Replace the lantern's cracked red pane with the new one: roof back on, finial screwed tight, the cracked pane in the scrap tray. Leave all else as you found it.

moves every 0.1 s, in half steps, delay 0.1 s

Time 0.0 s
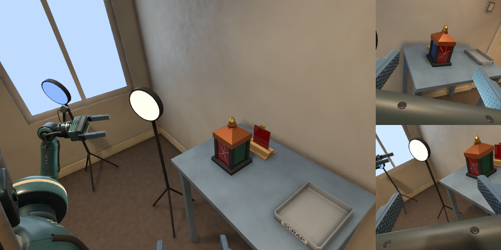C533 R494605303492510599599508507110e490666215 L410610427598507518518504402110e336674392

hold
R500496500 L500496500
R500490500e500490500 L500490500e500490500
R500478500e498478501 L500478500e501478497
R500468500e498468501 L500468500e501468497
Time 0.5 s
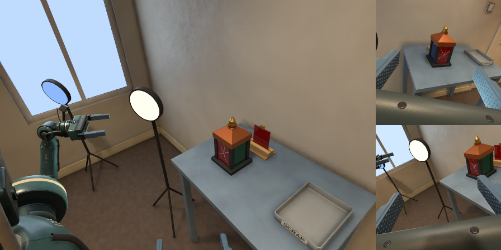C533 R494602303492510599599508507110e490663215 L410608427598507518518504402110e336672392

R500460500e500460500 L500460500e500460500
R500452500e504452498 L500452500e498452505
R500448500e506448499 L500448500e499450507
R500450500e504450500 L500450500e498452505
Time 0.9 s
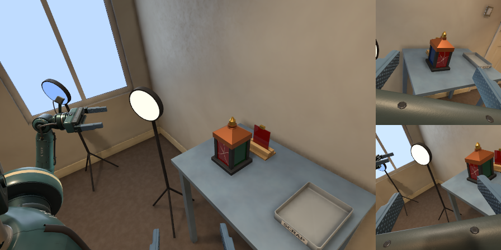C533 R494592303492510599599508507110e491653215 L410598427598507518518504402110e336662393

R500456500e502456499 L500456500e501456502
R500458500e500458500 L500458500e500458500
R500462500e498462501 L500460500e501460497
R500460500e498460501 L500460500e499460498
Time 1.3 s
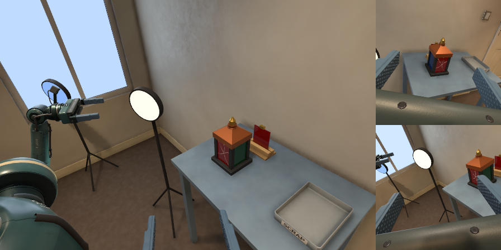C533 R494583303492510599599508507110e491644215 L410588427598507518518504402110e336652393

R500458500e500458500 L500458500e500458500
R500458500e500458500 L500460500e500460500
R500460500e500460500 L500460500e500460500
R500462500e498462501 L500462500e501462497
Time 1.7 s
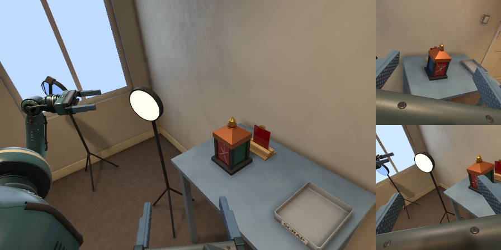C533 R494574303492510599599508507110e492635215 L410579427598507518518504402110e336644393

R500458500e500458500 L500456500e500458500
R500458500e500458500 L500458500e500458500
R500460500e500460500 L500460500e500460500
R500460500e500460500 L500462500e500462500
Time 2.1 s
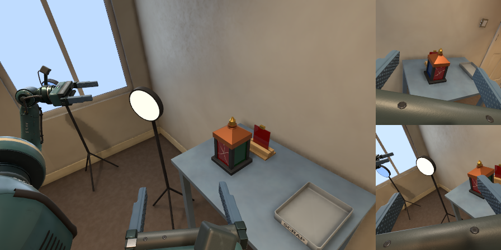C533 R494565303492510599599508507110e491626215 L410570427598507518518504402110e336635393

R500460500e500460500 L500460500e500460500
R500460500e500460500 L500460500e500460500
R500460500e498460501 L500460500e500460500
R500466500e496466500 L500466500e502464495
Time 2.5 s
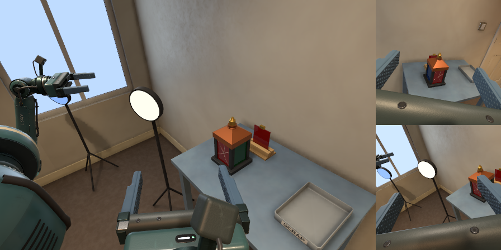C533 R494556303492510599599508507110e492617215 L410562427598507518518504402110e336626393

R500476500e489476501 L500476500e502474490
R500488500e494488501 L500488500e501486493
hold
hold
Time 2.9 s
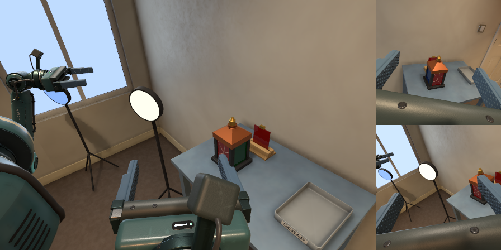C533 R494553303492510599599508507110e490614215 L410559427598507518518504402110e336623392

hold
hold
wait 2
L504500498
L508500498502504499500
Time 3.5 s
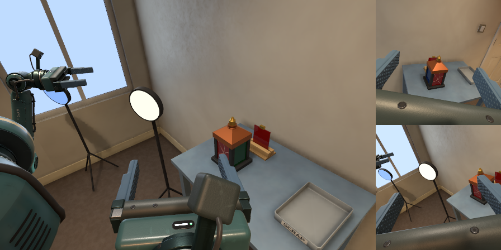C533 R494553303492510599599508507110e490614215 L411559427598507518518504402110e336622392

L513500496504506498500
L520502495506508499500e516506506
L525502492508512498500e524508508
L530502492509514496500e527508509
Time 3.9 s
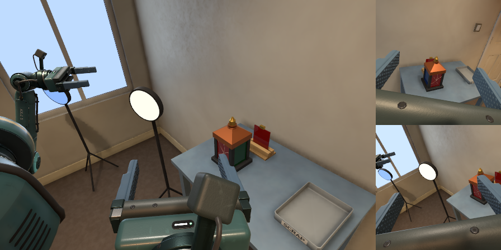C533 R494553303492510599599508507110e490614215 L415559425599505512512508401110e339623393

L537502489511516495500e528508511
L541502484513518496500e531508514
L548500479517520494500e536506514
L553498476519522493500e540506514
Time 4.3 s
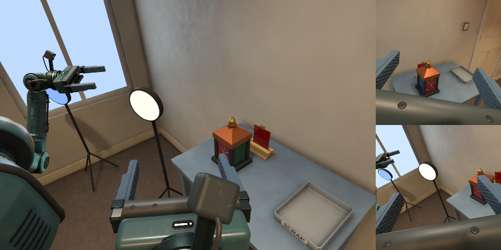C533 R494553303492510599599508507110e490614215 L424559422600501499499518402110e346625396

L557496470520522490500e545506516
L560494464522524490500e548504517
L565492460523526489500e553502519
L568492458527526487500e561500519
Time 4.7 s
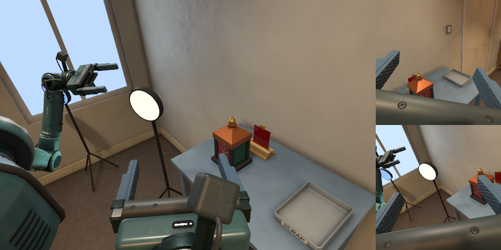C533 R494553303492510599599508507110e490614215 L437558415598496481483534407110e356626400

L575494457531526487500e571500519
L581498456531528487500e581496516
L587508455527530491500e588494511
L595520449524534495500e592492506
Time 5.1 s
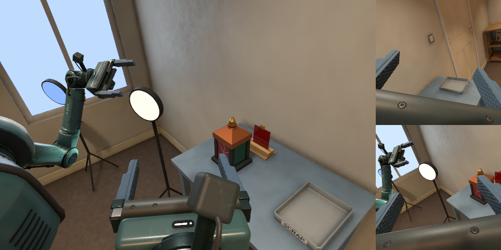C533 R494553303492510599599508507110e490614215 L455558405591494459469555423110e373625403

L600524436523536498500e595486503
L601524420528538498500e597478502
L598522404532540498500
L592522393537542498500
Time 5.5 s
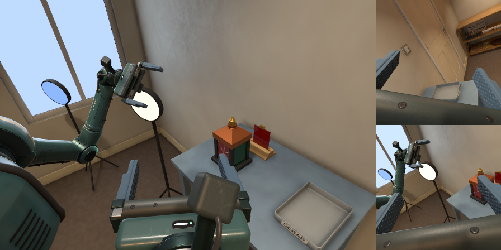C533 R494553303492510599599508507110e490614215 L476563388575503434451570448110e394621404

L584524384538544497500
L574526377542544495500e590448489
L564530376547544495500e583440488
L552534379548544494500e580434486
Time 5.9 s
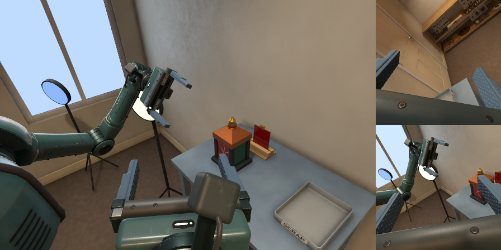C533 R494553303492510599599508507110e490614215 L493568362550525417443582490110e414609402

L542540386550542493500e574432482
L533546399553542494500e567428478
L524550413554540496500e561426475
L519550429554538496500e552424475
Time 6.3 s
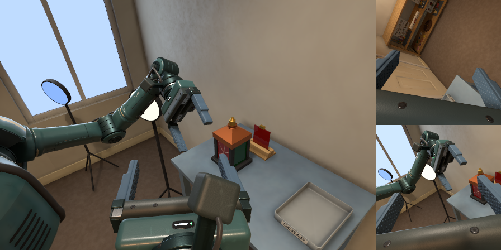C533 R494553303492510599599508507110e490614215 L500578340526556421451578539110e429594397

L515550444553536494500e545424474
L512548461551532495500e541430469
L511546477550530498500e533430468
L509540491548526499500e531432467
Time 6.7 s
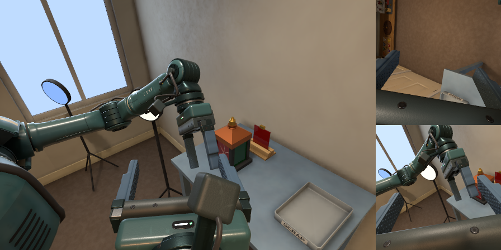C533 R494553303492510599599508507110e490614215 L503589331510582444468556576110e438578391

Re501500502 L511532504547524500500e523438469
L509526514542522500500e520446468
L510518520539518499500e512448474
L509514522536514500500e511452472
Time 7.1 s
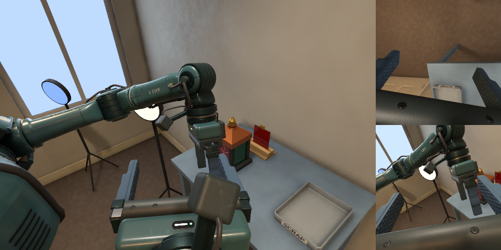C533 R494553303492510599599508507110e490614216 L505595333503596472482528594110e442566384

L507508523531512500500e508458476
L507504523528510502500e505466478
L507500523522508500500e505472482
L505498520518506500500e502478486
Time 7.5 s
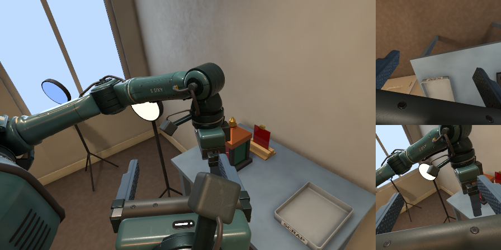C533 R494553303492510599599508507110e490614216 L507596339500600492490508599110e443558380

L503496514513504500500e503480488
L503498510509502500500
L501500506504500500500
hold
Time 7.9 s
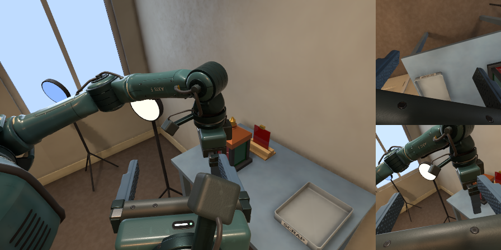C533 R494553303492510599599508507110e490614215 L507595341500600500492500600110e443556378

hold
R505510497495502503494 L501514497500500500460
R513524494486506509488 L501532497500500500460
R524546490476512514500 L500554500500500500460
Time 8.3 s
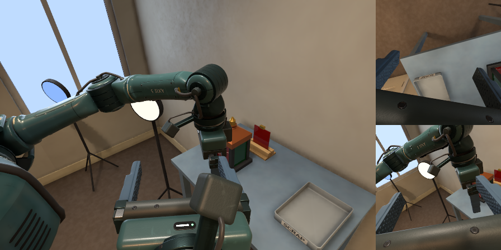C533 R495555303493515599599511505098e490613214 L507598341500600500492500600101e443557378

R534564488467516518494 L500566500500500500460
R541576484462520523500 L499554498500500500460
R544580481459524525494 L499532498500500500463
R543580479458528523500 L500514500
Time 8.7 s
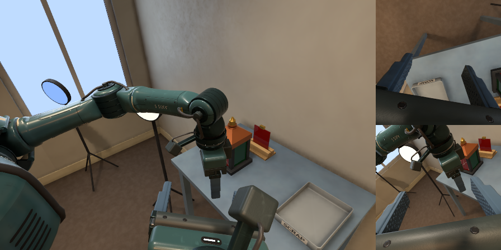C533 R503571300503540592596526486086e487608205 L507609341500600500492500600065e444563380

R543580479459530522494
R544580481461530521500
R543580479460532519494
R544578476461534517500e508452485
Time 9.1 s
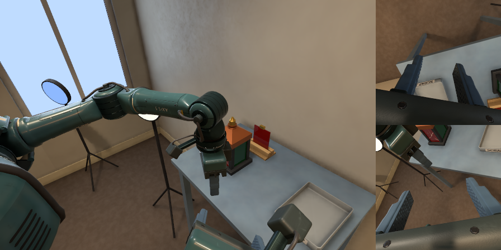C533 R513588295513566574584532456074e487597198 L507610341500600500492500600046e444563380

R544576476462536514495e514464497
R543576475464538513500e519482511
R543574475465540510494
R541574475466540508500
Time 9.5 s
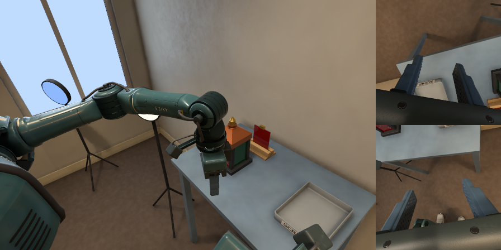C533 R522605290523585548565523427063e491593200 L507610341500600500492500600046e444563380

R541574475468540507497
R540570476469540504500
R536564478470536503500
R527546482478528500500
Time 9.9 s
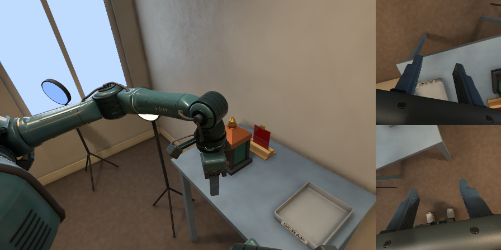C533 R531620285529594519540506409060e495598208 L507610341500600500492500600046e444563380

R517528489487518500500
R506514495493508499500
R502504499
hold
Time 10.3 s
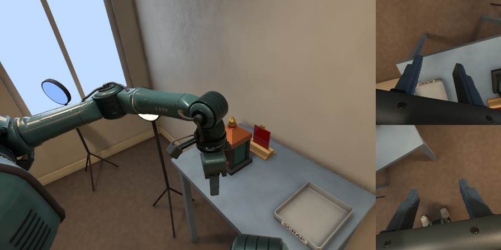C533 R533624283531595510532500405060e496599211 L507610341500600500492500600046e444563380

hold
hold
B506501503
B515503508
B527506515
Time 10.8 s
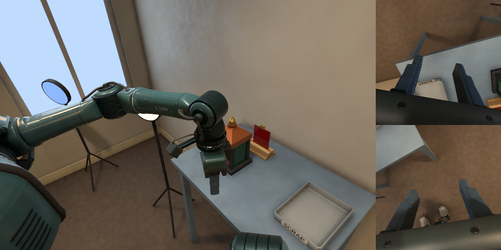C533 R535623286531594511533500406060e499599214 L508609343500600500491500600046e445563383

L504504505500500500500 B537508521
L502502504 B547510525
B554512529
B559514533
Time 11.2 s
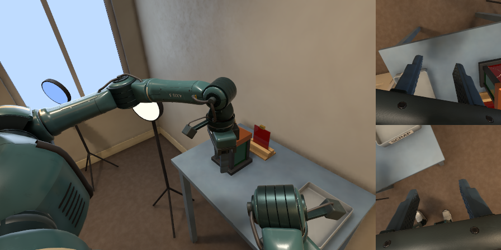C533 R549623311530594513540500408060e518599235 L518610365500600500484500599046e452563400

B563515535
B565516536
B565516536
B563515535
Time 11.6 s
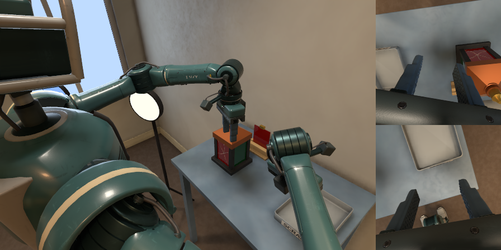C533 R565624348528595516550500413060e543599270 L529610400500600500473500596046e459563426

B559513533
B554512530
B546511525
B538509520
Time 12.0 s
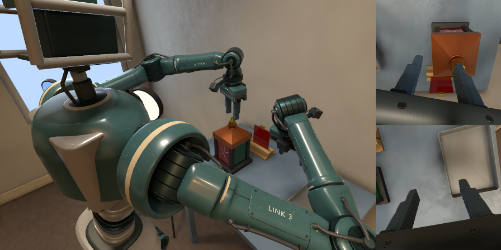C533 R576624381527595518557500418060e561599301 L535610429500600500464500593046e463563449

B528506515
B517503510
hold
hold
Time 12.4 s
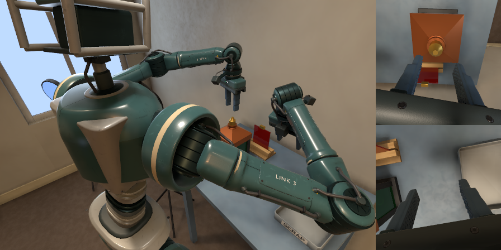C533 R579624393526595519560500420060e567599313 L537610440500600500461500592046e464563458

hold
hold
hold
hold
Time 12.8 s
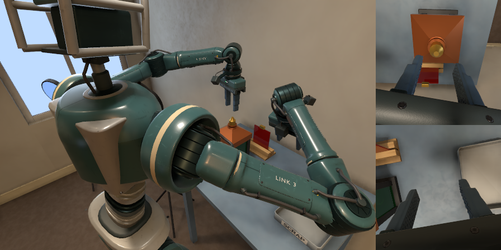C533 R579624393526595519560500420060e566599312 L537610439500600500462500592046e464563457

hold
L500508500
L502518499500500500496
L503532496500504500500
L503542496500512500491
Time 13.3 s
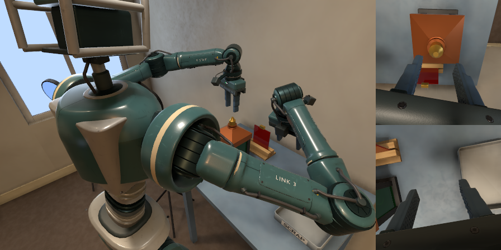C533 R579624393526595519560500420060e566599312 L537612439500600500462500592042e464565457

L503546496500526500500
L501544497500538500500
L502538499500546500500
L500532500500546500500
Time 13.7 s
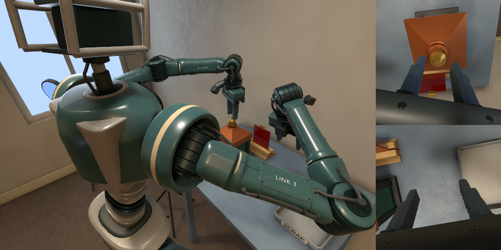C533 R579624393526595519560500420060e566599312 L537622438500600500483500599037e465570457

L500528500500534500500
L500524500499520498500
L500516500
L500508500500502500463
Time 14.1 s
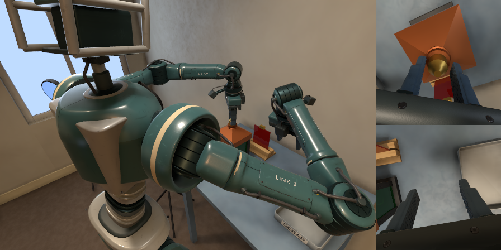C533 R579624393526595519560500420060e566599312 L537628438500600500505500600037e464573458

L500504500
hold
hold
hold
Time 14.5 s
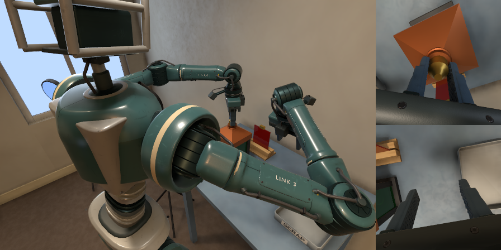C533 R579624393526595519560500420060e566599312 L537628438500600500505500600027e465573457

hold
L500500500500450500500
L500500500500400500500
L500500500501382502500
L500500500499382503500
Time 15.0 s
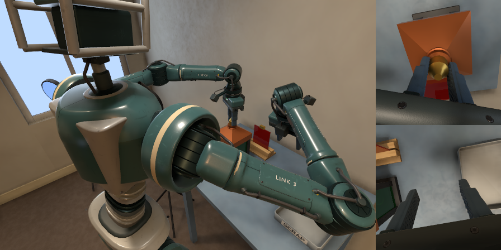C533 R579624393526595519560500420060e566599312 L537628438500600500460500592027e465573457

L500500500498380501500
L500500500500380500500
L500500500500380500500
L500500500498380501500
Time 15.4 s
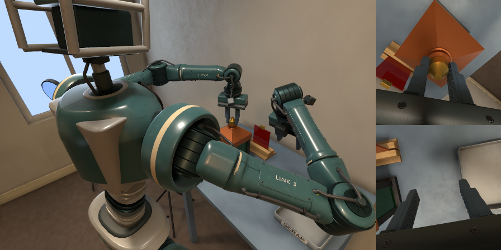C533 R579624393526595519560500420060e566599312 L537628438500600500404500527027e464573457

L500500500498380501500
L500500500499380503500
L500500500499380503500
L500500500499382503500
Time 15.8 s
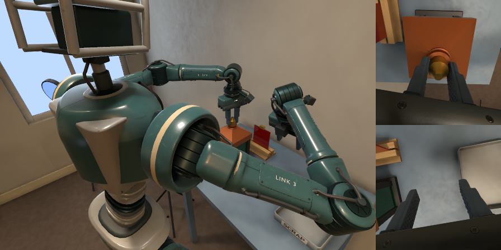C533 R579623393526595519560500420060e566599312 L537628438500600500418500442027e464573457

L500500500499382503500
L500500500499380503500
L500500500498380501500
L500500500498380501500
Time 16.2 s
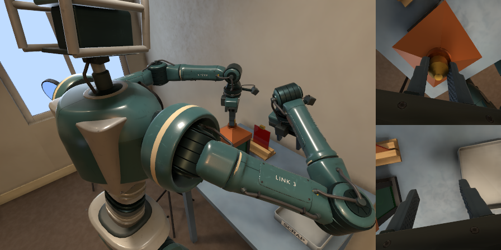C533 R579624393526595519560500420060e566599312 L537628438500600500493501400027e464573457

L500500500498380501500
L500500500498380501500e502506499
L500500500498380501500
L500500500498380501500
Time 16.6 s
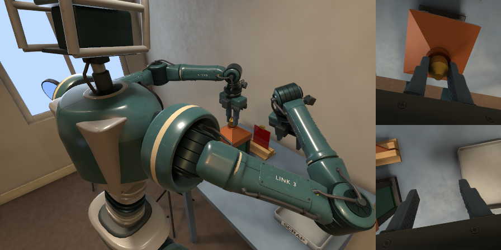C533 R579624393526595519560500420060e566600312 L537628438500600501573500431027e465573457

L500500500498380501500
L500500500498380501500
L500500500498380501500
L500500500498382501500
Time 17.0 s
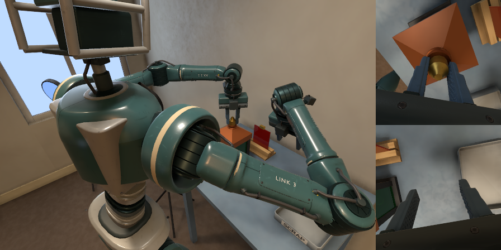C533 R579623393526595520560500420060e566600312 L537628438500600501599500513027e465573457

L500500500498382501500
L500500500498388501500
L500500500498428501500
hold
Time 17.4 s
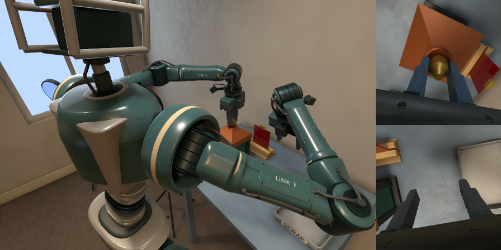C533 R579624393526595519560500420060e566600312 L537628438500600500558499581027e464573457

hold
hold
L500500500498500501510
L500500500498500501508
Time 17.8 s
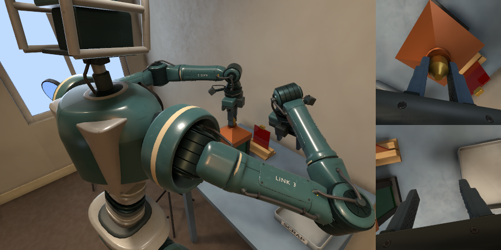C533 R579624393526595519560500420060e566600312 L537628438500600500554500584031e464573457

hold
hold
L500500500500526500500
L500500500502574499500
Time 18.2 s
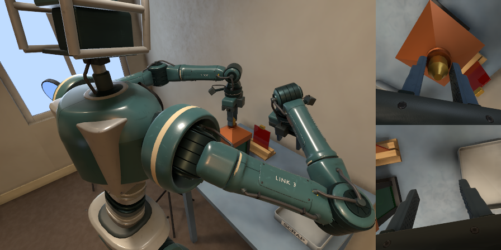C533 R579624393526595519560500420060e566600312 L537628438500600500560500580035e465573457

L500500500502608499500
L500500500500618500500
L500500500500620500500
L500500500499620498500
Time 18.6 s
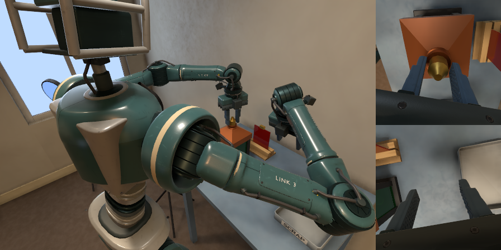C533 R579624393526595519560500420060e566600312 L537628438500600500600500509035e465573457

L500500500501620497500
L500500500501620497500
L500500500502620499500
L500500500500620500500
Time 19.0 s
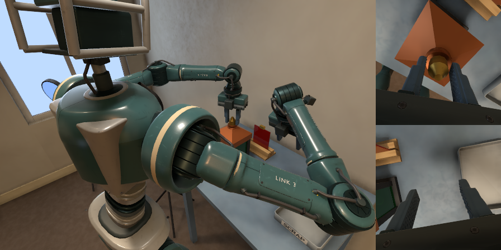C533 R579624393526595519560500420060e566600312 L537628438500600500570500428035e465573457

L500500500500620500500
L500500500499620498500
L500500500501620497500
L500500500502620499500
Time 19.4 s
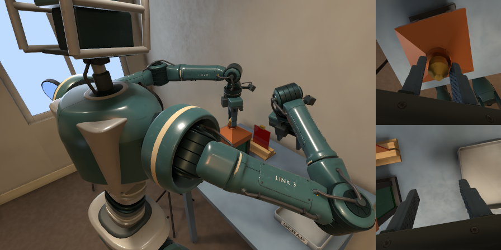C533 R579624393526595519560500420060e566600312 L537628438500600500488500401035e464573457

L500500500500620500500
L500500500500620500500
L500500500499620498500
L500500500499620498500
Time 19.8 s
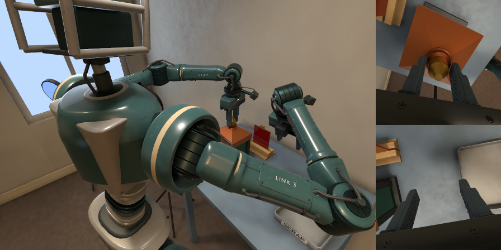C533 R579624393526595519560500420060e566600312 L537628438500600500415500447035e465573457

L500500500500620500500
L500500500502620499500
L500500500501594497465
L498500501500546500500
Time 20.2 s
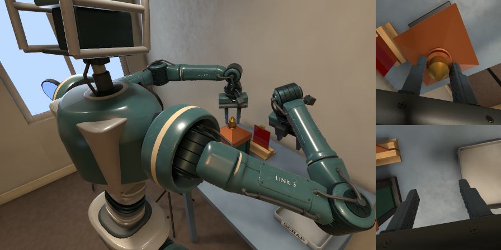C533 R579624393526595519560500420060e566600312 L537628438500600500403500526030e464573458

hold
L500500500500500500500
L500500500500472500500
L500500500500426500500
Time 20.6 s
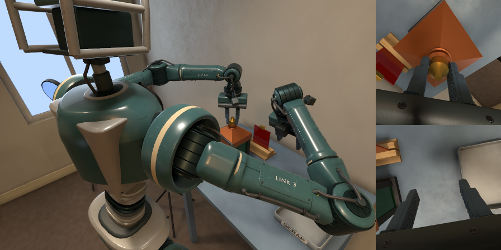C533 R579624393526595519560500420060e566600312 L537628438500600500403500523027e465573457

L500500500500392500500
L500500500499382503500
L500500500499380503500
L500500500498380501500
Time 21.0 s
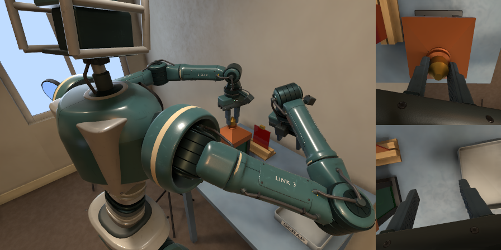C533 R579623393526595519560500420060e566600312 L537628438500600500417500444027e465573457

L500500500498380501500
L500500500499380503500
L500500500499380503500
Re498500501 L500500500498380501500e500508500
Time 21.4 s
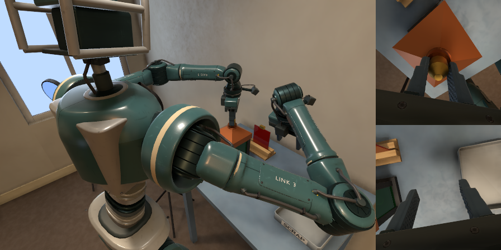C533 R579624393526595519560500420060e566600312 L537628438500600501492501400027e465572457

L500500500498380501500
L500500500498380501500
L500500500498380501500
L500500500498380501500
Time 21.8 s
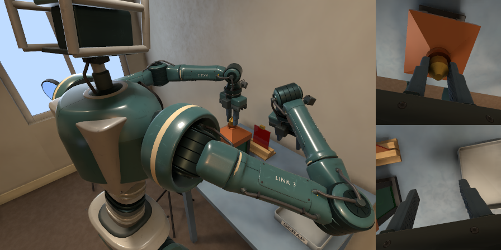C533 R579624393526595519560500420060e566600312 L537628438500600501572501431027e465573457

L500500500498380501500
L500500500498380501500
L500500500498380501500
L500500500498378501500
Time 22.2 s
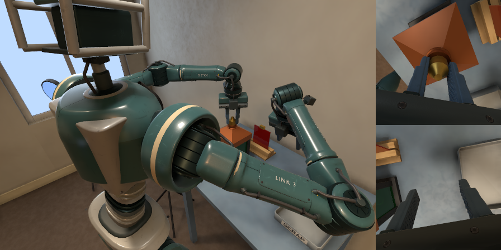C533 R579624393526595519560500420060e566600312 L537628438500600500599500512027e465574457

L500500500498380501500
L500500500498380501500
L500500500498406501500
L500500500498454501500
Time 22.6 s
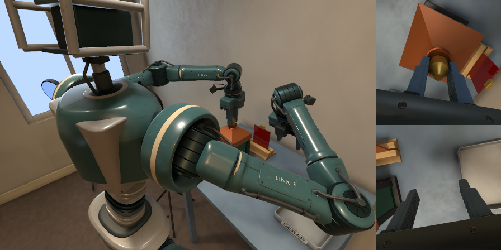C533 R579624393526595519560500420060e566600312 L537628438500600500559499581027e464574457

L500500500498488501500
hold
hold
L500500500498500501510
L500500500498500501508
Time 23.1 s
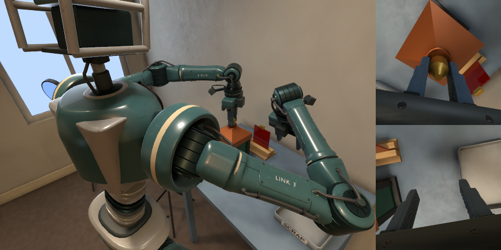C533 R579624393526595519560500420060e566600312 L537628438501600500554499584027e464574457

hold
hold
L500500500500526500500
L500500500502574499500
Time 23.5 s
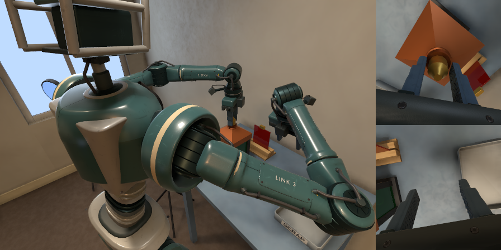C533 R579624393526595519560500420060e566600312 L537628438500600500556500583035e464574457

L500500500502608499500
L500500500500618500500
L500500500500620500500
L500500500500620500500
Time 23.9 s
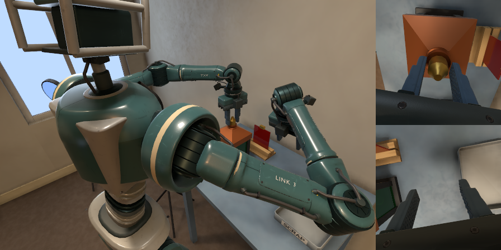C533 R579624393526595519560500420060e566600312 L537628438500600500598500520035e465573457

L499500498501620497500
L500500500501620497500
L498500501502620499500
L500500500500620500500
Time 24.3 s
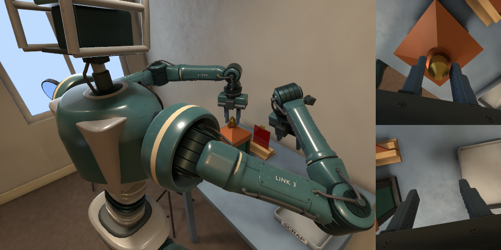C533 R579624393526595519560500420060e566600312 L537628438500600500577500437035e464573457

L500500500500620500500
L500498500499620498500
L500498500499620498500
L501500502501618497500
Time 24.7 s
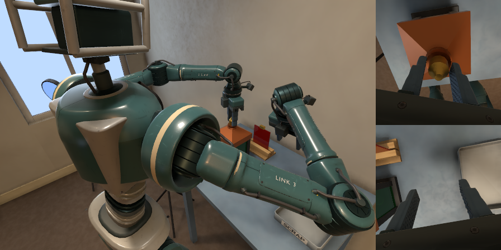C533 R579624393526595519560500420060e566600312 L537628438500600500499500400035e464573458

L500500500502620499500
L500500500502620499500
L500500500500620500500
L500500500500620500500
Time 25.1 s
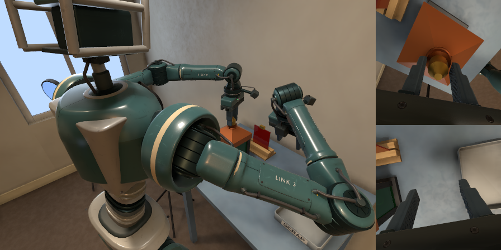C533 R579624393526595519560500420060e566600312 L537628438500600500422500437035e464572457

L500500500500620500500
L500500500499620498500
L500500500499618498500
L500500500500618500500
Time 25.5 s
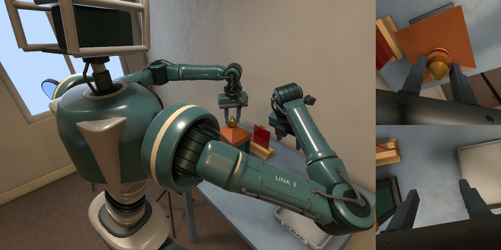C533 R579624393526595519560500420060e566600312 L537628438500600500402500521035e464572458

L500500500502594499465
L500500500500546500500
L500500500500512500500
hold
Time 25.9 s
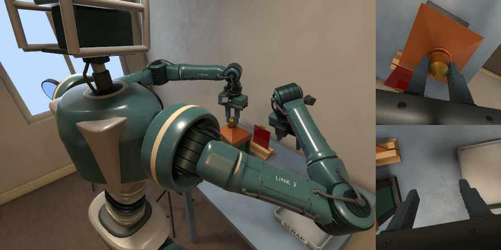C533 R579624393526595519560500420060e566600312 L537628438500600500427500568027e465572457

L500500500500474500500
L500500500500426500500
L500500500500392500500
L500500500498382501500
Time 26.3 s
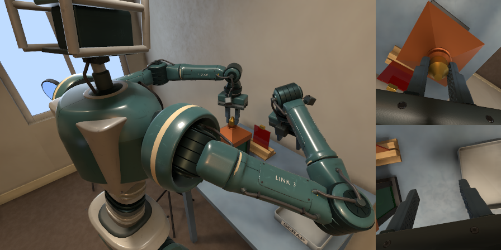C533 R579624393526595519560500420060e566600312 L537628438500600500408500538027e464572457

L500500500498380501500
L500500500499380503500
L500500500499380503500
L500500500499380503500
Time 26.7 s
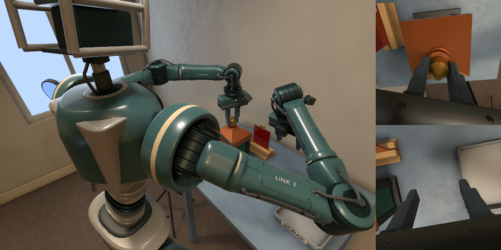C533 R579624393526595519560500420060e566600312 L537628438500600500412500453027e464572457

L500500500499380503500
L500500500498380501500e500506500
L500500500498380501500
L500500500498380501500
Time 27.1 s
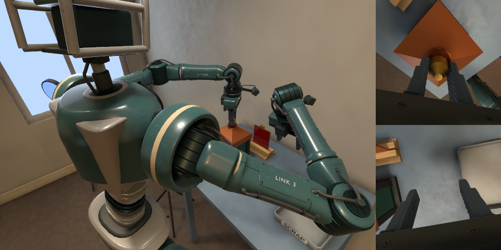C533 R579624393526595519560500420060e566600312 L537628438500600501481501402027e465573457

L500500500498380501500
L500500500498380501500
L500500500498380501500
L500500500498380501500
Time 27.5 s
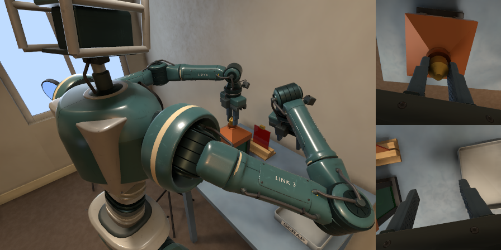C533 R579624393526595519560500420060e566600312 L537628438500600501564501423027e465573457

L500500500498380501500
L500500500498380501500
L500500500498380501500
L500500500498380501500
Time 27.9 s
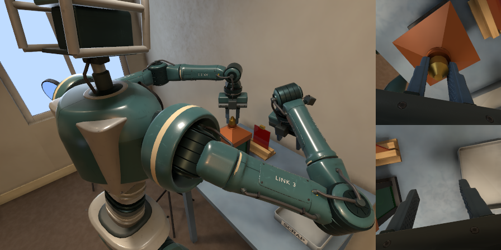C533 R579624393526595519560500420060e566600312 L537628438500600500600500502027e465573457

L500500500498380501500
L500500500498380501500e500508500
L500500500498406501500
L500500500498454501500
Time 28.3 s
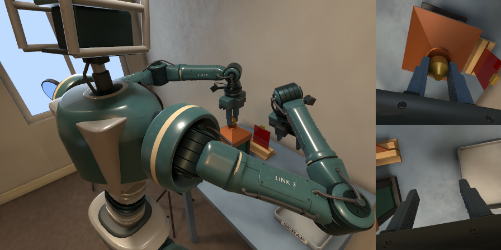C533 R579623393526595520560500420060e566600312 L537628438500600500563499577027e464574457

hold
hold
L500500500498500501510
L500500500498500501508
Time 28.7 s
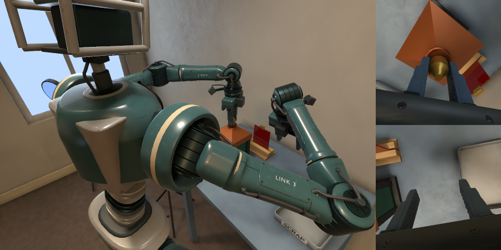C533 R579624393526595519560500420060e566600312 L537628438500600500554499584027e464574457

hold
hold
L500500500500508500500
L500500500500550500500
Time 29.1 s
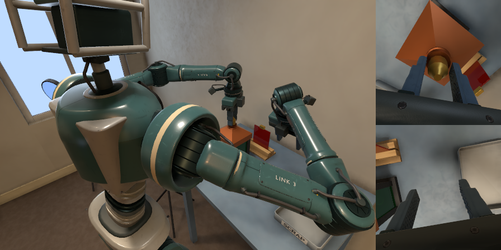C533 R579624393526595519560500420060e566600312 L537628438500600500555500584035e464574457

L500500500500594500500
L500500500502614499500
L500500500501618497500
L500500500499620498500
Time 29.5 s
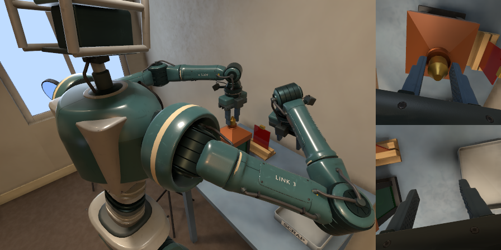C533 R579624393526595519560500420060e566600312 L537628438500600500595500531035e464573457

L500500500500620500500
L500500500502620499500
L499500498502620499500
L500500500499620498500
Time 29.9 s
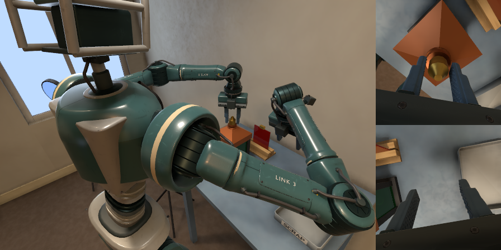C533 R579624393526595519560500420060e566600312 L537627438500600500584500446035e465573457

L500500500499620498500
L500500500501620497500
L500500500502620499500
L500500500502620499500
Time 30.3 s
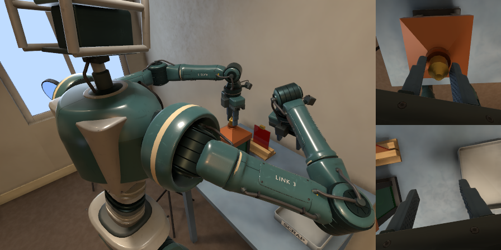C533 R579624393526595519560500420060e566600312 L537628438500600500511500401035e465573457

L500500500500620500500
L500500500500620500500
L500500500500620500500
L500500500499620498500
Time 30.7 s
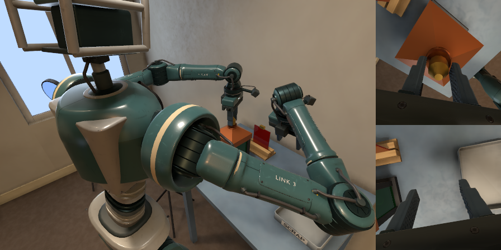C533 R579624393526595519560500420060e566600312 L537628438500600500429500429035e465572457

L500500500499618498500
L500500500501618497500
L500500500502620499500
L501500502500620500500
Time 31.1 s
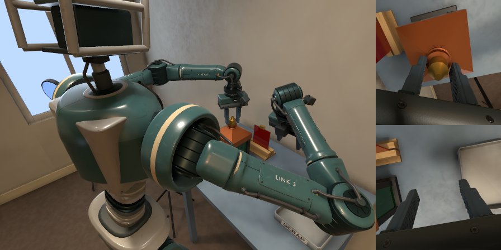C533 R579624393526595519560500420060e566600312 L537628438500600500400500510035e464572457

L500500500500612500465
L500500500500570500500
L500500500500526500500
hold
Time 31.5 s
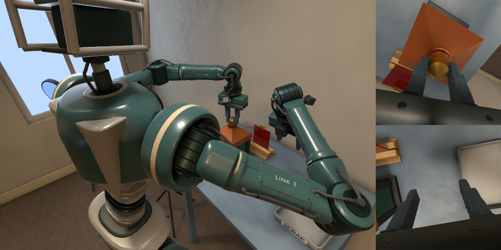C533 R579624393526595519560500420060e566600312 L537628438500600500426500568027e465572457

L500500500500492500500
L500498500500450500500
L500498500500406500500
L500498500500384500500
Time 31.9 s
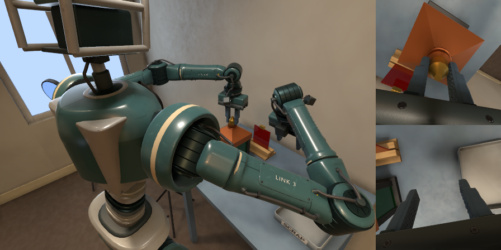C533 R579624393526595519560500420060e566600312 L537628438500600500412500548027e464572457

L500498500498382501500
L500498500498380501500
L500496500499380503500
L500496500499380503500
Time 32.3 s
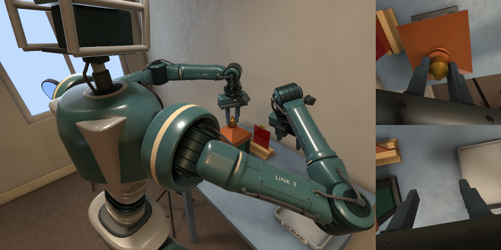C533 R579624393526595519560500420060e566600312 L537628438500600500407500463027e464572457

L500496500499380503500
L500496500499380503500
L500496500499380503500e497506499
L500494500498380501500
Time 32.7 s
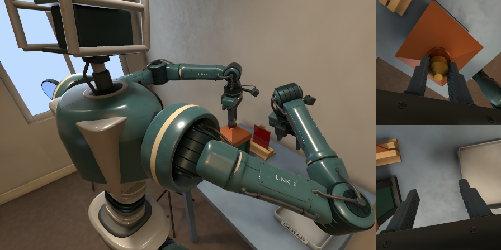C533 R579624393526595519560500420060e566600312 L537627438500600500470500405027e464573457

L500494500498380501500
L500494500498380501500
L500494500498380501500
L500494500498380501500
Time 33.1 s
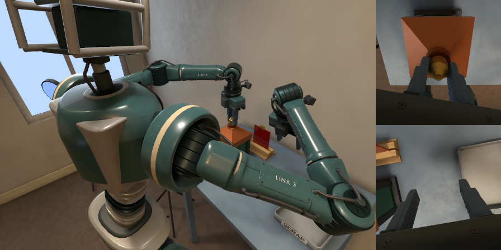C533 R579624393526595519560500420060e566600312 L537627438500600501555500417027e464573457

L500492500498380501500
L500492500498380501500
L500492500498380501500
L500492500498380501500
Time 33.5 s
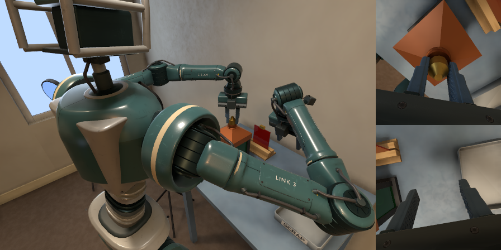C533 R579624393526595519560500420060e566600312 L537627438500600500600500490027e465573457

L500492500498380501500
L498500501501380502500
L500500500501388502500
L499500498500430500500
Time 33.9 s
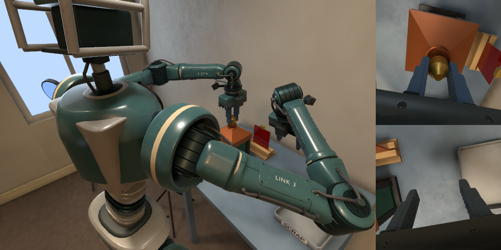C533 R579624393526595519560500420060e566600312 L537626438500600500570500571027e465572457

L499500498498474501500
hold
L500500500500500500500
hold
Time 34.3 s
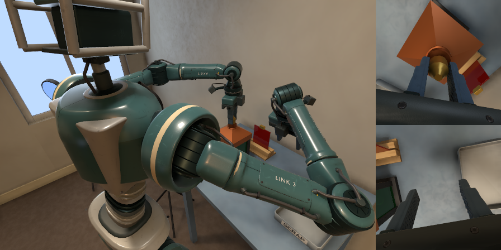C533 R579624393526595519560500420060e566600312 L537626438500600500554500584027e465573457

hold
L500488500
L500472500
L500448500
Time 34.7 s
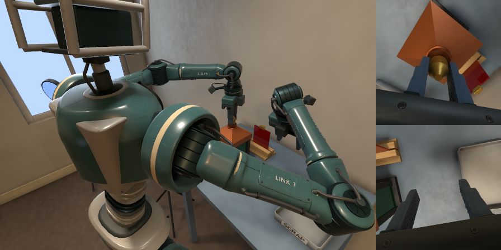C533 R579624393526595519560500420060e566600312 L537625438500600500554500584027e464571457

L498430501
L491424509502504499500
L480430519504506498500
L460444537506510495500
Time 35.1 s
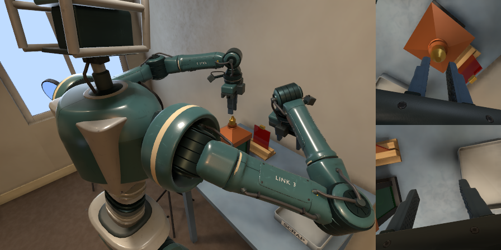C533 R579624393526595519560500420060e566600312 L536610439501600501556499583016e463563459

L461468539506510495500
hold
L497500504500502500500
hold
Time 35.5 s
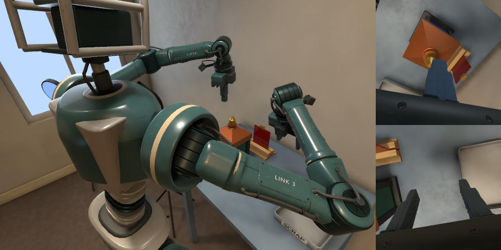C533 R579623393526595519560500420060e566600312 L530604445504600504560495580000e457561464

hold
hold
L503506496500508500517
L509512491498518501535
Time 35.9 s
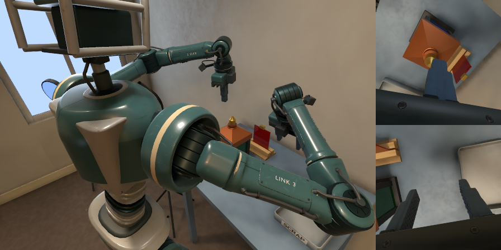C533 R579624393526595519560500420060e566600312 L530604445504600504560495580000e457561464

L515522486499534503500
L522532481498548505528
L524538477498558505500
L523540478497562504500
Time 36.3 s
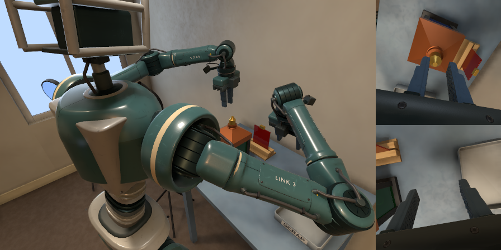C533 R579624393526595519560500420060e566600312 L534610441502600501580498559035e462565460

L516542483498562501500
L510542488498560501500
L505542496500556500500
L502540499502552499500
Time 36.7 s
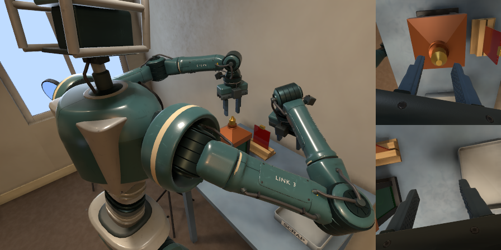C533 R579624393526595519560500420060e566600312 L537619438500600499598500518041e465569457

L500536500500538500500
L500530500500522500500
L500522500
L500512500500502500460
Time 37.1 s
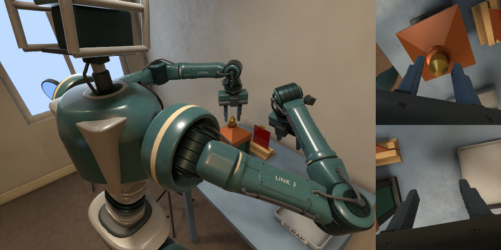C533 R579624393526595519560500420060e566600312 L537626438500600500600500494041e465573457

hold
L500502500
hold
hold
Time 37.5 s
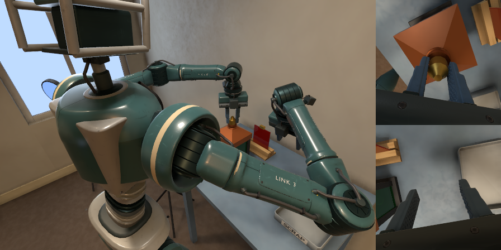C533 R579624393526595519560500420060e566600312 L537627438500600500600500493028e465573457

hold
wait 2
L500498500500462500500
L500498500500422500500
L500496500500406500500
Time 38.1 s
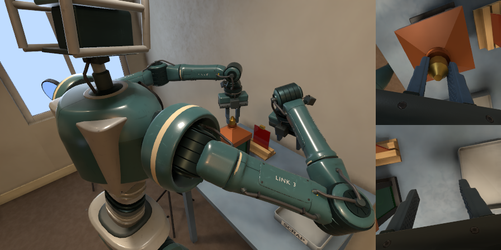C533 R579624393526595519560500420060e566600312 L537627438500600500598500520027e465573457

L500494500500404500500
L500492500500402500500
L500492500500410500500
L500492500498442501500
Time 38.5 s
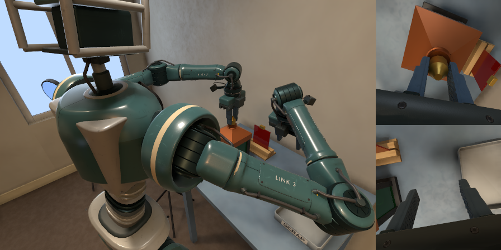C533 R579624393526595519560500420060e566600312 L537627438500600500563500577027e464573458

L500494500500478500500
hold
L500496500
L500500500498500501510
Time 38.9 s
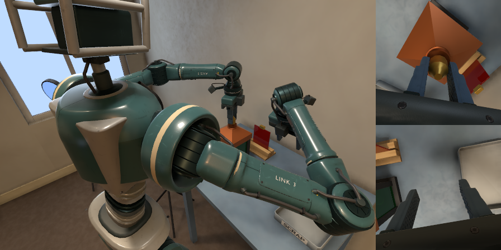C533 R579623393526595519560500420060e566600312 L537626438500600500555500583027e464573458

L500500500500500500508
L500500500500500500500
hold
L500502500500508500500
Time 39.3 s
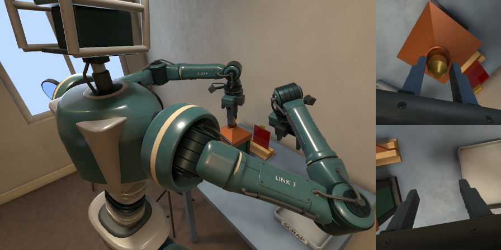C533 R579624393526595519560500420060e566600312 L537626438500600500555500583035e464573458

L500502500500550500500
L500502500500594500500
L500502500502616499500
L500502500501620497500
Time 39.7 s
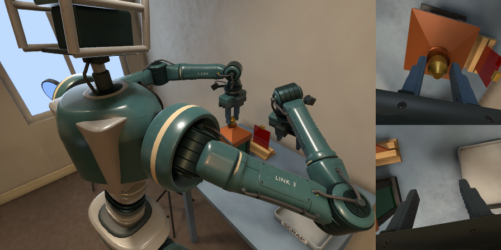C533 R579624393526595519560500420060e566600312 L537626438500600500592500540035e465573457

L500500500499620498500
L500500500500620500500
L500502500502620499500
L500502500501620497500
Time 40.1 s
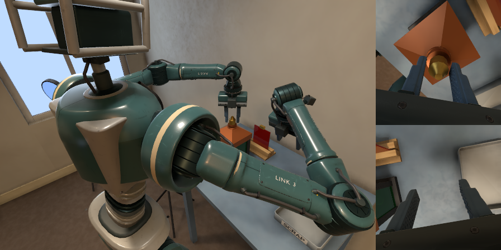C533 R579624393526595519560500420060e566600312 L537627438500600500589500454035e465572457

L500502500499620498500
L500502500500618500500
L500502500502618499500
L500500500501620497500
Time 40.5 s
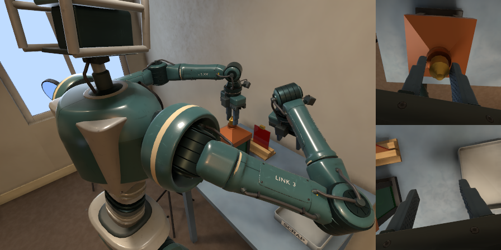C533 R579624393526595519560500420060e566600312 L537627438500600500521500402035e465572457

L500500500499620498500
L500500500500620500500
L500502500500620500500
L500502500501620497500
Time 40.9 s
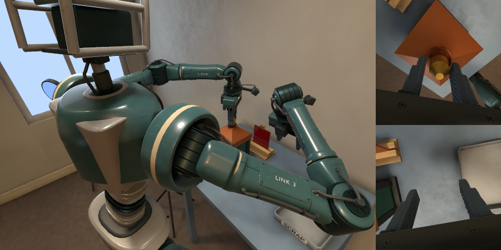C533 R579624393526595519560500420060e566600312 L537627438500600500437500423035e465572457

L500502500499620498500
L500502500500620500500
L500502500500620500500
L500502500501620497500
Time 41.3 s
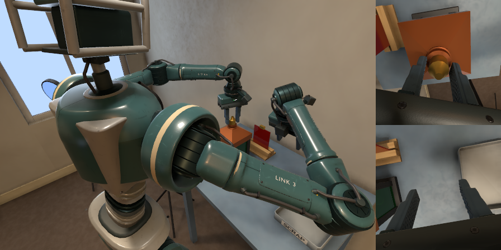C533 R579624393526595519560500420060e566600312 L537628438500600500400500500035e465572457

L500500500501620497500
L500500500500612500465
L500500500500570500500
L499502498500526500500
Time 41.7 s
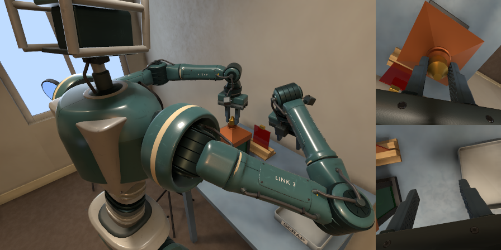C533 R579624393526595519560500420060e566600312 L537628438500600500427500568027e464572457

L500502500
L500502500500492500500
L500500500500450500500
L500500500500406500500
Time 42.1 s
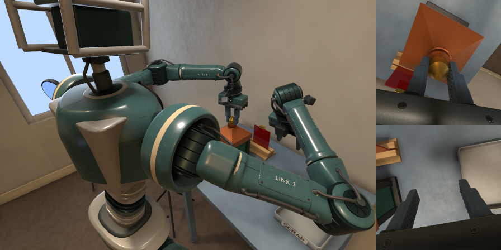C533 R579624393526595519560500420060e566600312 L537628438500600500419500558027e464572458

L500500500499384503500
L500498500498380501500
L500498500500380500500
L500498500500380500500
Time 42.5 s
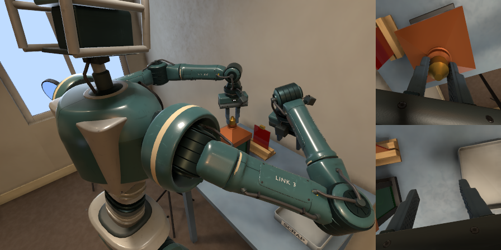C533 R579624393526595519560500420060e566600312 L537628438500600500403500475027e464572458

L500498500499380503500
L500498500499380503500
L500498500500380500500
L500498500500380500500
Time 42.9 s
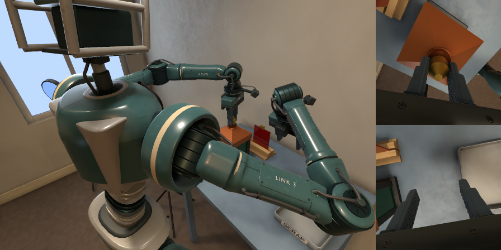C533 R579624393526595519560500420060e566600312 L537627438500600500459500409027e464572457

L500496500500380500500e502504499
L500496500501380502500
L500498500499382503500
L500498500498382501500
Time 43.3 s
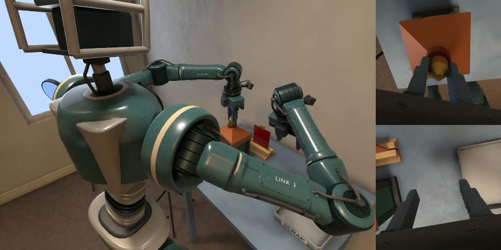C533 R579624393526595519560500420060e566600312 L537627438500600500544500410027e465573457

L500498500500380500500
L500498500501380502500
L500498500501380502500
L500498500500380500500
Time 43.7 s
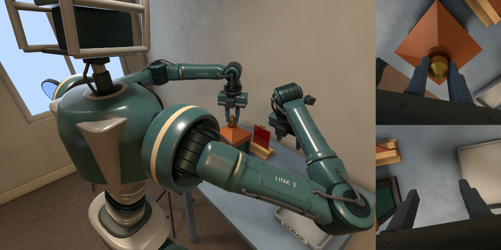C533 R579624393526595519560500420060e566600312 L537627438500600500598500478027e465572457

L500498500498380501500
L500498500498380501500
L500498500499380503500
L500498500501388502500
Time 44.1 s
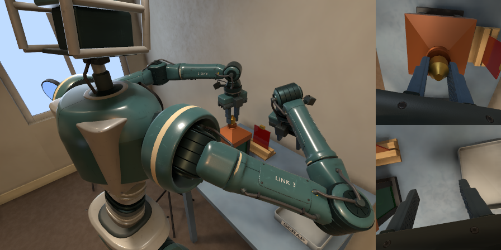C533 R579624393526595519560500420060e566600312 L537626438500600500579500562027e464572457

L500498500500430500500
L500500500500474500500
hold
hold
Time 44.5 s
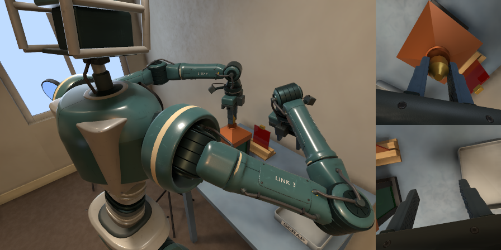C533 R579624393526595519560500420060e566600312 L537626438500600500555500583027e465572457

L500494500500500500500
L500484500500498500500
L500464500500494500500
L497448499500494500500
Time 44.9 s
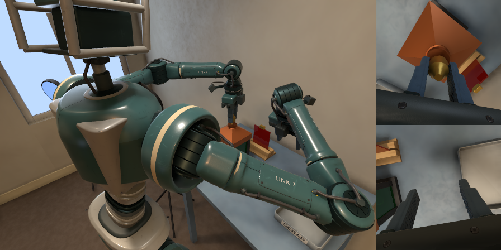C533 R579624393526595519560500420060e566600312 L537623438500600500553500585027e465570457

L496430502
L491422509502500499500e491466504
L475430526505506496500e476474523
L455446544507514492500e448476545
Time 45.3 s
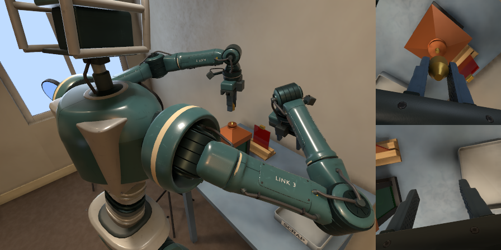C533 R579624393526595520560500420060e566600312 L535608440502600502554498584027e462563459

R497500504 L438460564509520491500e426480558
R491498509500496500500 L427470573511522490500e414490562
R474496528500490500500 L421472576514524491500e404490558
R456494550500482500500e510500548 L420474577515524490500e402492550
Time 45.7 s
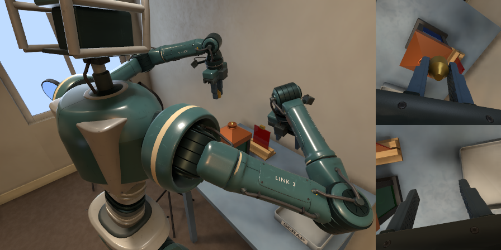C533 R577623395525595520562500422060e566601315 L520600455510599509566486574027e444560472

R438494570500476500500e514490566 L420474579515522490500
R428492581500472500500e513488578 L420472579514522493500
R424492586501470502500e511486586 L422472578516524492500
R424490586501470502500e503488589 L425472574516522492500
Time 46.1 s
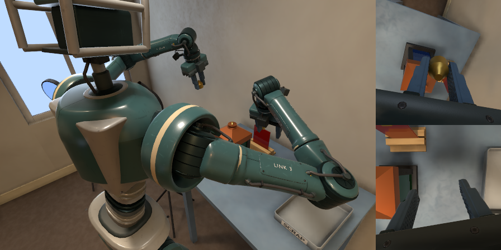C533 R562622412521595525577500436060e569599331 L503594472519597518576474559027e421560480

R424490586502470499500e499482589 L435476563515518495500
R424492586502470499500e493484590 L448482550512514497500
R427492582502472499500 L470490530505508497500
R430492576504474498500 L489494514502504499500
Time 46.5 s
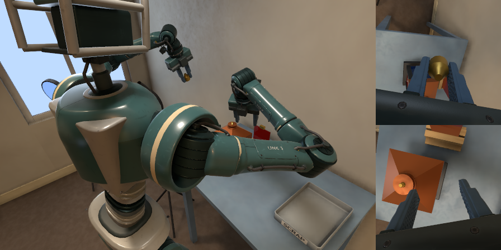C533 R546620430515594529589500454060e567596351 L491591483525594523581467548027e407560481

R448494558504478498500
R468496535503486501500
R486498516
R495498504
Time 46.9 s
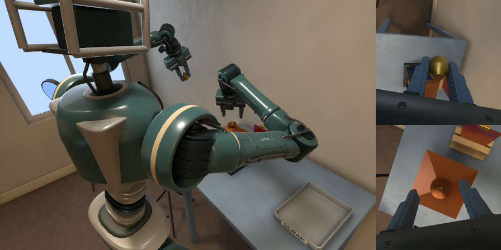C533 R538619439512594532593500464060e564596360 L491590483525594523582467547027e406560481

hold
hold
R502510499500500500489
R501520497
R503534496
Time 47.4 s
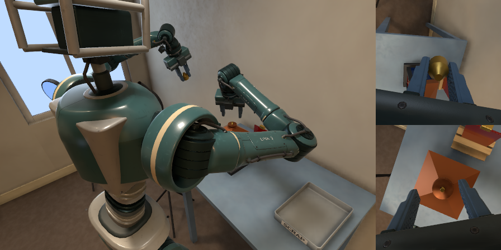C533 R538620439512594532593500464050e564597360 L491590483525594523582467548027e406560481

R503542496
R503540496
R501532497
R499520498
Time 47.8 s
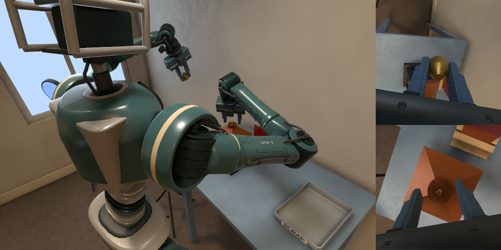C533 R538628438512594532593500464049e564600357 L491590483525594523582467548027e406560481

R500512500
hold
hold
R500500500500498500460
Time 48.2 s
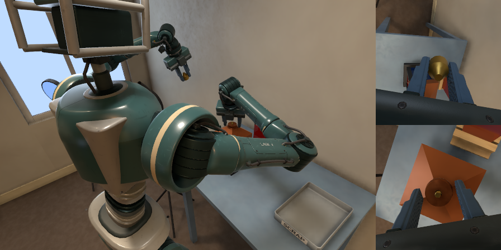C533 R538630438512594532593500464049e564601357 L491590483525594523582467548027e406560481

R500500500500498500460
R500500500500500500460
R500500500500502500460
hold
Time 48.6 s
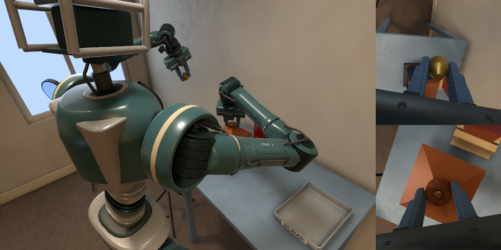C533 R538630438512594532593500464037e564601357 L491590483525594523582467548027e406560481

R500502500500500500500
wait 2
R500488500
R500472500
R498442501
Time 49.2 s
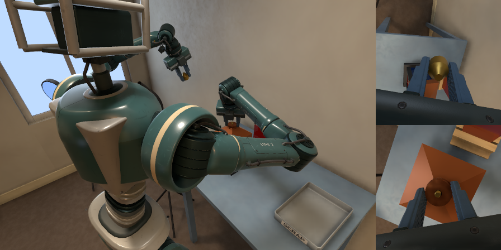C533 R538629438512594532593500464037e564600357 L491590483525594523582467548027e406560481

R500420500 L497498499
R503412496
R507418488e517438503
R519438466500502500500e531428467
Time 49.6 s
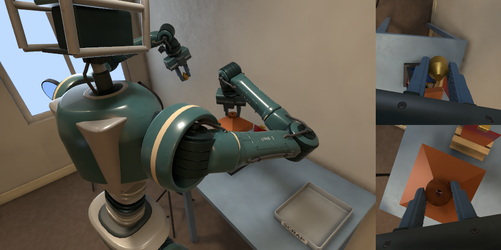C533 R538613438512594532593500464037e566590360 L491590483525594523582467548027e406560481

R534462441500504500500e532450438
R543492424500504500500
R548518416500504500500
R546548420500506500500
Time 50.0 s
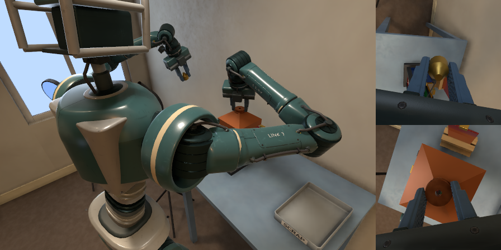C533 R546607425513594532593500462037e572585343 L491590483525594523582467548027e406560481

R539568430499506498500
R531584440497504499500
R527592449
R522598458500502500500
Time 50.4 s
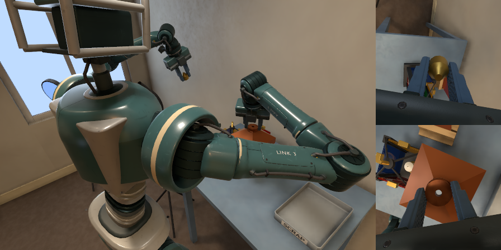C533 R554623411515594531591499459037e571590323 L491590483525594523582467548027e406560481

R521602465
R516606468500502500500
R515604471
R513596476500502500500
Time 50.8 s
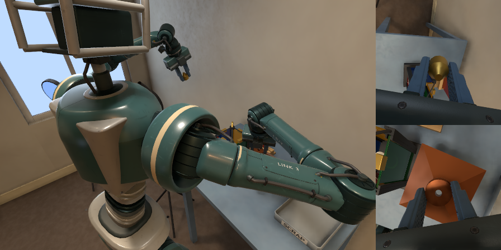C533 R558646403515594531591499458037e568595312 L491590483525594523582467548027e406560481

R509588482
R505568491
R501546497
R500526500
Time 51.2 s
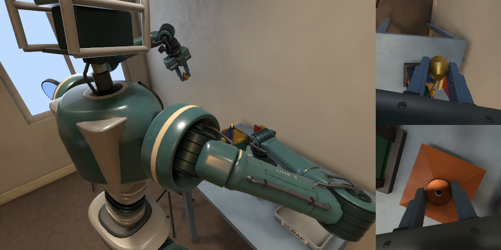C533 R560663400515594531590499457037e566599310 L491590483525594523582467548027e406560481

R499516498500502500515
hold
hold
hold
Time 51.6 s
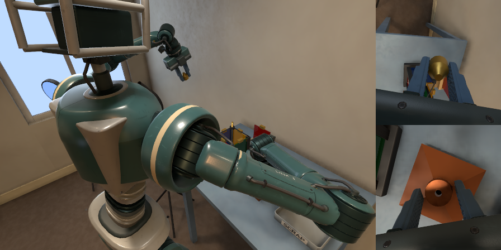C533 R560666400516594531590499456052e566600311 L491590483525594523582467548027e406560481

hold
hold
R500490500
R498478501500500500497
R493458508500502500500
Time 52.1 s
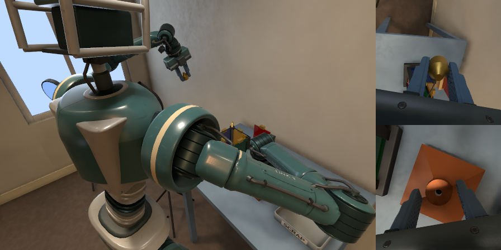C533 R560664400516594531590499456052e566599310 L491590483525594523582467548027e406560481

R485440514500506500497
R475430526500512500500
R466426534499518498500
R458424542501520497500
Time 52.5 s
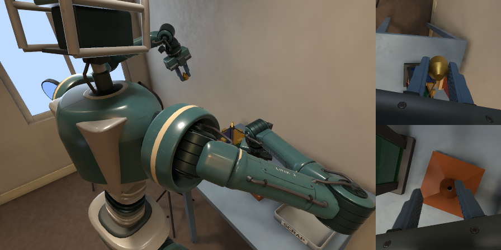C533 R555650405519594530586499449049e568599317 L491590483525594523582467548027e406560481

R456426546501522497495
R453434550501524497500
R448442552503526496500
R441454557504528498500e491494613
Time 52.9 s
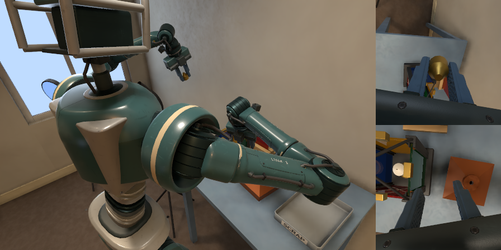C533 R545635416526593527575498434044e568602338 L491590483525594523582467548027e406560481

R438462561504528498497e491468618
R440468560505528496500e486454613
R447472555505526496500e480454601
R461480539504520498500e483458570
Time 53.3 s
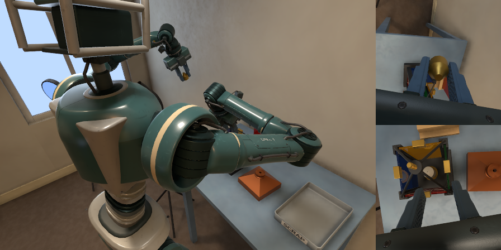C533 R532628428533591524560499420041e564594362 L491590483525594523582467548027e406560481

R476488523504512498500e490464543
R487494511e496478520
R497498504
hold
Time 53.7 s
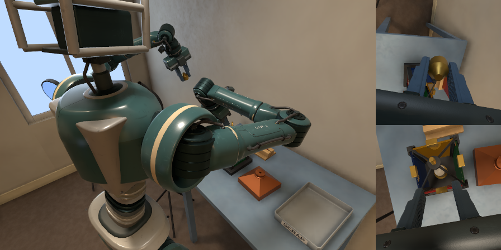C533 R528626431536590524556500417041e563589367 L491590483525594523582467548027e406560481

hold
R500508500501500502496
R500518500500500500494e503496496
R500536500e504490498
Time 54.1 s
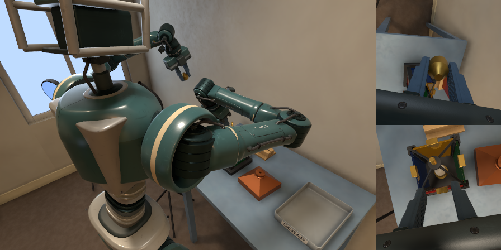C533 R529628431535591524556500417035e563589367 L491590483525594523582467548027e406560481

R500550500500500500500e502492499
R500556500e502506495
R500552500
R499542498
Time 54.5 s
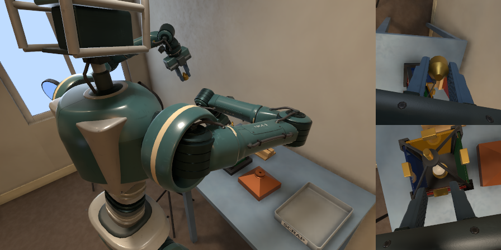C533 R529639432535590524556500417035e563590366 L491590483525594523582467548027e406560481

R499530498
R500518500
R500510500
hold
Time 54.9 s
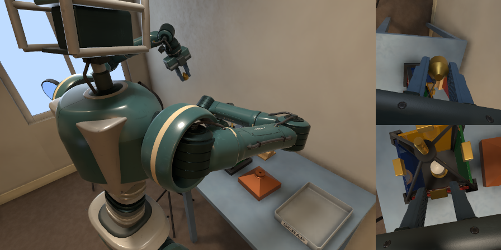C533 R529644432535590524556500417035e563592366 L491590483525594523582467548027e406560481

hold
R500500500500500500466
hold
hold
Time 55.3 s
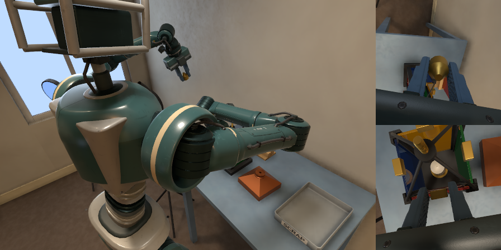C533 R529644432535590524556500417024e563592366 L491590483525594523582467548027e406560481

hold
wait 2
R500494500
R500484500
R500462500
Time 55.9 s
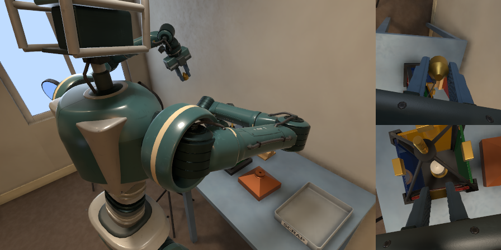C533 R529643431535591524556500417023e563592366 L491590483525594523582467548027e406560481

R500442500
R500422500
R500412500e507440510
R501406502500500500500e507410510
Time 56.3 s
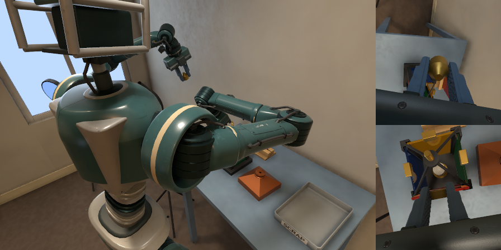C533 R529630431535591524556500417023e564583367 L491590483525594523582467548027e406560481

R502404499e505402506
R505408496e504404494
R508418489500500500500e504424485
R524438471498500501500e512458465
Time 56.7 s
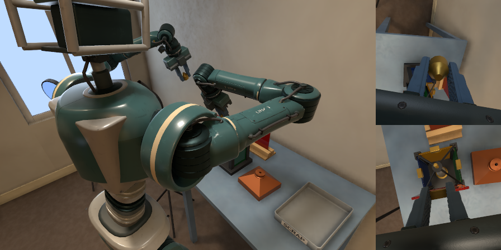C533 R529610431534591524556501417023e565564366 L491591483525594523582467548027e406560481

R539460452496500502500e523480442
R552484433497500504500
R559498420497500504500
R562512417495500504500
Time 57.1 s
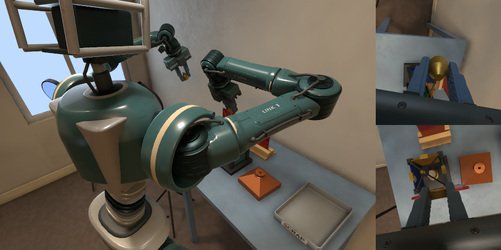C533 R538603419532592523556501417023e571563349 L491590483525594523582467548027e406560481

R561524419495500504500
R559534420495500504500
R557540421495500504500
R556544424496498506500
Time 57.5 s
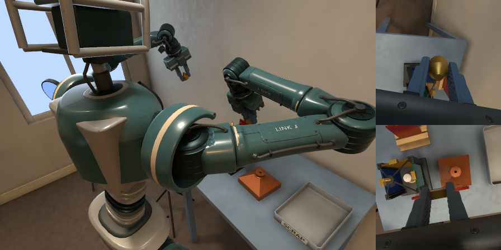C533 R551609402529594520556500417023e574568324 L491590483525594523582467548027e406560481

R556544424
R558544423497500504500
R558544423495500504500
R558544423495500504500
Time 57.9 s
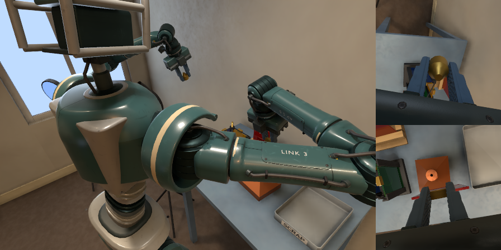C533 R564618385526595518557500418023e568572300 L491590483525594523582467548027e406560481

R555542422497500504500
R555542422497500504500
R558542423497500504500
R555542426496500506500
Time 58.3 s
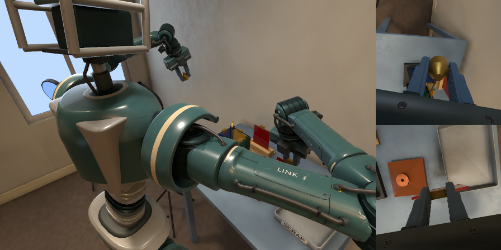C533 R576628369523596516557500418023e557572283 L491590483525594523582467548027e406560481

R550538433
R538528450
R523516469498500501500
R511506486
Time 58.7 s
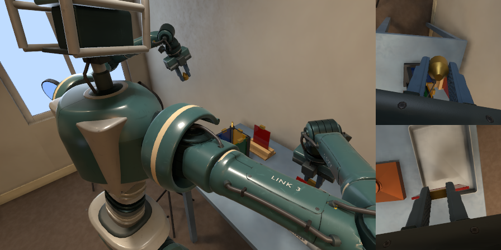C533 R586635356520597515557501418023e552570277 L491590483525594523582467548027e406560481

hold
R500500500
hold
R498500501500500500508
R498510501
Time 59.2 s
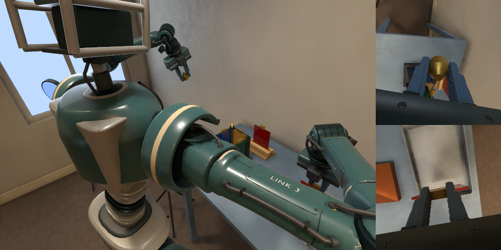C533 R587636355520597514557500418023e552570277 L491590483525594523582467548027e406560481

R499524498
R501540497500502500500
R502552499
R509548505
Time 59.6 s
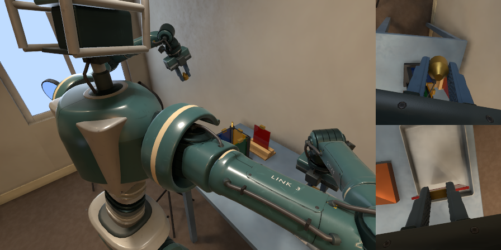C533 R587643355520597514557500418024e553570279 L491590483525594523582467548027e406560481

R518538509
R532528520
R543528530
R550538534
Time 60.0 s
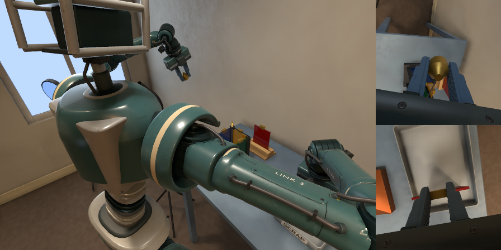C533 R592650358520597514557500418024e559573285 L491590483525594523582467548027e406560481

R550544534
R546546531
R541552529e528516549
R536558525
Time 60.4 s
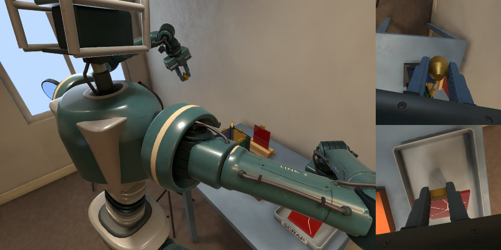C533 R602660365519597513557500418024e565578296 L491590483525594523582467548027e406560481

R533560522
R522562514
R517558512
R512548505
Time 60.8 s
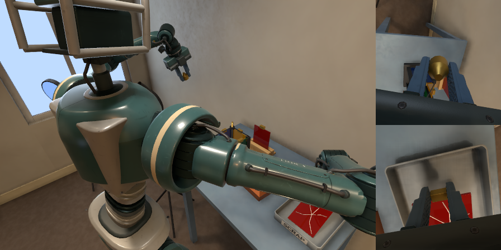C533 R608673369519597513557500418024e569583305 L491590483525594523582467548027e406560481

R506538504
R503526501
R501516502500502500512
R501508502
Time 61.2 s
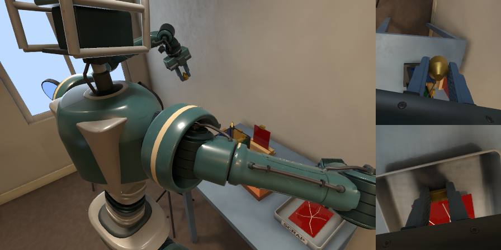C533 R610680370520597513557500418024e569585308 L491590483525594523582467548027e406560481

hold
hold
hold
hold
R501490497
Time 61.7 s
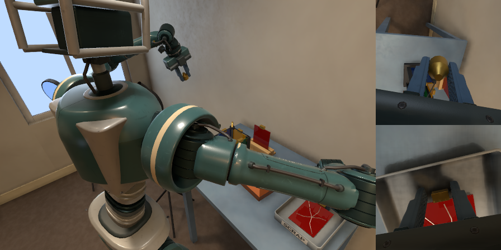C533 R610681371520597513556500417036e569585308 L491590483525594523582467548027e406560481

R499474498500498500500
R497452508500496500500
R494436519500490500500
R484434545499476503500
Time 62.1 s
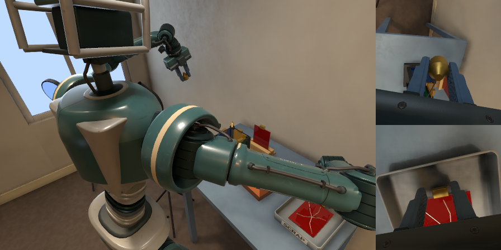C533 R609674371519597514558500418036e569582305 L491590483525594523582467548027e406560481

R473444569497464504500
R466452585498454505500
R461456594498448505500
R460456597500446504500
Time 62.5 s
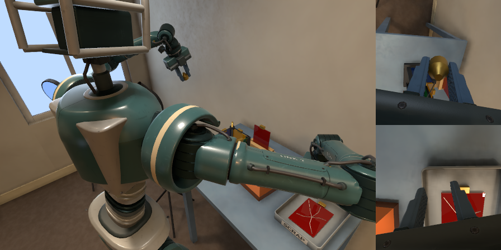C533 R603662386512598517579501438036e571582313 L491590483525594523582467548027e406560481

R460456597502448504500e513492563
R462456596504448503500
R462456596504448503500
R460458597505448502500
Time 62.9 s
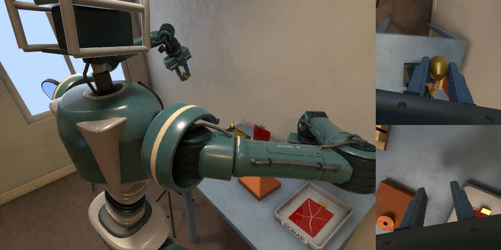C533 R595652407502598521596503474036e573580328 L491590483525594523582467548027e406560481

R460456597507448501500
R462456596507446501500
R462456596509446500500
R462456596511448499500
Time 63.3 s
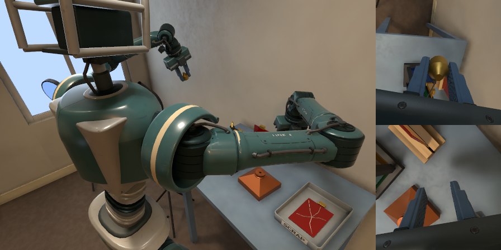C533 R586643428492597524599505513036e572580345 L491590483525594523582467548027e406560481

R461456594511450499500
R463462589511454499500
R469474577511460499500
R481488552508472498500
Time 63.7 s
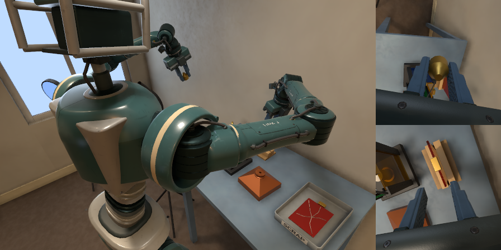C533 R578634448483595527588502548036e567579362 L491590483525594523582467548027e406560481

R489498528506484499500
R496502511
hold
hold
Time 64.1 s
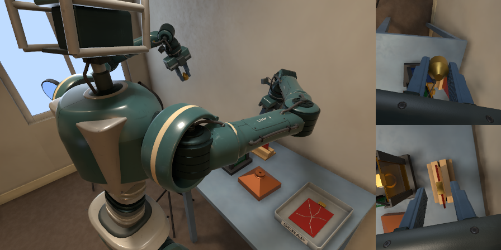C533 R576634453480594528582500557036e566579366 L491590483525594523582467548027e406560481

hold
R501512497500500500490
R499524498500500500488
R499542498
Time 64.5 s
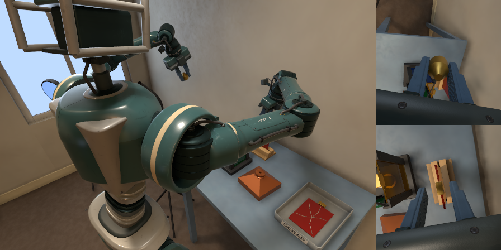C533 R576636453480594528582500557024e566581365 L491590483525594523582467548027e406560481

R497552499
R499550498
R499540498
R497526499
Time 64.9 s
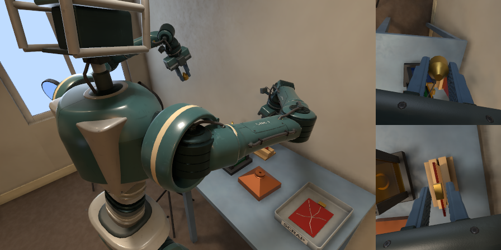C533 R575646453480594528582500557024e565585366 L491590483525594523582467548027e406560481

R498514501
R500504500
hold
R500500500500502500476
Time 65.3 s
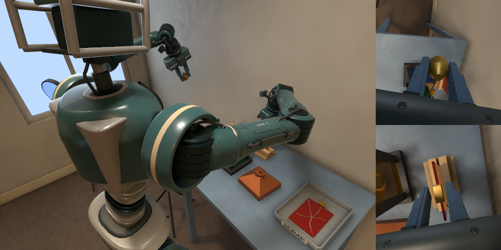C533 R575648453480594528582500557024e564586366 L491590483525594523582467548027e406560481

R500500500
hold
hold
hold
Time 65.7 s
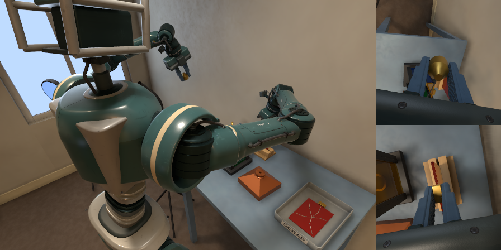C533 R575648453480594528583500556011e564586366 L491590483525594523582467548027e406560481

hold
R500488500
R500472500
R496444497
R488424495
R475412490e515454477
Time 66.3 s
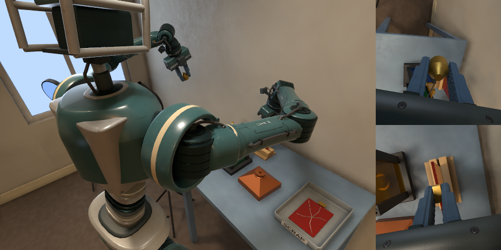C533 R575640452481594528583500556011e566582364 L491590483525594523582467548027e406560481

R461410483e516454470
R448410476e516454465
R443410474
R440408473
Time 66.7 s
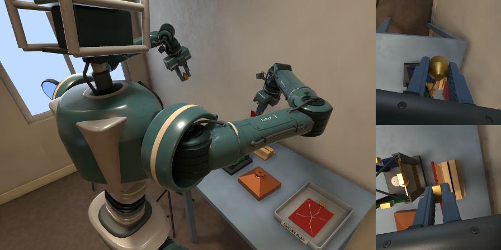C533 R566621448481594529583500556011e570572357 L491590483525594523582467548027e406560481

R439410474
R438410472
R436412473
R432420471
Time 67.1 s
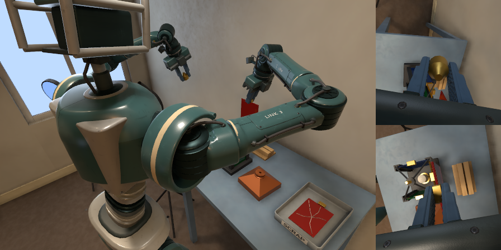C533 R553602442481594529583500556011e570563353 L491590483525594523582467548027e406560481

R427436469
R424468468
R425504465
R434544470
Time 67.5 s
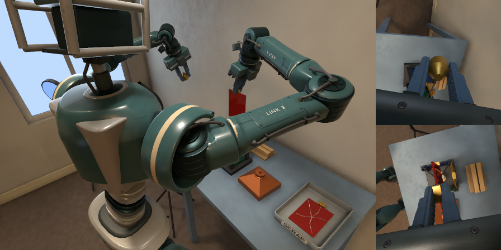C533 R537591436481594529583500556011e571559351 L491590483525594523582467548027e406560481

R448570476
R464574484e505526493
R478562491e503518496
R490542494
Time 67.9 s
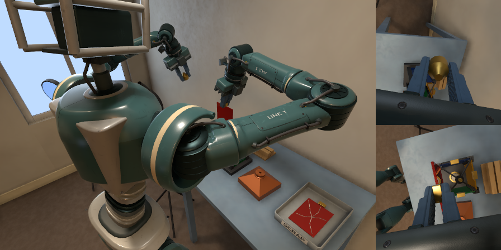C533 R527605431481594529583500556011e572565349 L491590483525594523582467548027e406560481

R498524496
R502510499
hold
hold
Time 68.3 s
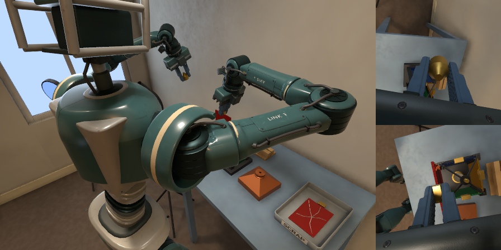C533 R526610431481594529583500556011e572566349 L491590483525594523582467548027e406560481

hold
R501500502
hold
R502504504498500501500
R504506505
R506510504
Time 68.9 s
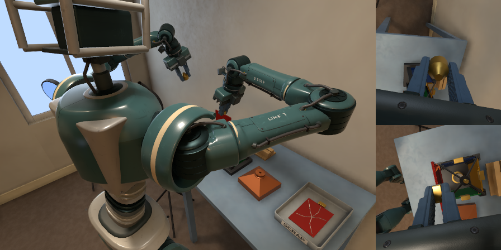C533 R527611431480594528583501556011e572566350 L491590483525594523582467548027e406560481

R506512504
R504512503
R501512502
R501510502
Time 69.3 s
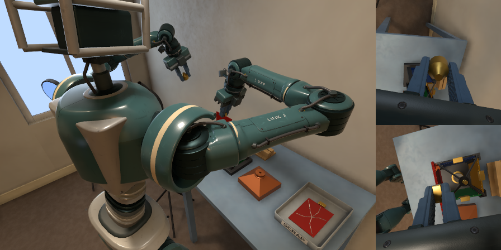C533 R527613432480594527583502556011e572568350 L491590483525594523582467548027e406560481

R501506502
hold
hold
hold
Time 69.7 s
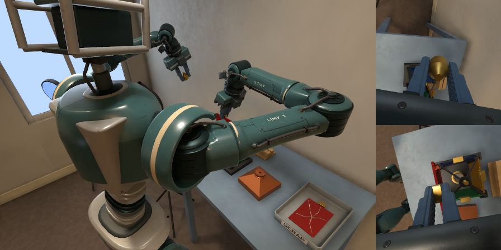C533 R527615432480594527583502556011e572568350 L491590483525594523582467548027e406560481

R500506500
R500514500
R499528498
R497540499
R497554499
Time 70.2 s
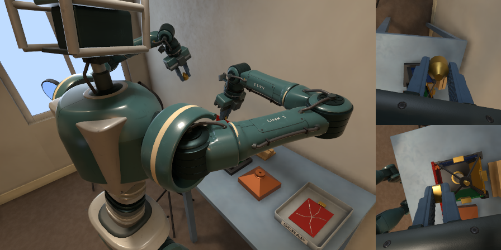C533 R527619432480594528583501556011e572571349 L491590483525594523582467548027e406560481

R497562499
R497568499
R497568499
R497564499
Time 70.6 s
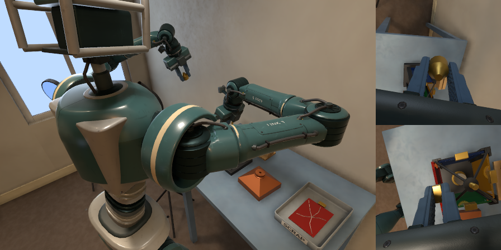C533 R527633432481594528583500556011e572578349 L491590483525594523582467548027e406560481

R500556500
R500542500
R498528501e499506503
R498518501
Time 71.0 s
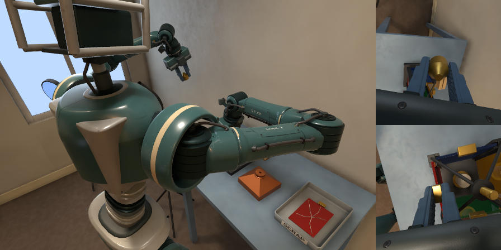C533 R527644431481594528583500556011e571582350 L491590483525594523582467548027e406560481

R497510499498500501510
R497504499500500500509
hold
hold
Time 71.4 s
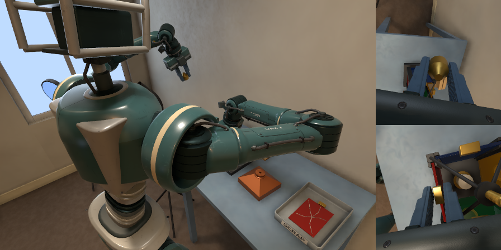C533 R527646432481594528583500556020e571582350 L491590483525594523582467548027e406560481

hold
hold
R500488500
R502474499500500500503
R502450499
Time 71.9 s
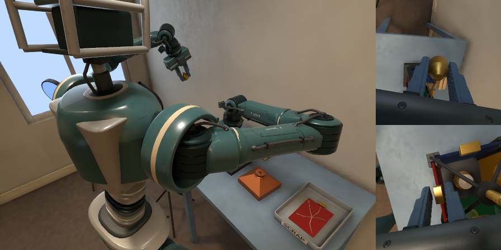C533 R527644432481594528583500556021e571581350 L491590483525594523582467548027e406560481

R503434496498504501508
R514432487498514501500
R530448474497526499509
R547484455495540498500
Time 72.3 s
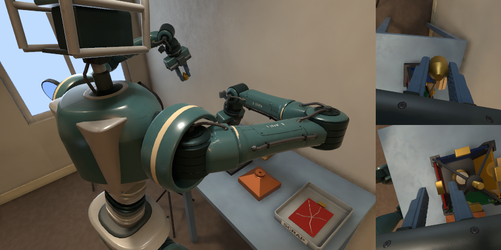C533 R529631430483594529587501550036e573575345 L491590483525594523582467548027e406560481

R561518442495554498509
R567540436496560497500
R569550435499562498509
R568554434499562498500e497508426
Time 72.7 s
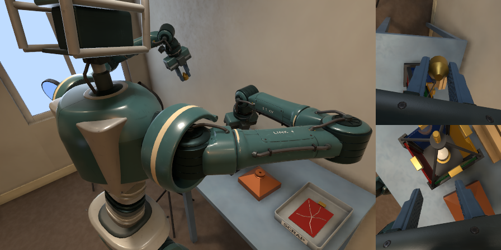C533 R542635417496595530599500512053e574577330 L491590483525594523582467548027e406560481

R568554434502562499500
R564550440505558497500
R554550447505550497500
R536538465504534498500
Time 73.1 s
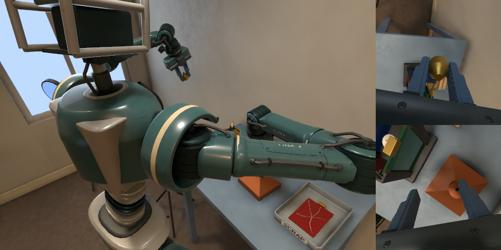C533 R556647404511594532595500468058e572579315 L491590483525594523582467548027e406560481

R520526481502518499503
R508514494
R503504496500502500500
hold
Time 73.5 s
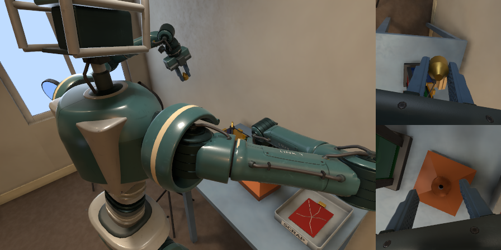C533 R560652400515594531590500457061e571580313 L491590483525594523582467548027e406560481

hold
hold
hold
R499512503500500500491
R499526503500500500488
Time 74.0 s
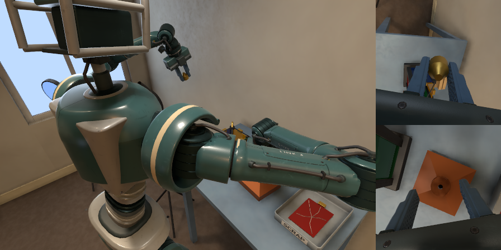C533 R560652400515594531590500457061e571581313 L491590483525594523582467548027e406560481

R500544500
R500554500
R500552500
R500540500
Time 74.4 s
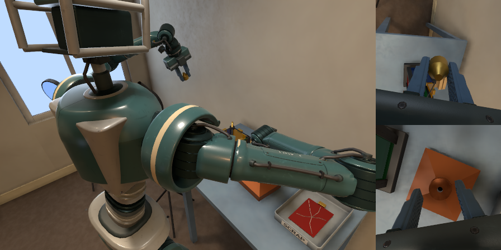C533 R560661400515594531590500457049e571585315 L491590483525594523582467548027e406560481

R500526500
R500514500
R500506500
hold
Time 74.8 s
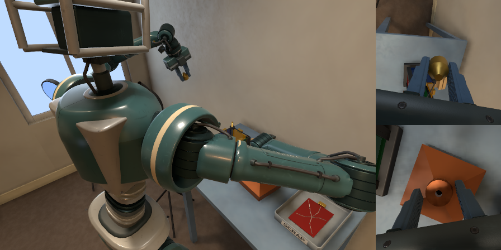C533 R560666400515594531590500457049e571586316 L491590483525594523582467548027e406560481

hold
R499500498500500500460
R499500498500500500460
R500500500500500500460
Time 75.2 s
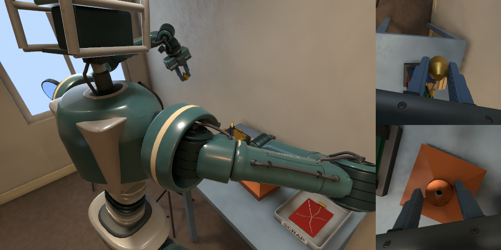C533 R560666400515594531590500457040e571586316 L491590483525594523582467548027e406560481

R500500500500500500460
hold
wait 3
R500490500
R500474500e502484495
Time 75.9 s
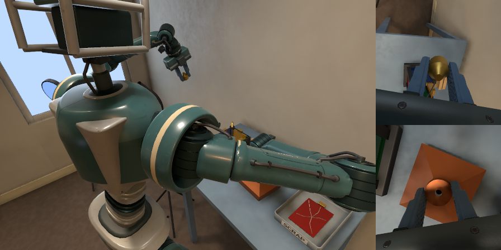C533 R560666400515594531590500457037e571586316 L491590483525594523582467548027e406560481

R500446504e503474492
R497424508e503470492
R494408514500498500500e504468498
R489402519
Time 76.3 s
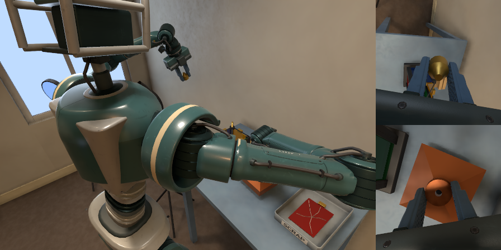C533 R560654401515594531590500457037e572580315 L491590483525594523582467548027e406560481

R487398524500498500500
R486396527
R484398530500498500500
R481402534
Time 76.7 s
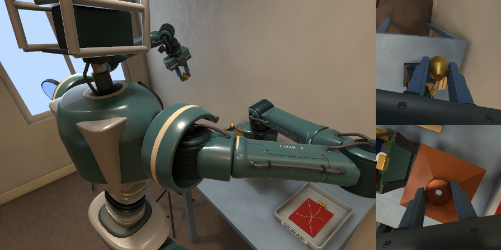C533 R557632406514594531591500458037e573574319 L491590483525594523582467548027e406560481

R478408542500498500500e506462548
R472416552500496500500
R465426561
R460436568502496499500
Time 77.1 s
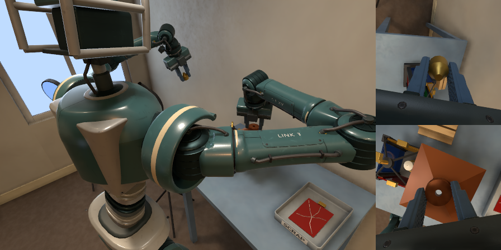C533 R551613416513594531592500460037e574566332 L491590483525594523582467548027e406561481

R455458577502496499500
R453478581500494500500
R458500574 L500500500
R467518556502496499500
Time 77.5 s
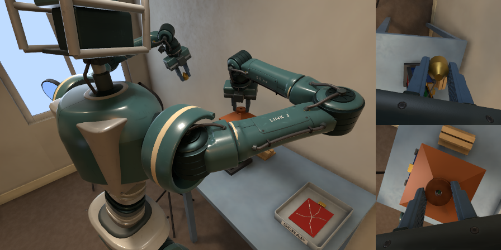C533 R542606432512594531593500463037e571563352 L491590483525594523582467548027e406561481

R480538532
R493550512
R499554503e501520502
R499552498e503516496
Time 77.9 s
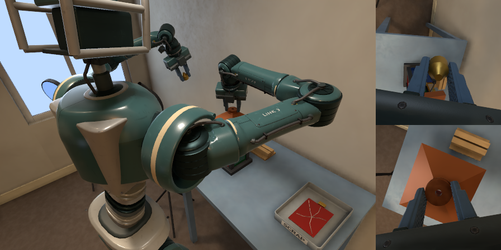C533 R538615439512594532593500464037e570567357 L491590483525594523582467548027e406561481

R501538497
R499524498
hold
hold
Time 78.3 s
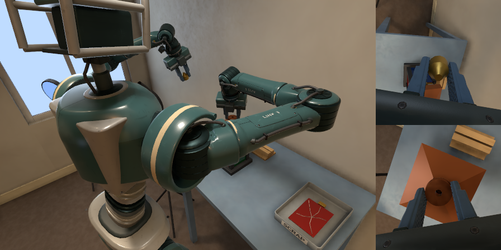C533 R538622438512594532593500464037e570570356 L491590483525594523582467548027e406560481

R500498500
hold
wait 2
R499502498
R501506497
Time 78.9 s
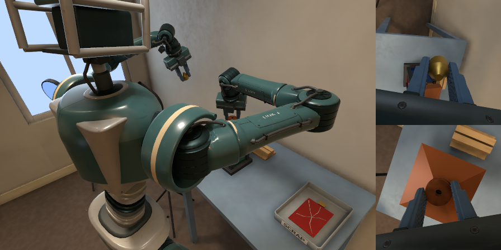C533 R538623438512594532593500464037e570570356 L491590483525594523582467548027e406560481

R501508497
R500510500
R500510500
R499508498
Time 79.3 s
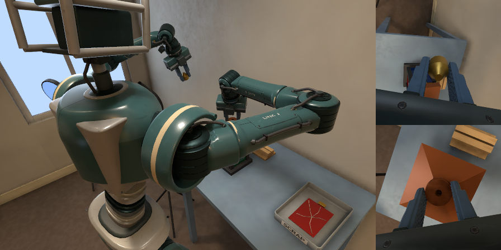C533 R538625438512594532593500464037e570571356 L491590483525594523582467548027e406560481

R499504498
hold
hold
R500500500
R500504500
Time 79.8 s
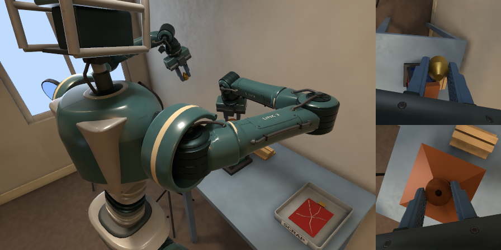C533 R538626438512594532593500464037e570572356 L491590483525594523582467548027e406560481

R500508500
R500512500
R499514498
R499514498
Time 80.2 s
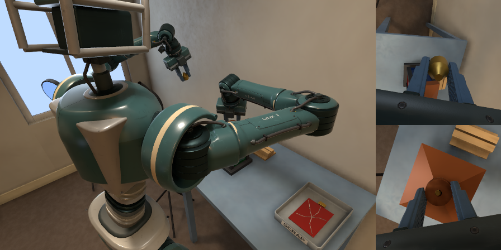C533 R538629438512594532593500464037e570573356 L491590483525594523582467548027e406560481

R500510500
R500508500500502500513
hold
hold
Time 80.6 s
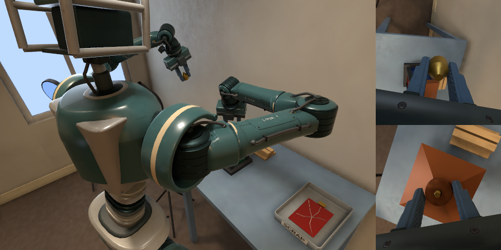C533 R538631438513594532593500464050e570574356 L491590483525594523582467548027e406560481

hold
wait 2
R500488500
R503474496500500500506
R514460487500504500500
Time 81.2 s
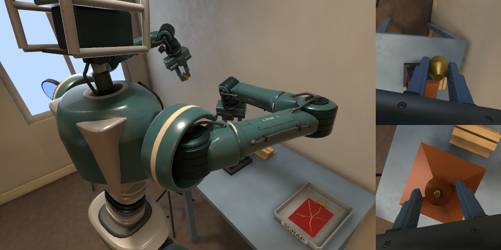C533 R538629438513594532593500463050e570573356 L491590483525594523582467548027e406560481

R527454473498510501508
R548464452498518501500
R567482436498524501506
R577496425498528501500
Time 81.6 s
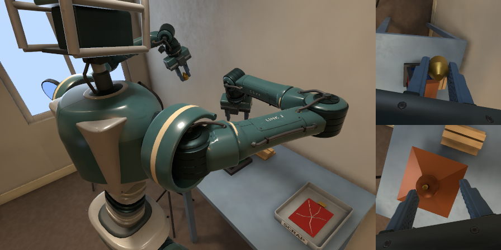C533 R546621431515594530589500455066e573570345 L491590483525594523582467548027e406560481

R580502421498528501506e509494409 L503500496
R580504421498530501500 L512504488498498501500
R578504422498530501506 L525510474497498504500
R580504421500530500500 L547518455493496508500
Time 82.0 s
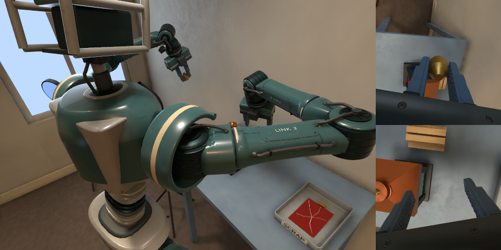C533 R563621414520595525577500436078e574570326 L493591481524594522581468549027e410560481

R580504423499528498500 L563522438489494510500
R572504429499526498500 L574526428487494511500
R562502439500524500500 L575528426486492509500
R543502459500516500500 L575528426487492511500
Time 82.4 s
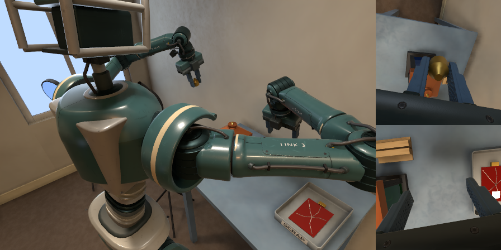C533 R579622398525595521563500422080e571571310 L507596468516597516581478554027e430560478

R523500478499508498500 L575526426487494511500
R509500491 L575528426487494511500
L573528427489492510500
L571530427489492510500
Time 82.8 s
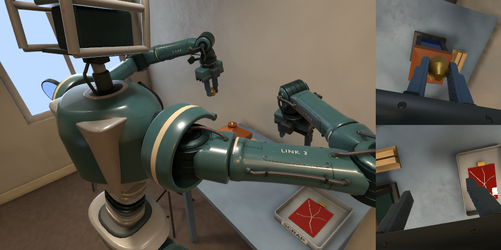C533 R584622394527594519558500419080e570571308 L523602452507599507579490560027e451562468

L570532433489494510500
L553540450492496506500
L534548466495496503500
L517544485
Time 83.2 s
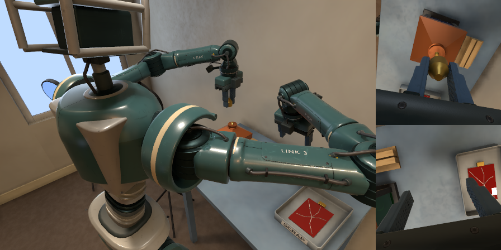C533 R584622393527594519558500419080e570571308 L536610439500600501577499564027e464566458

L505532496
L500516500500500500500
hold
hold
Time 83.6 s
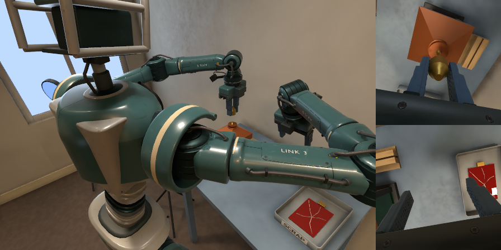C533 R584622394527594519558500419080e570571308 L537616438500600500576500565027e465568457

hold
L500506500500494500500
L500512500500486500500
L498524501500474500500
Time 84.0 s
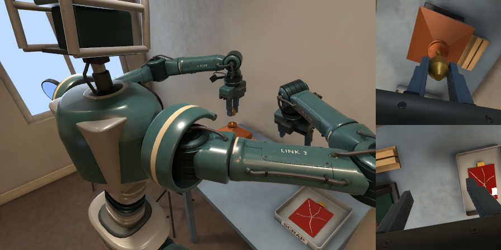C533 R584622394527594519558500419080e570571308 L537618438500600500573500568027e465569457

L498530501500466500500
L500532500498468501500
L500530500500478500500
L499526498500488500500
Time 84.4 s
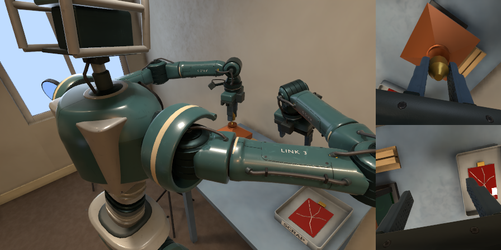C533 R584622394527594519558500419080e570571308 L537624438500600500557500582027e464572458

L500518500
L500512500
L498510501
L498506501
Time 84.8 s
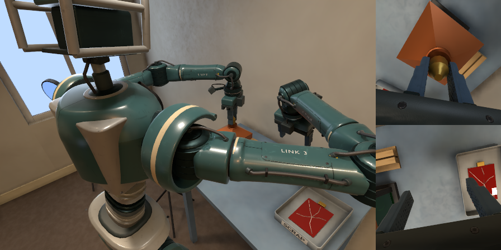C533 R584622394527594519558500419080e570571308 L537627438500600500555500583027e464574458

hold
hold
L498500501501550502500
L498500501500598500500
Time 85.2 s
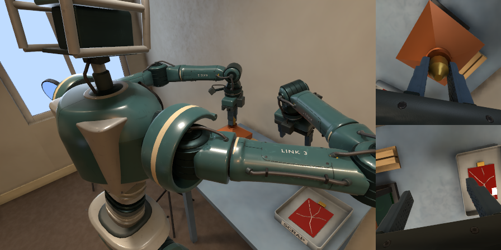C533 R584622394527594519558500419080e570571308 L537628438500600500566500575027e464574457

L496500502502618499500
L497500504502620499500
L499500503502620499500
L499500503501620497500
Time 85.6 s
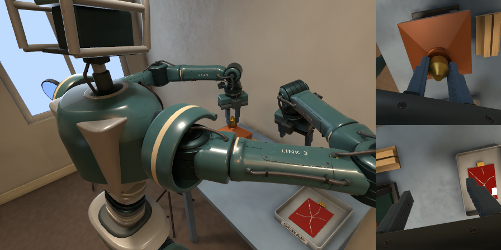C533 R584622394527594519558500419080e570571308 L537628438499600500600501498027e465574457

L499500503501620497500
L499500503501620497500
L499500503501620497500
L499500503499620498500
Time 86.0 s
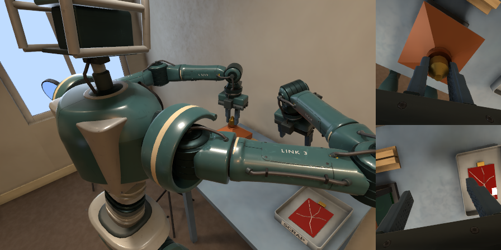C533 R584622394527594519558500419080e570571308 L537628438499600500561501421027e465573457

L499500503499620498500
L499500503498620496500
L498500501499620498500
L498500501499620498500
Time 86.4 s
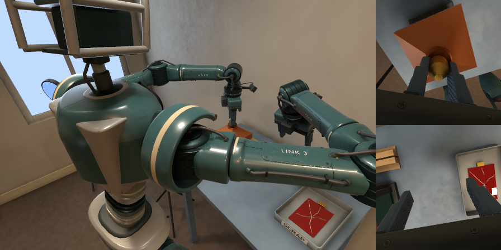C533 R584622394527594519558500419080e570571308 L537628438500600500478500403027e465573457

L498500501499620498500
L498500501499620498500
L498500501499620498500
L498500501500620500500
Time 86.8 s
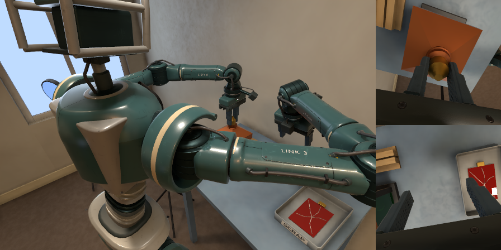C533 R584622394527594519558500419080e570571308 L537628438500600500410500456027e464573458

L498500501500620500500
L498500501501620497500
L498500501501620497500
L498500501499622498500
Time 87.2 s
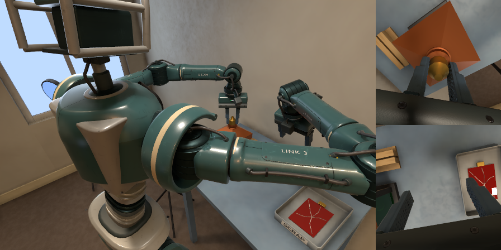C533 R584622394527594519558500419080e570571308 L537628438500600500409500541027e465573457

L498500501499622498500
L498500501499620498500
L498500501499620498500
L498500501499612498500
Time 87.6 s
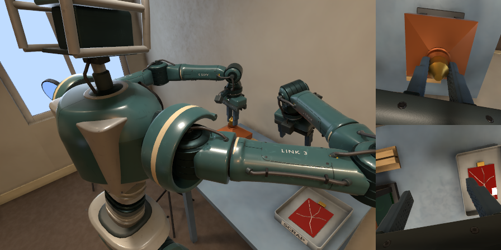C533 R584622394527594519558500419080e570571308 L537628438499600500475500597027e465572457

L498500501499570498500
L498500501499526498500
hold
hold
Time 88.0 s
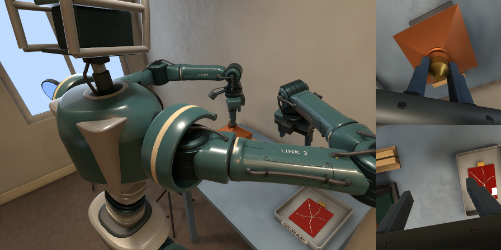C533 R584622394527594519558500419080e570571308 L537628438500600500506500600027e465572457

R500500500 L498500501500500500510
L498500501500500500508
L498500501
hold
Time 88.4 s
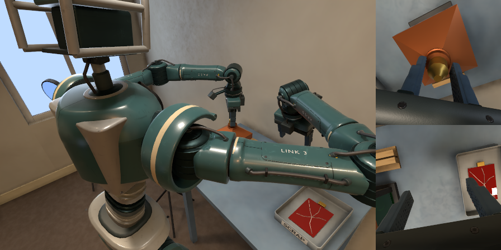C533 R584622394527594519558500419080e570571308 L537628438500600500506500600035e464572457

L500500500500492500500
L500500500498450501500
L500500500498406501500
L500498500500384500500
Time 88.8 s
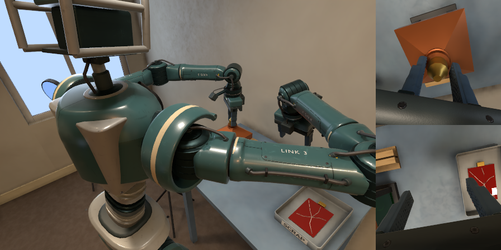C533 R584622394527594519558500419080e570571308 L537628438500600500471500596035e464573458

L500498500501380502500
L500500500501380502500
L500500500500380500500
L500500500500380500500
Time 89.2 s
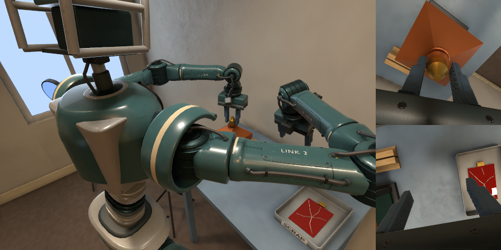C533 R584622394527594519558500419080e570571308 L537628438500600500408500538035e464572457

L500500500498380501500
L500500500498382501500
L500500500500380500500
L500500500501380502500
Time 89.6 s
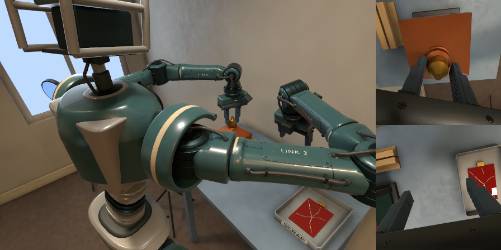C533 R584622394527594519558500419080e570571308 L537628438500600500412500452035e464572458

L500500500499380503500
L500498500498380501500
L500498500500380500500
L500500500501380502500
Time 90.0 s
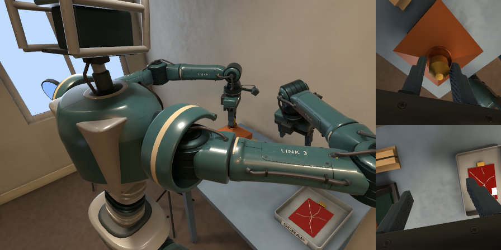C533 R584622394527594519558500419080e570571308 L537628438500600500482500402035e464572458

L500500500501382502500e499508498
L500500500500382500500
L500500500500380500500
L500500500499380503500
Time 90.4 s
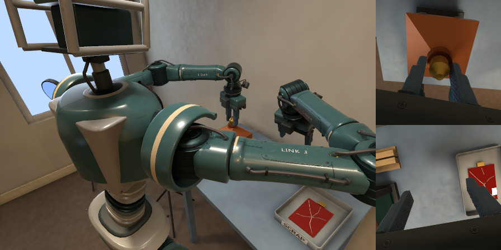C533 R584622394527594519558500419080e570571308 L537628438500600500564500424035e464573458

L500500500499380503500
L499500498500380500500
L499500498500388500465
L500500500500430500500
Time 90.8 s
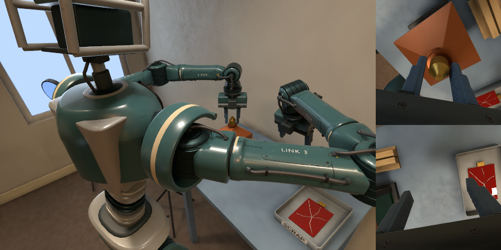C533 R584622394527594519558500419080e570571308 L537627438500600500600500500032e464573458

L501500502501474502500
L498500501
L498500501500508500500
L498500501500550500500
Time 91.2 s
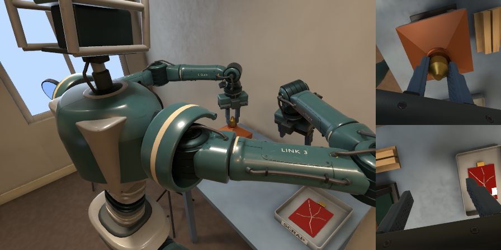C533 R584622394527594519558500419080e570571308 L537627438500600500600500509027e464573458

L498500501500594500500
L498500501500616500500
L498500501500622500500
L498500501500622500500
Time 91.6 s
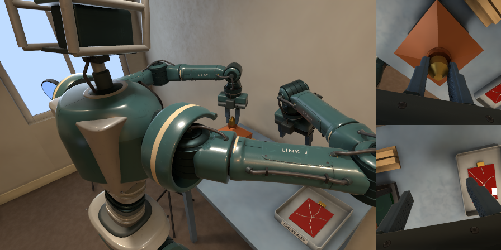C533 R584622394527594519558500419080e570571308 L537628438500600500578500438027e465573457

L498502501501622497500
L498502501501622497500
L498502501499622498500
L498502501500622500500
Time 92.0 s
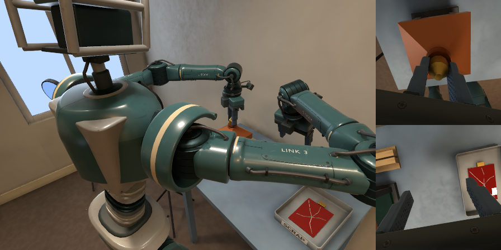C533 R584622394527594519558500419080e570571308 L537628438500600500501500400027e465573457

L498502501500622500500
L498502501500622500500
L498502501499622498500
L498502501499622498500
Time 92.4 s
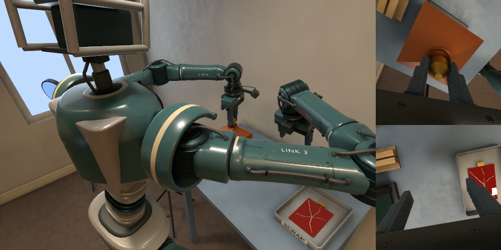C533 R584622394527594519558500419080e570571308 L537628438500600500423500436027e465572457

L498502501499622498500
L498502501502622499500
L499502503501622497500
L499502503501622497500
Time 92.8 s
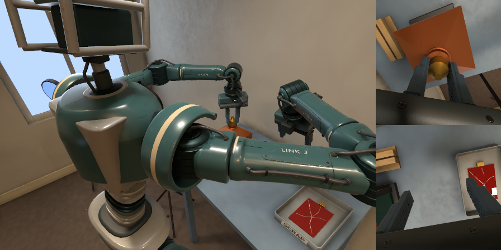C533 R584622394527594519558500419080e570571308 L537628438500600500402500520027e465572457

L499502503501620497500
L498502501501620497500
L498502501499622498500
L498502501499622498500
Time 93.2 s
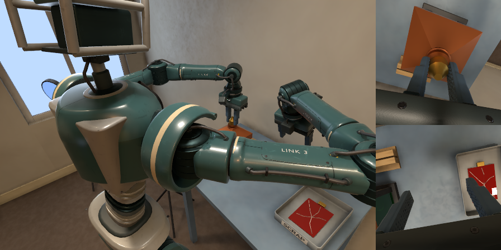C533 R584622394527594519558500419080e570571308 L537628438500600500454500589027e465572457

L498502501499612498500
L498502501499572498500
L498502501500528500500
hold
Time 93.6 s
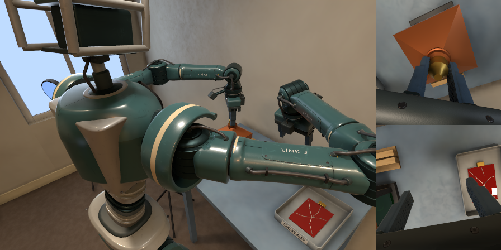C533 R584622394527594519558500419080e570571308 L537628438500600500506500600027e464572457

hold
L498502501500500500510
L498502501500500500508
hold
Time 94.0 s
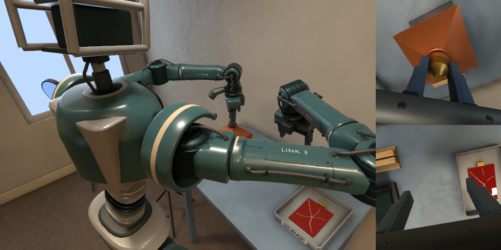C533 R584622394527594519558500419080e570571308 L537628438500600500506500600036e464572458

hold
L500498500500492500500
L500498500500452500500
L500500500498406501500
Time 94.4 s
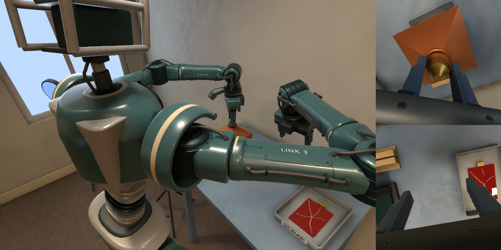C533 R584622394527594519558500419080e570571308 L537628438500600500491500600035e464572458

L500500500499384503500
L501500502501380502500
L502500499501380502500
L500500500500382500500
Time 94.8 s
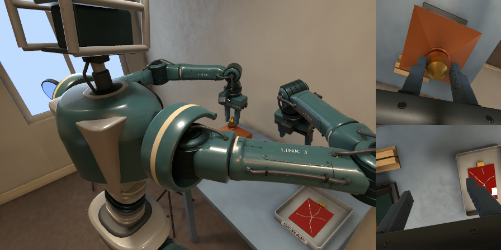C533 R584622394527594519558500419080e570571308 L537628438500600500418500557035e465572457

L500500500500382500500
L500500500500380500500
L500500500498380501500
L500500500498380501500
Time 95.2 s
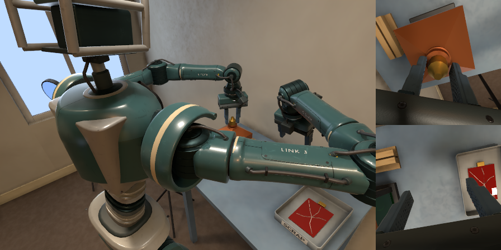C533 R584622394527594519558500419080e570571308 L537628438500600500404500473035e464572458

L500500500500380500500
L500500500501380502500
L500500500499380503500e502506499
Re499498503 L500500500498380501500
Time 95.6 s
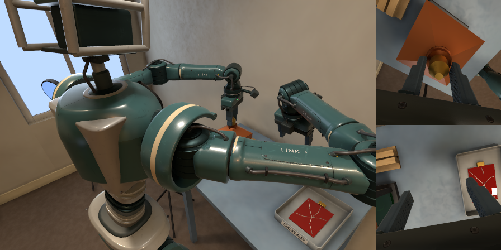C533 R584622394527594519558500419080e570571308 L537628438500600500460500408035e464572457

L500500500500380500500
L500498500501380502500
L499502498501380502500e502506499
L500500500501380502500
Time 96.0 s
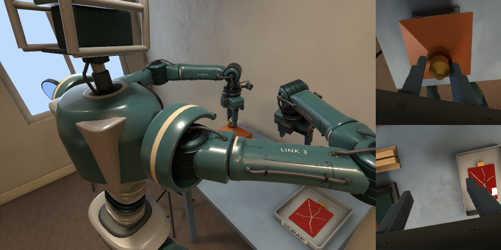C533 R584622394527594519558500419080e570571308 L537628438500600500546500411035e464573457

L500500500498380501500
L500498500498380501500
L500500500501382502500
L500500500501390502465
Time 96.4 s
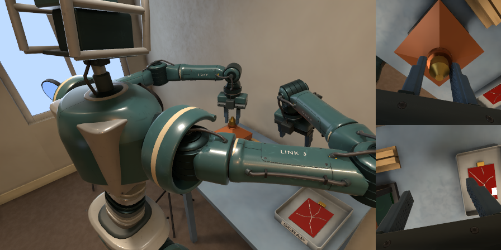C533 R584622394527594519558500419080e570571308 L537628438500600500598500480035e464573458

L500500500500430500500
L500500500500474500500
hold
L498500501500508500500
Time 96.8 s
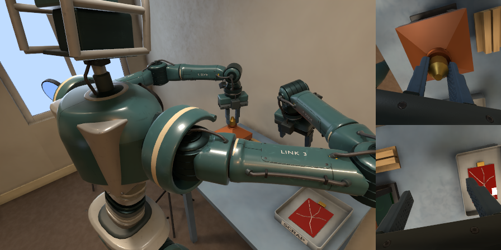C533 R584622394527594519558500419080e570571308 L537628438500600500599500511027e464573457

L498500501500550500500
L498500501500594500500
L498500501500616500500
L498500501500620500500
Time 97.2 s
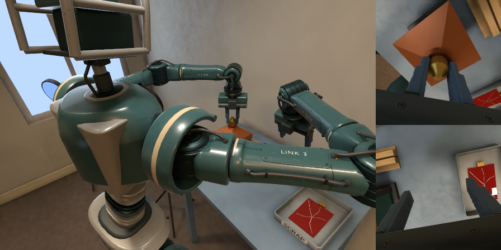C533 R584622394527594519558500419080e570572308 L537628438500600500590500456027e465573457

L498500501499622498500
L498500501499622498500
L498500501499622498500
L498500501499622498500
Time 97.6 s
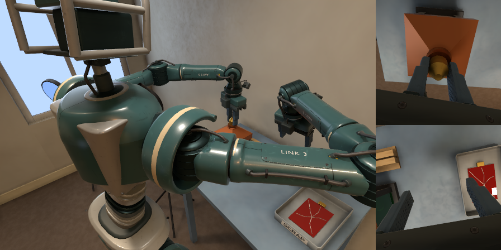C533 R584622394527594519558500419080e570571308 L537628438499600500523500403027e465573457

L498500501499622498500
L498502501499622498500
L498502501499622498500
L498502501499622498500
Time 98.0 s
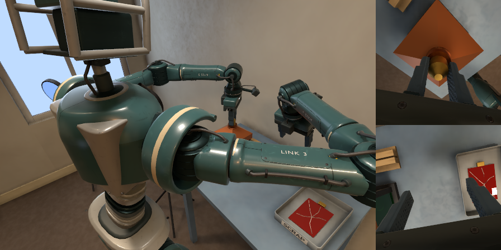C533 R584622394527594519558500419080e570571308 L537628438500600500439500421027e465573457

L498502501499620498500
L498502501499620498500
L498502501499622498500
L498502501501622497500
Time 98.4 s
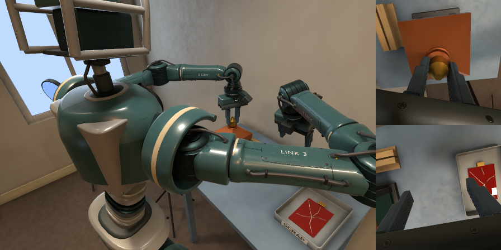C533 R584622394527594519558500419080e570571308 L537628438499600500400499497027e465573457

L498502501501622497500
L498502501501622497500
L498502501499622498500
L498502501499622498500
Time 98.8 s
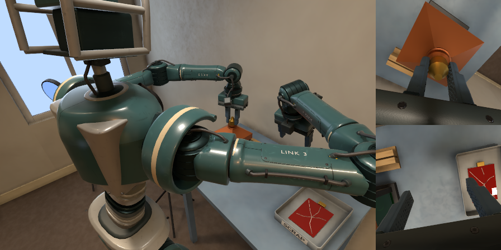C533 R584622394527594519558500419080e570572308 L537628438500600500435500576027e465573457

L498502501499622498500
L498502501499614498500
L498502501499572498500
L498502501500528500500
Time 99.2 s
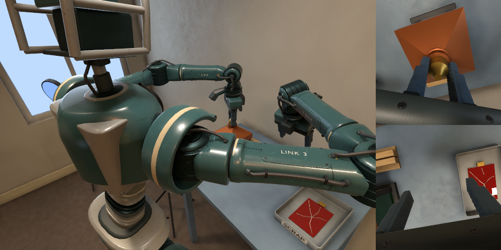C533 R584622394527594519558500419080e570571308 L537628438500600500503500600027e464573457

hold
hold
L498502501500500500510
L498502501500500500508
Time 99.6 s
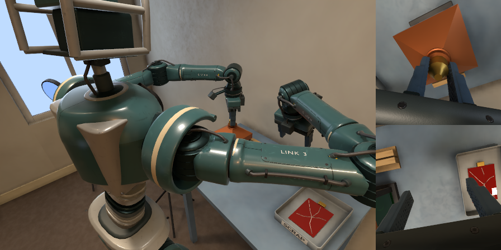C533 R584622394527594519558500419080e570571308 L537628438500600500506500600032e464573458

hold
hold
L500498500500492500500
L500498500500452500500
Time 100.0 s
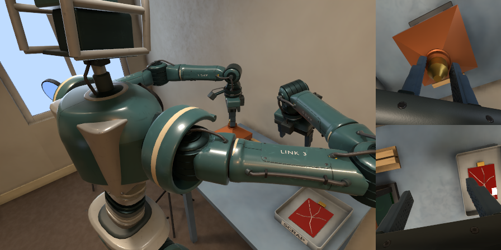C533 R584622394527594519558500419080e570572308 L537628438500600500504500600035e464573458

L500500500498408501500
L500500500498384501500
L500500500499380503500
L500500500501380502500
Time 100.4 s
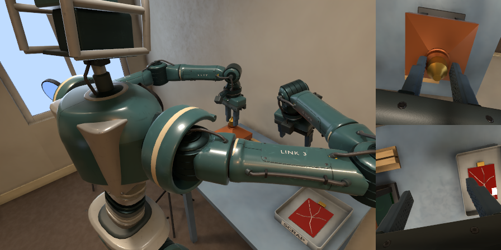C533 R584622394527594519558500419080e570571308 L537628438500600500433500574035e464573458

L500500500501380502500
L500500500500380500500
L500500500500380500500
L500500500500380500500
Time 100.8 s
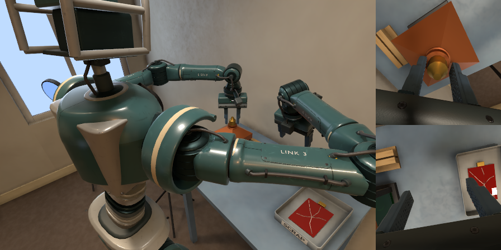C533 R584622394527594519558500419080e570571308 L537628438500600500400500495035e464573458

L502500499498382501500
L500500500498382501500
L500500500499380503500
L500500500501380502500
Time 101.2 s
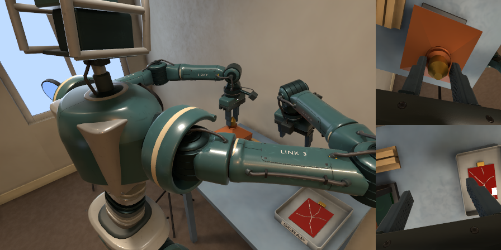C533 R584622394527594519558500419080e570571308 L537628438500600499441499419035e464572458

L500500500501380502500
L500500500500380500500
L500500500500380500500
L500500500501380502500
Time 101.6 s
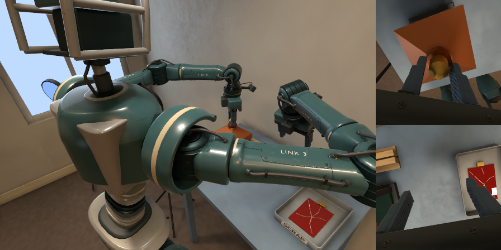C533 R584622394527594519558500419080e570571308 L537628438500600500525500403035e464572458

L500500500499380503500
L500500500498380501500
L500500500500380500500
L500500500501380502500
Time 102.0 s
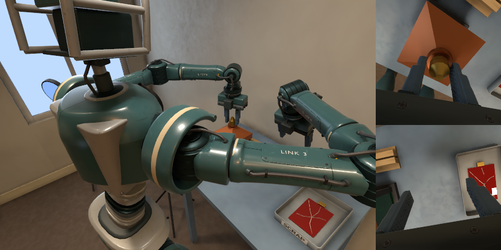C533 R584622394527594519558500419080e570571308 L537628438500600500591500459035e464572458

L500500500501388502465
L500500500500430500500
hold
hold
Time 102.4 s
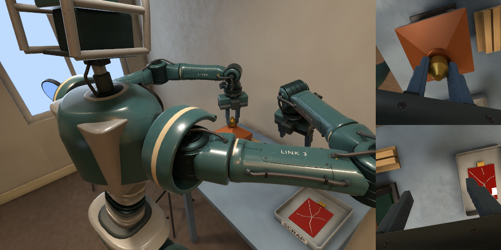C533 R584622394527594519558500419080e570572308 L537628438500600500599500511027e464572458

L498498501500508500500
L498500501500546500500
L498500501500586500500
L498500501500608500500
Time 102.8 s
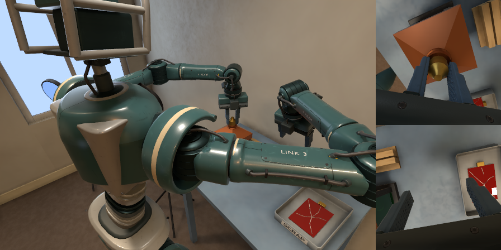C533 R584622394527594519558500419080e570571308 L537628438500600500598500480027e464572457

L498500501500612500500
L498500501499612498500
L498500501499614498500
L498500501499614498500
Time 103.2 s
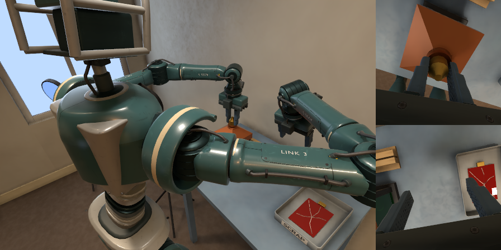C533 R584622394527594519558500419080e570571308 L537628438499600500552500415027e465572457

L498500501499612498500
L498500501499612498500
L498500501499614498500
L498500501499614498500
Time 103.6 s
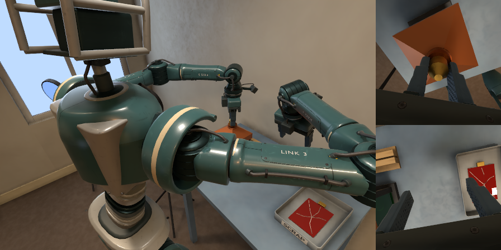C533 R584622394527594519558500419080e570571308 L537628438499600500473500404027e465572457

L498500501499614498500
L498500501499612498500
L498500501499612498500
L498500501499614498500
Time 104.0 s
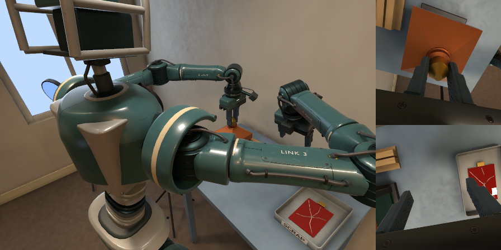C533 R584622394527594519558500419080e570571308 L537628438500600500411500454027e465572457

L498500501499614498500
L498500501499612498500
L498500501501612497500
L498500501501614497500
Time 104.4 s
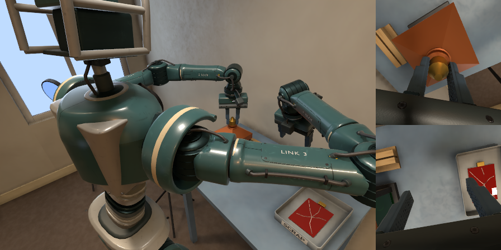C533 R584622394527594519558500419080e570571308 L537628438499600500406500533027e465572457

L498500501499606498500
L498500501499570498500
hold
hold
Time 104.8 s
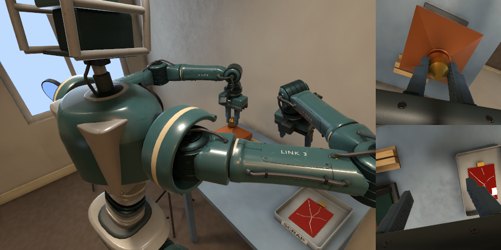C533 R584622394527594519558500419080e570571308 L537628438500600500433500574027e464573457

hold
L499500503500532500500
L499500503500560500500
L498500501500572500500
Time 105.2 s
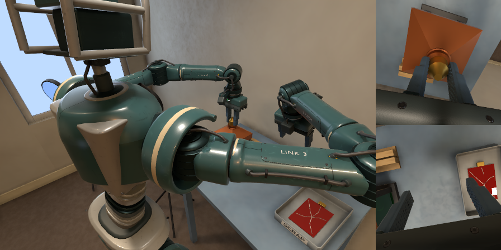C533 R584622394527594519558500419080e570571308 L537628438499600500449500586028e465572457

L498500501499574498500
L498500501498576496500
L498500501499568498500
L498500501498544501500
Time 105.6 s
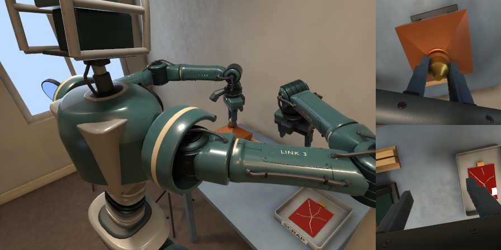C533 R584622394527594519558500419080e570571308 L537628438500600500498500600028e464572457

hold
hold
L501500502499502498500
hold
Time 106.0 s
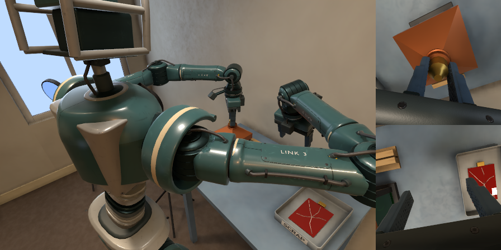C533 R584622394527594519558500419080e570571308 L537628438500600500506500600027e464573457

hold
L501500502500502500515
hold
hold
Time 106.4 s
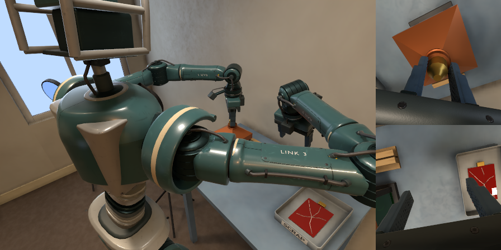C533 R584622394527594519558500419080e570571308 L537628438500600500506500600041e464573457

hold
L499498498500500500511
L499490498
L500478500500500500513
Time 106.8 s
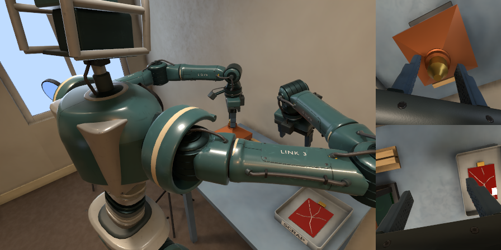C533 R584622394527594519558500419080e570572308 L537627438500600500506500600053e464572458

L497460499501498497500
L493444499501494493513
L485438496502490486500
L476442496502486481507
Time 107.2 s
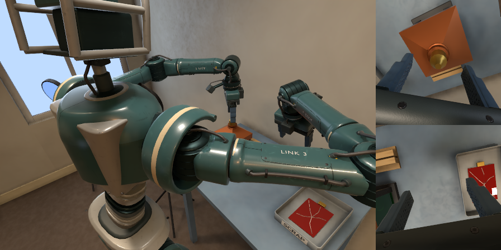C533 R584622394527594519558500419080e570571308 L536617438505600501502499600075e461567461

L472446493502482477500
L472452493504482476500
L479466493505486482500
L485478496502492490500
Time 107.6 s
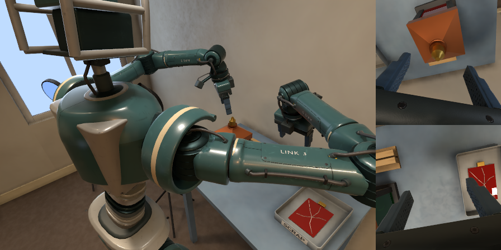C533 R584622394527594519558500419080e570572308 L530607436521598506490496599080e452562467

L495490498500496496500
hold
L500500500
hold
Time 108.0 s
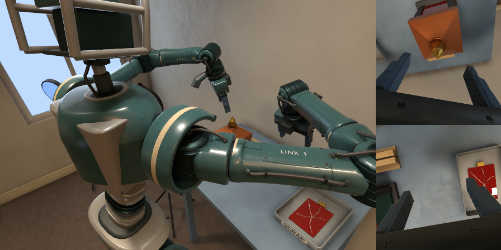C533 R584622394527594519558500419080e570572308 L529606436523597506488496599080e451561468

hold
hold
hold
hold
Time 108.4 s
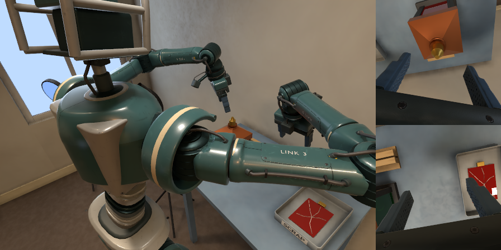C533 R584622394527594519558500419080e570571308 L529606436523597506488496599080e451561468

hold
hold
hold
hold
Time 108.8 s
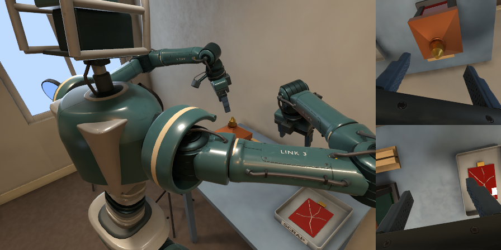C533 R584622394527594519558500419080e570571308 L529606436523597506488496599080e451561468

done
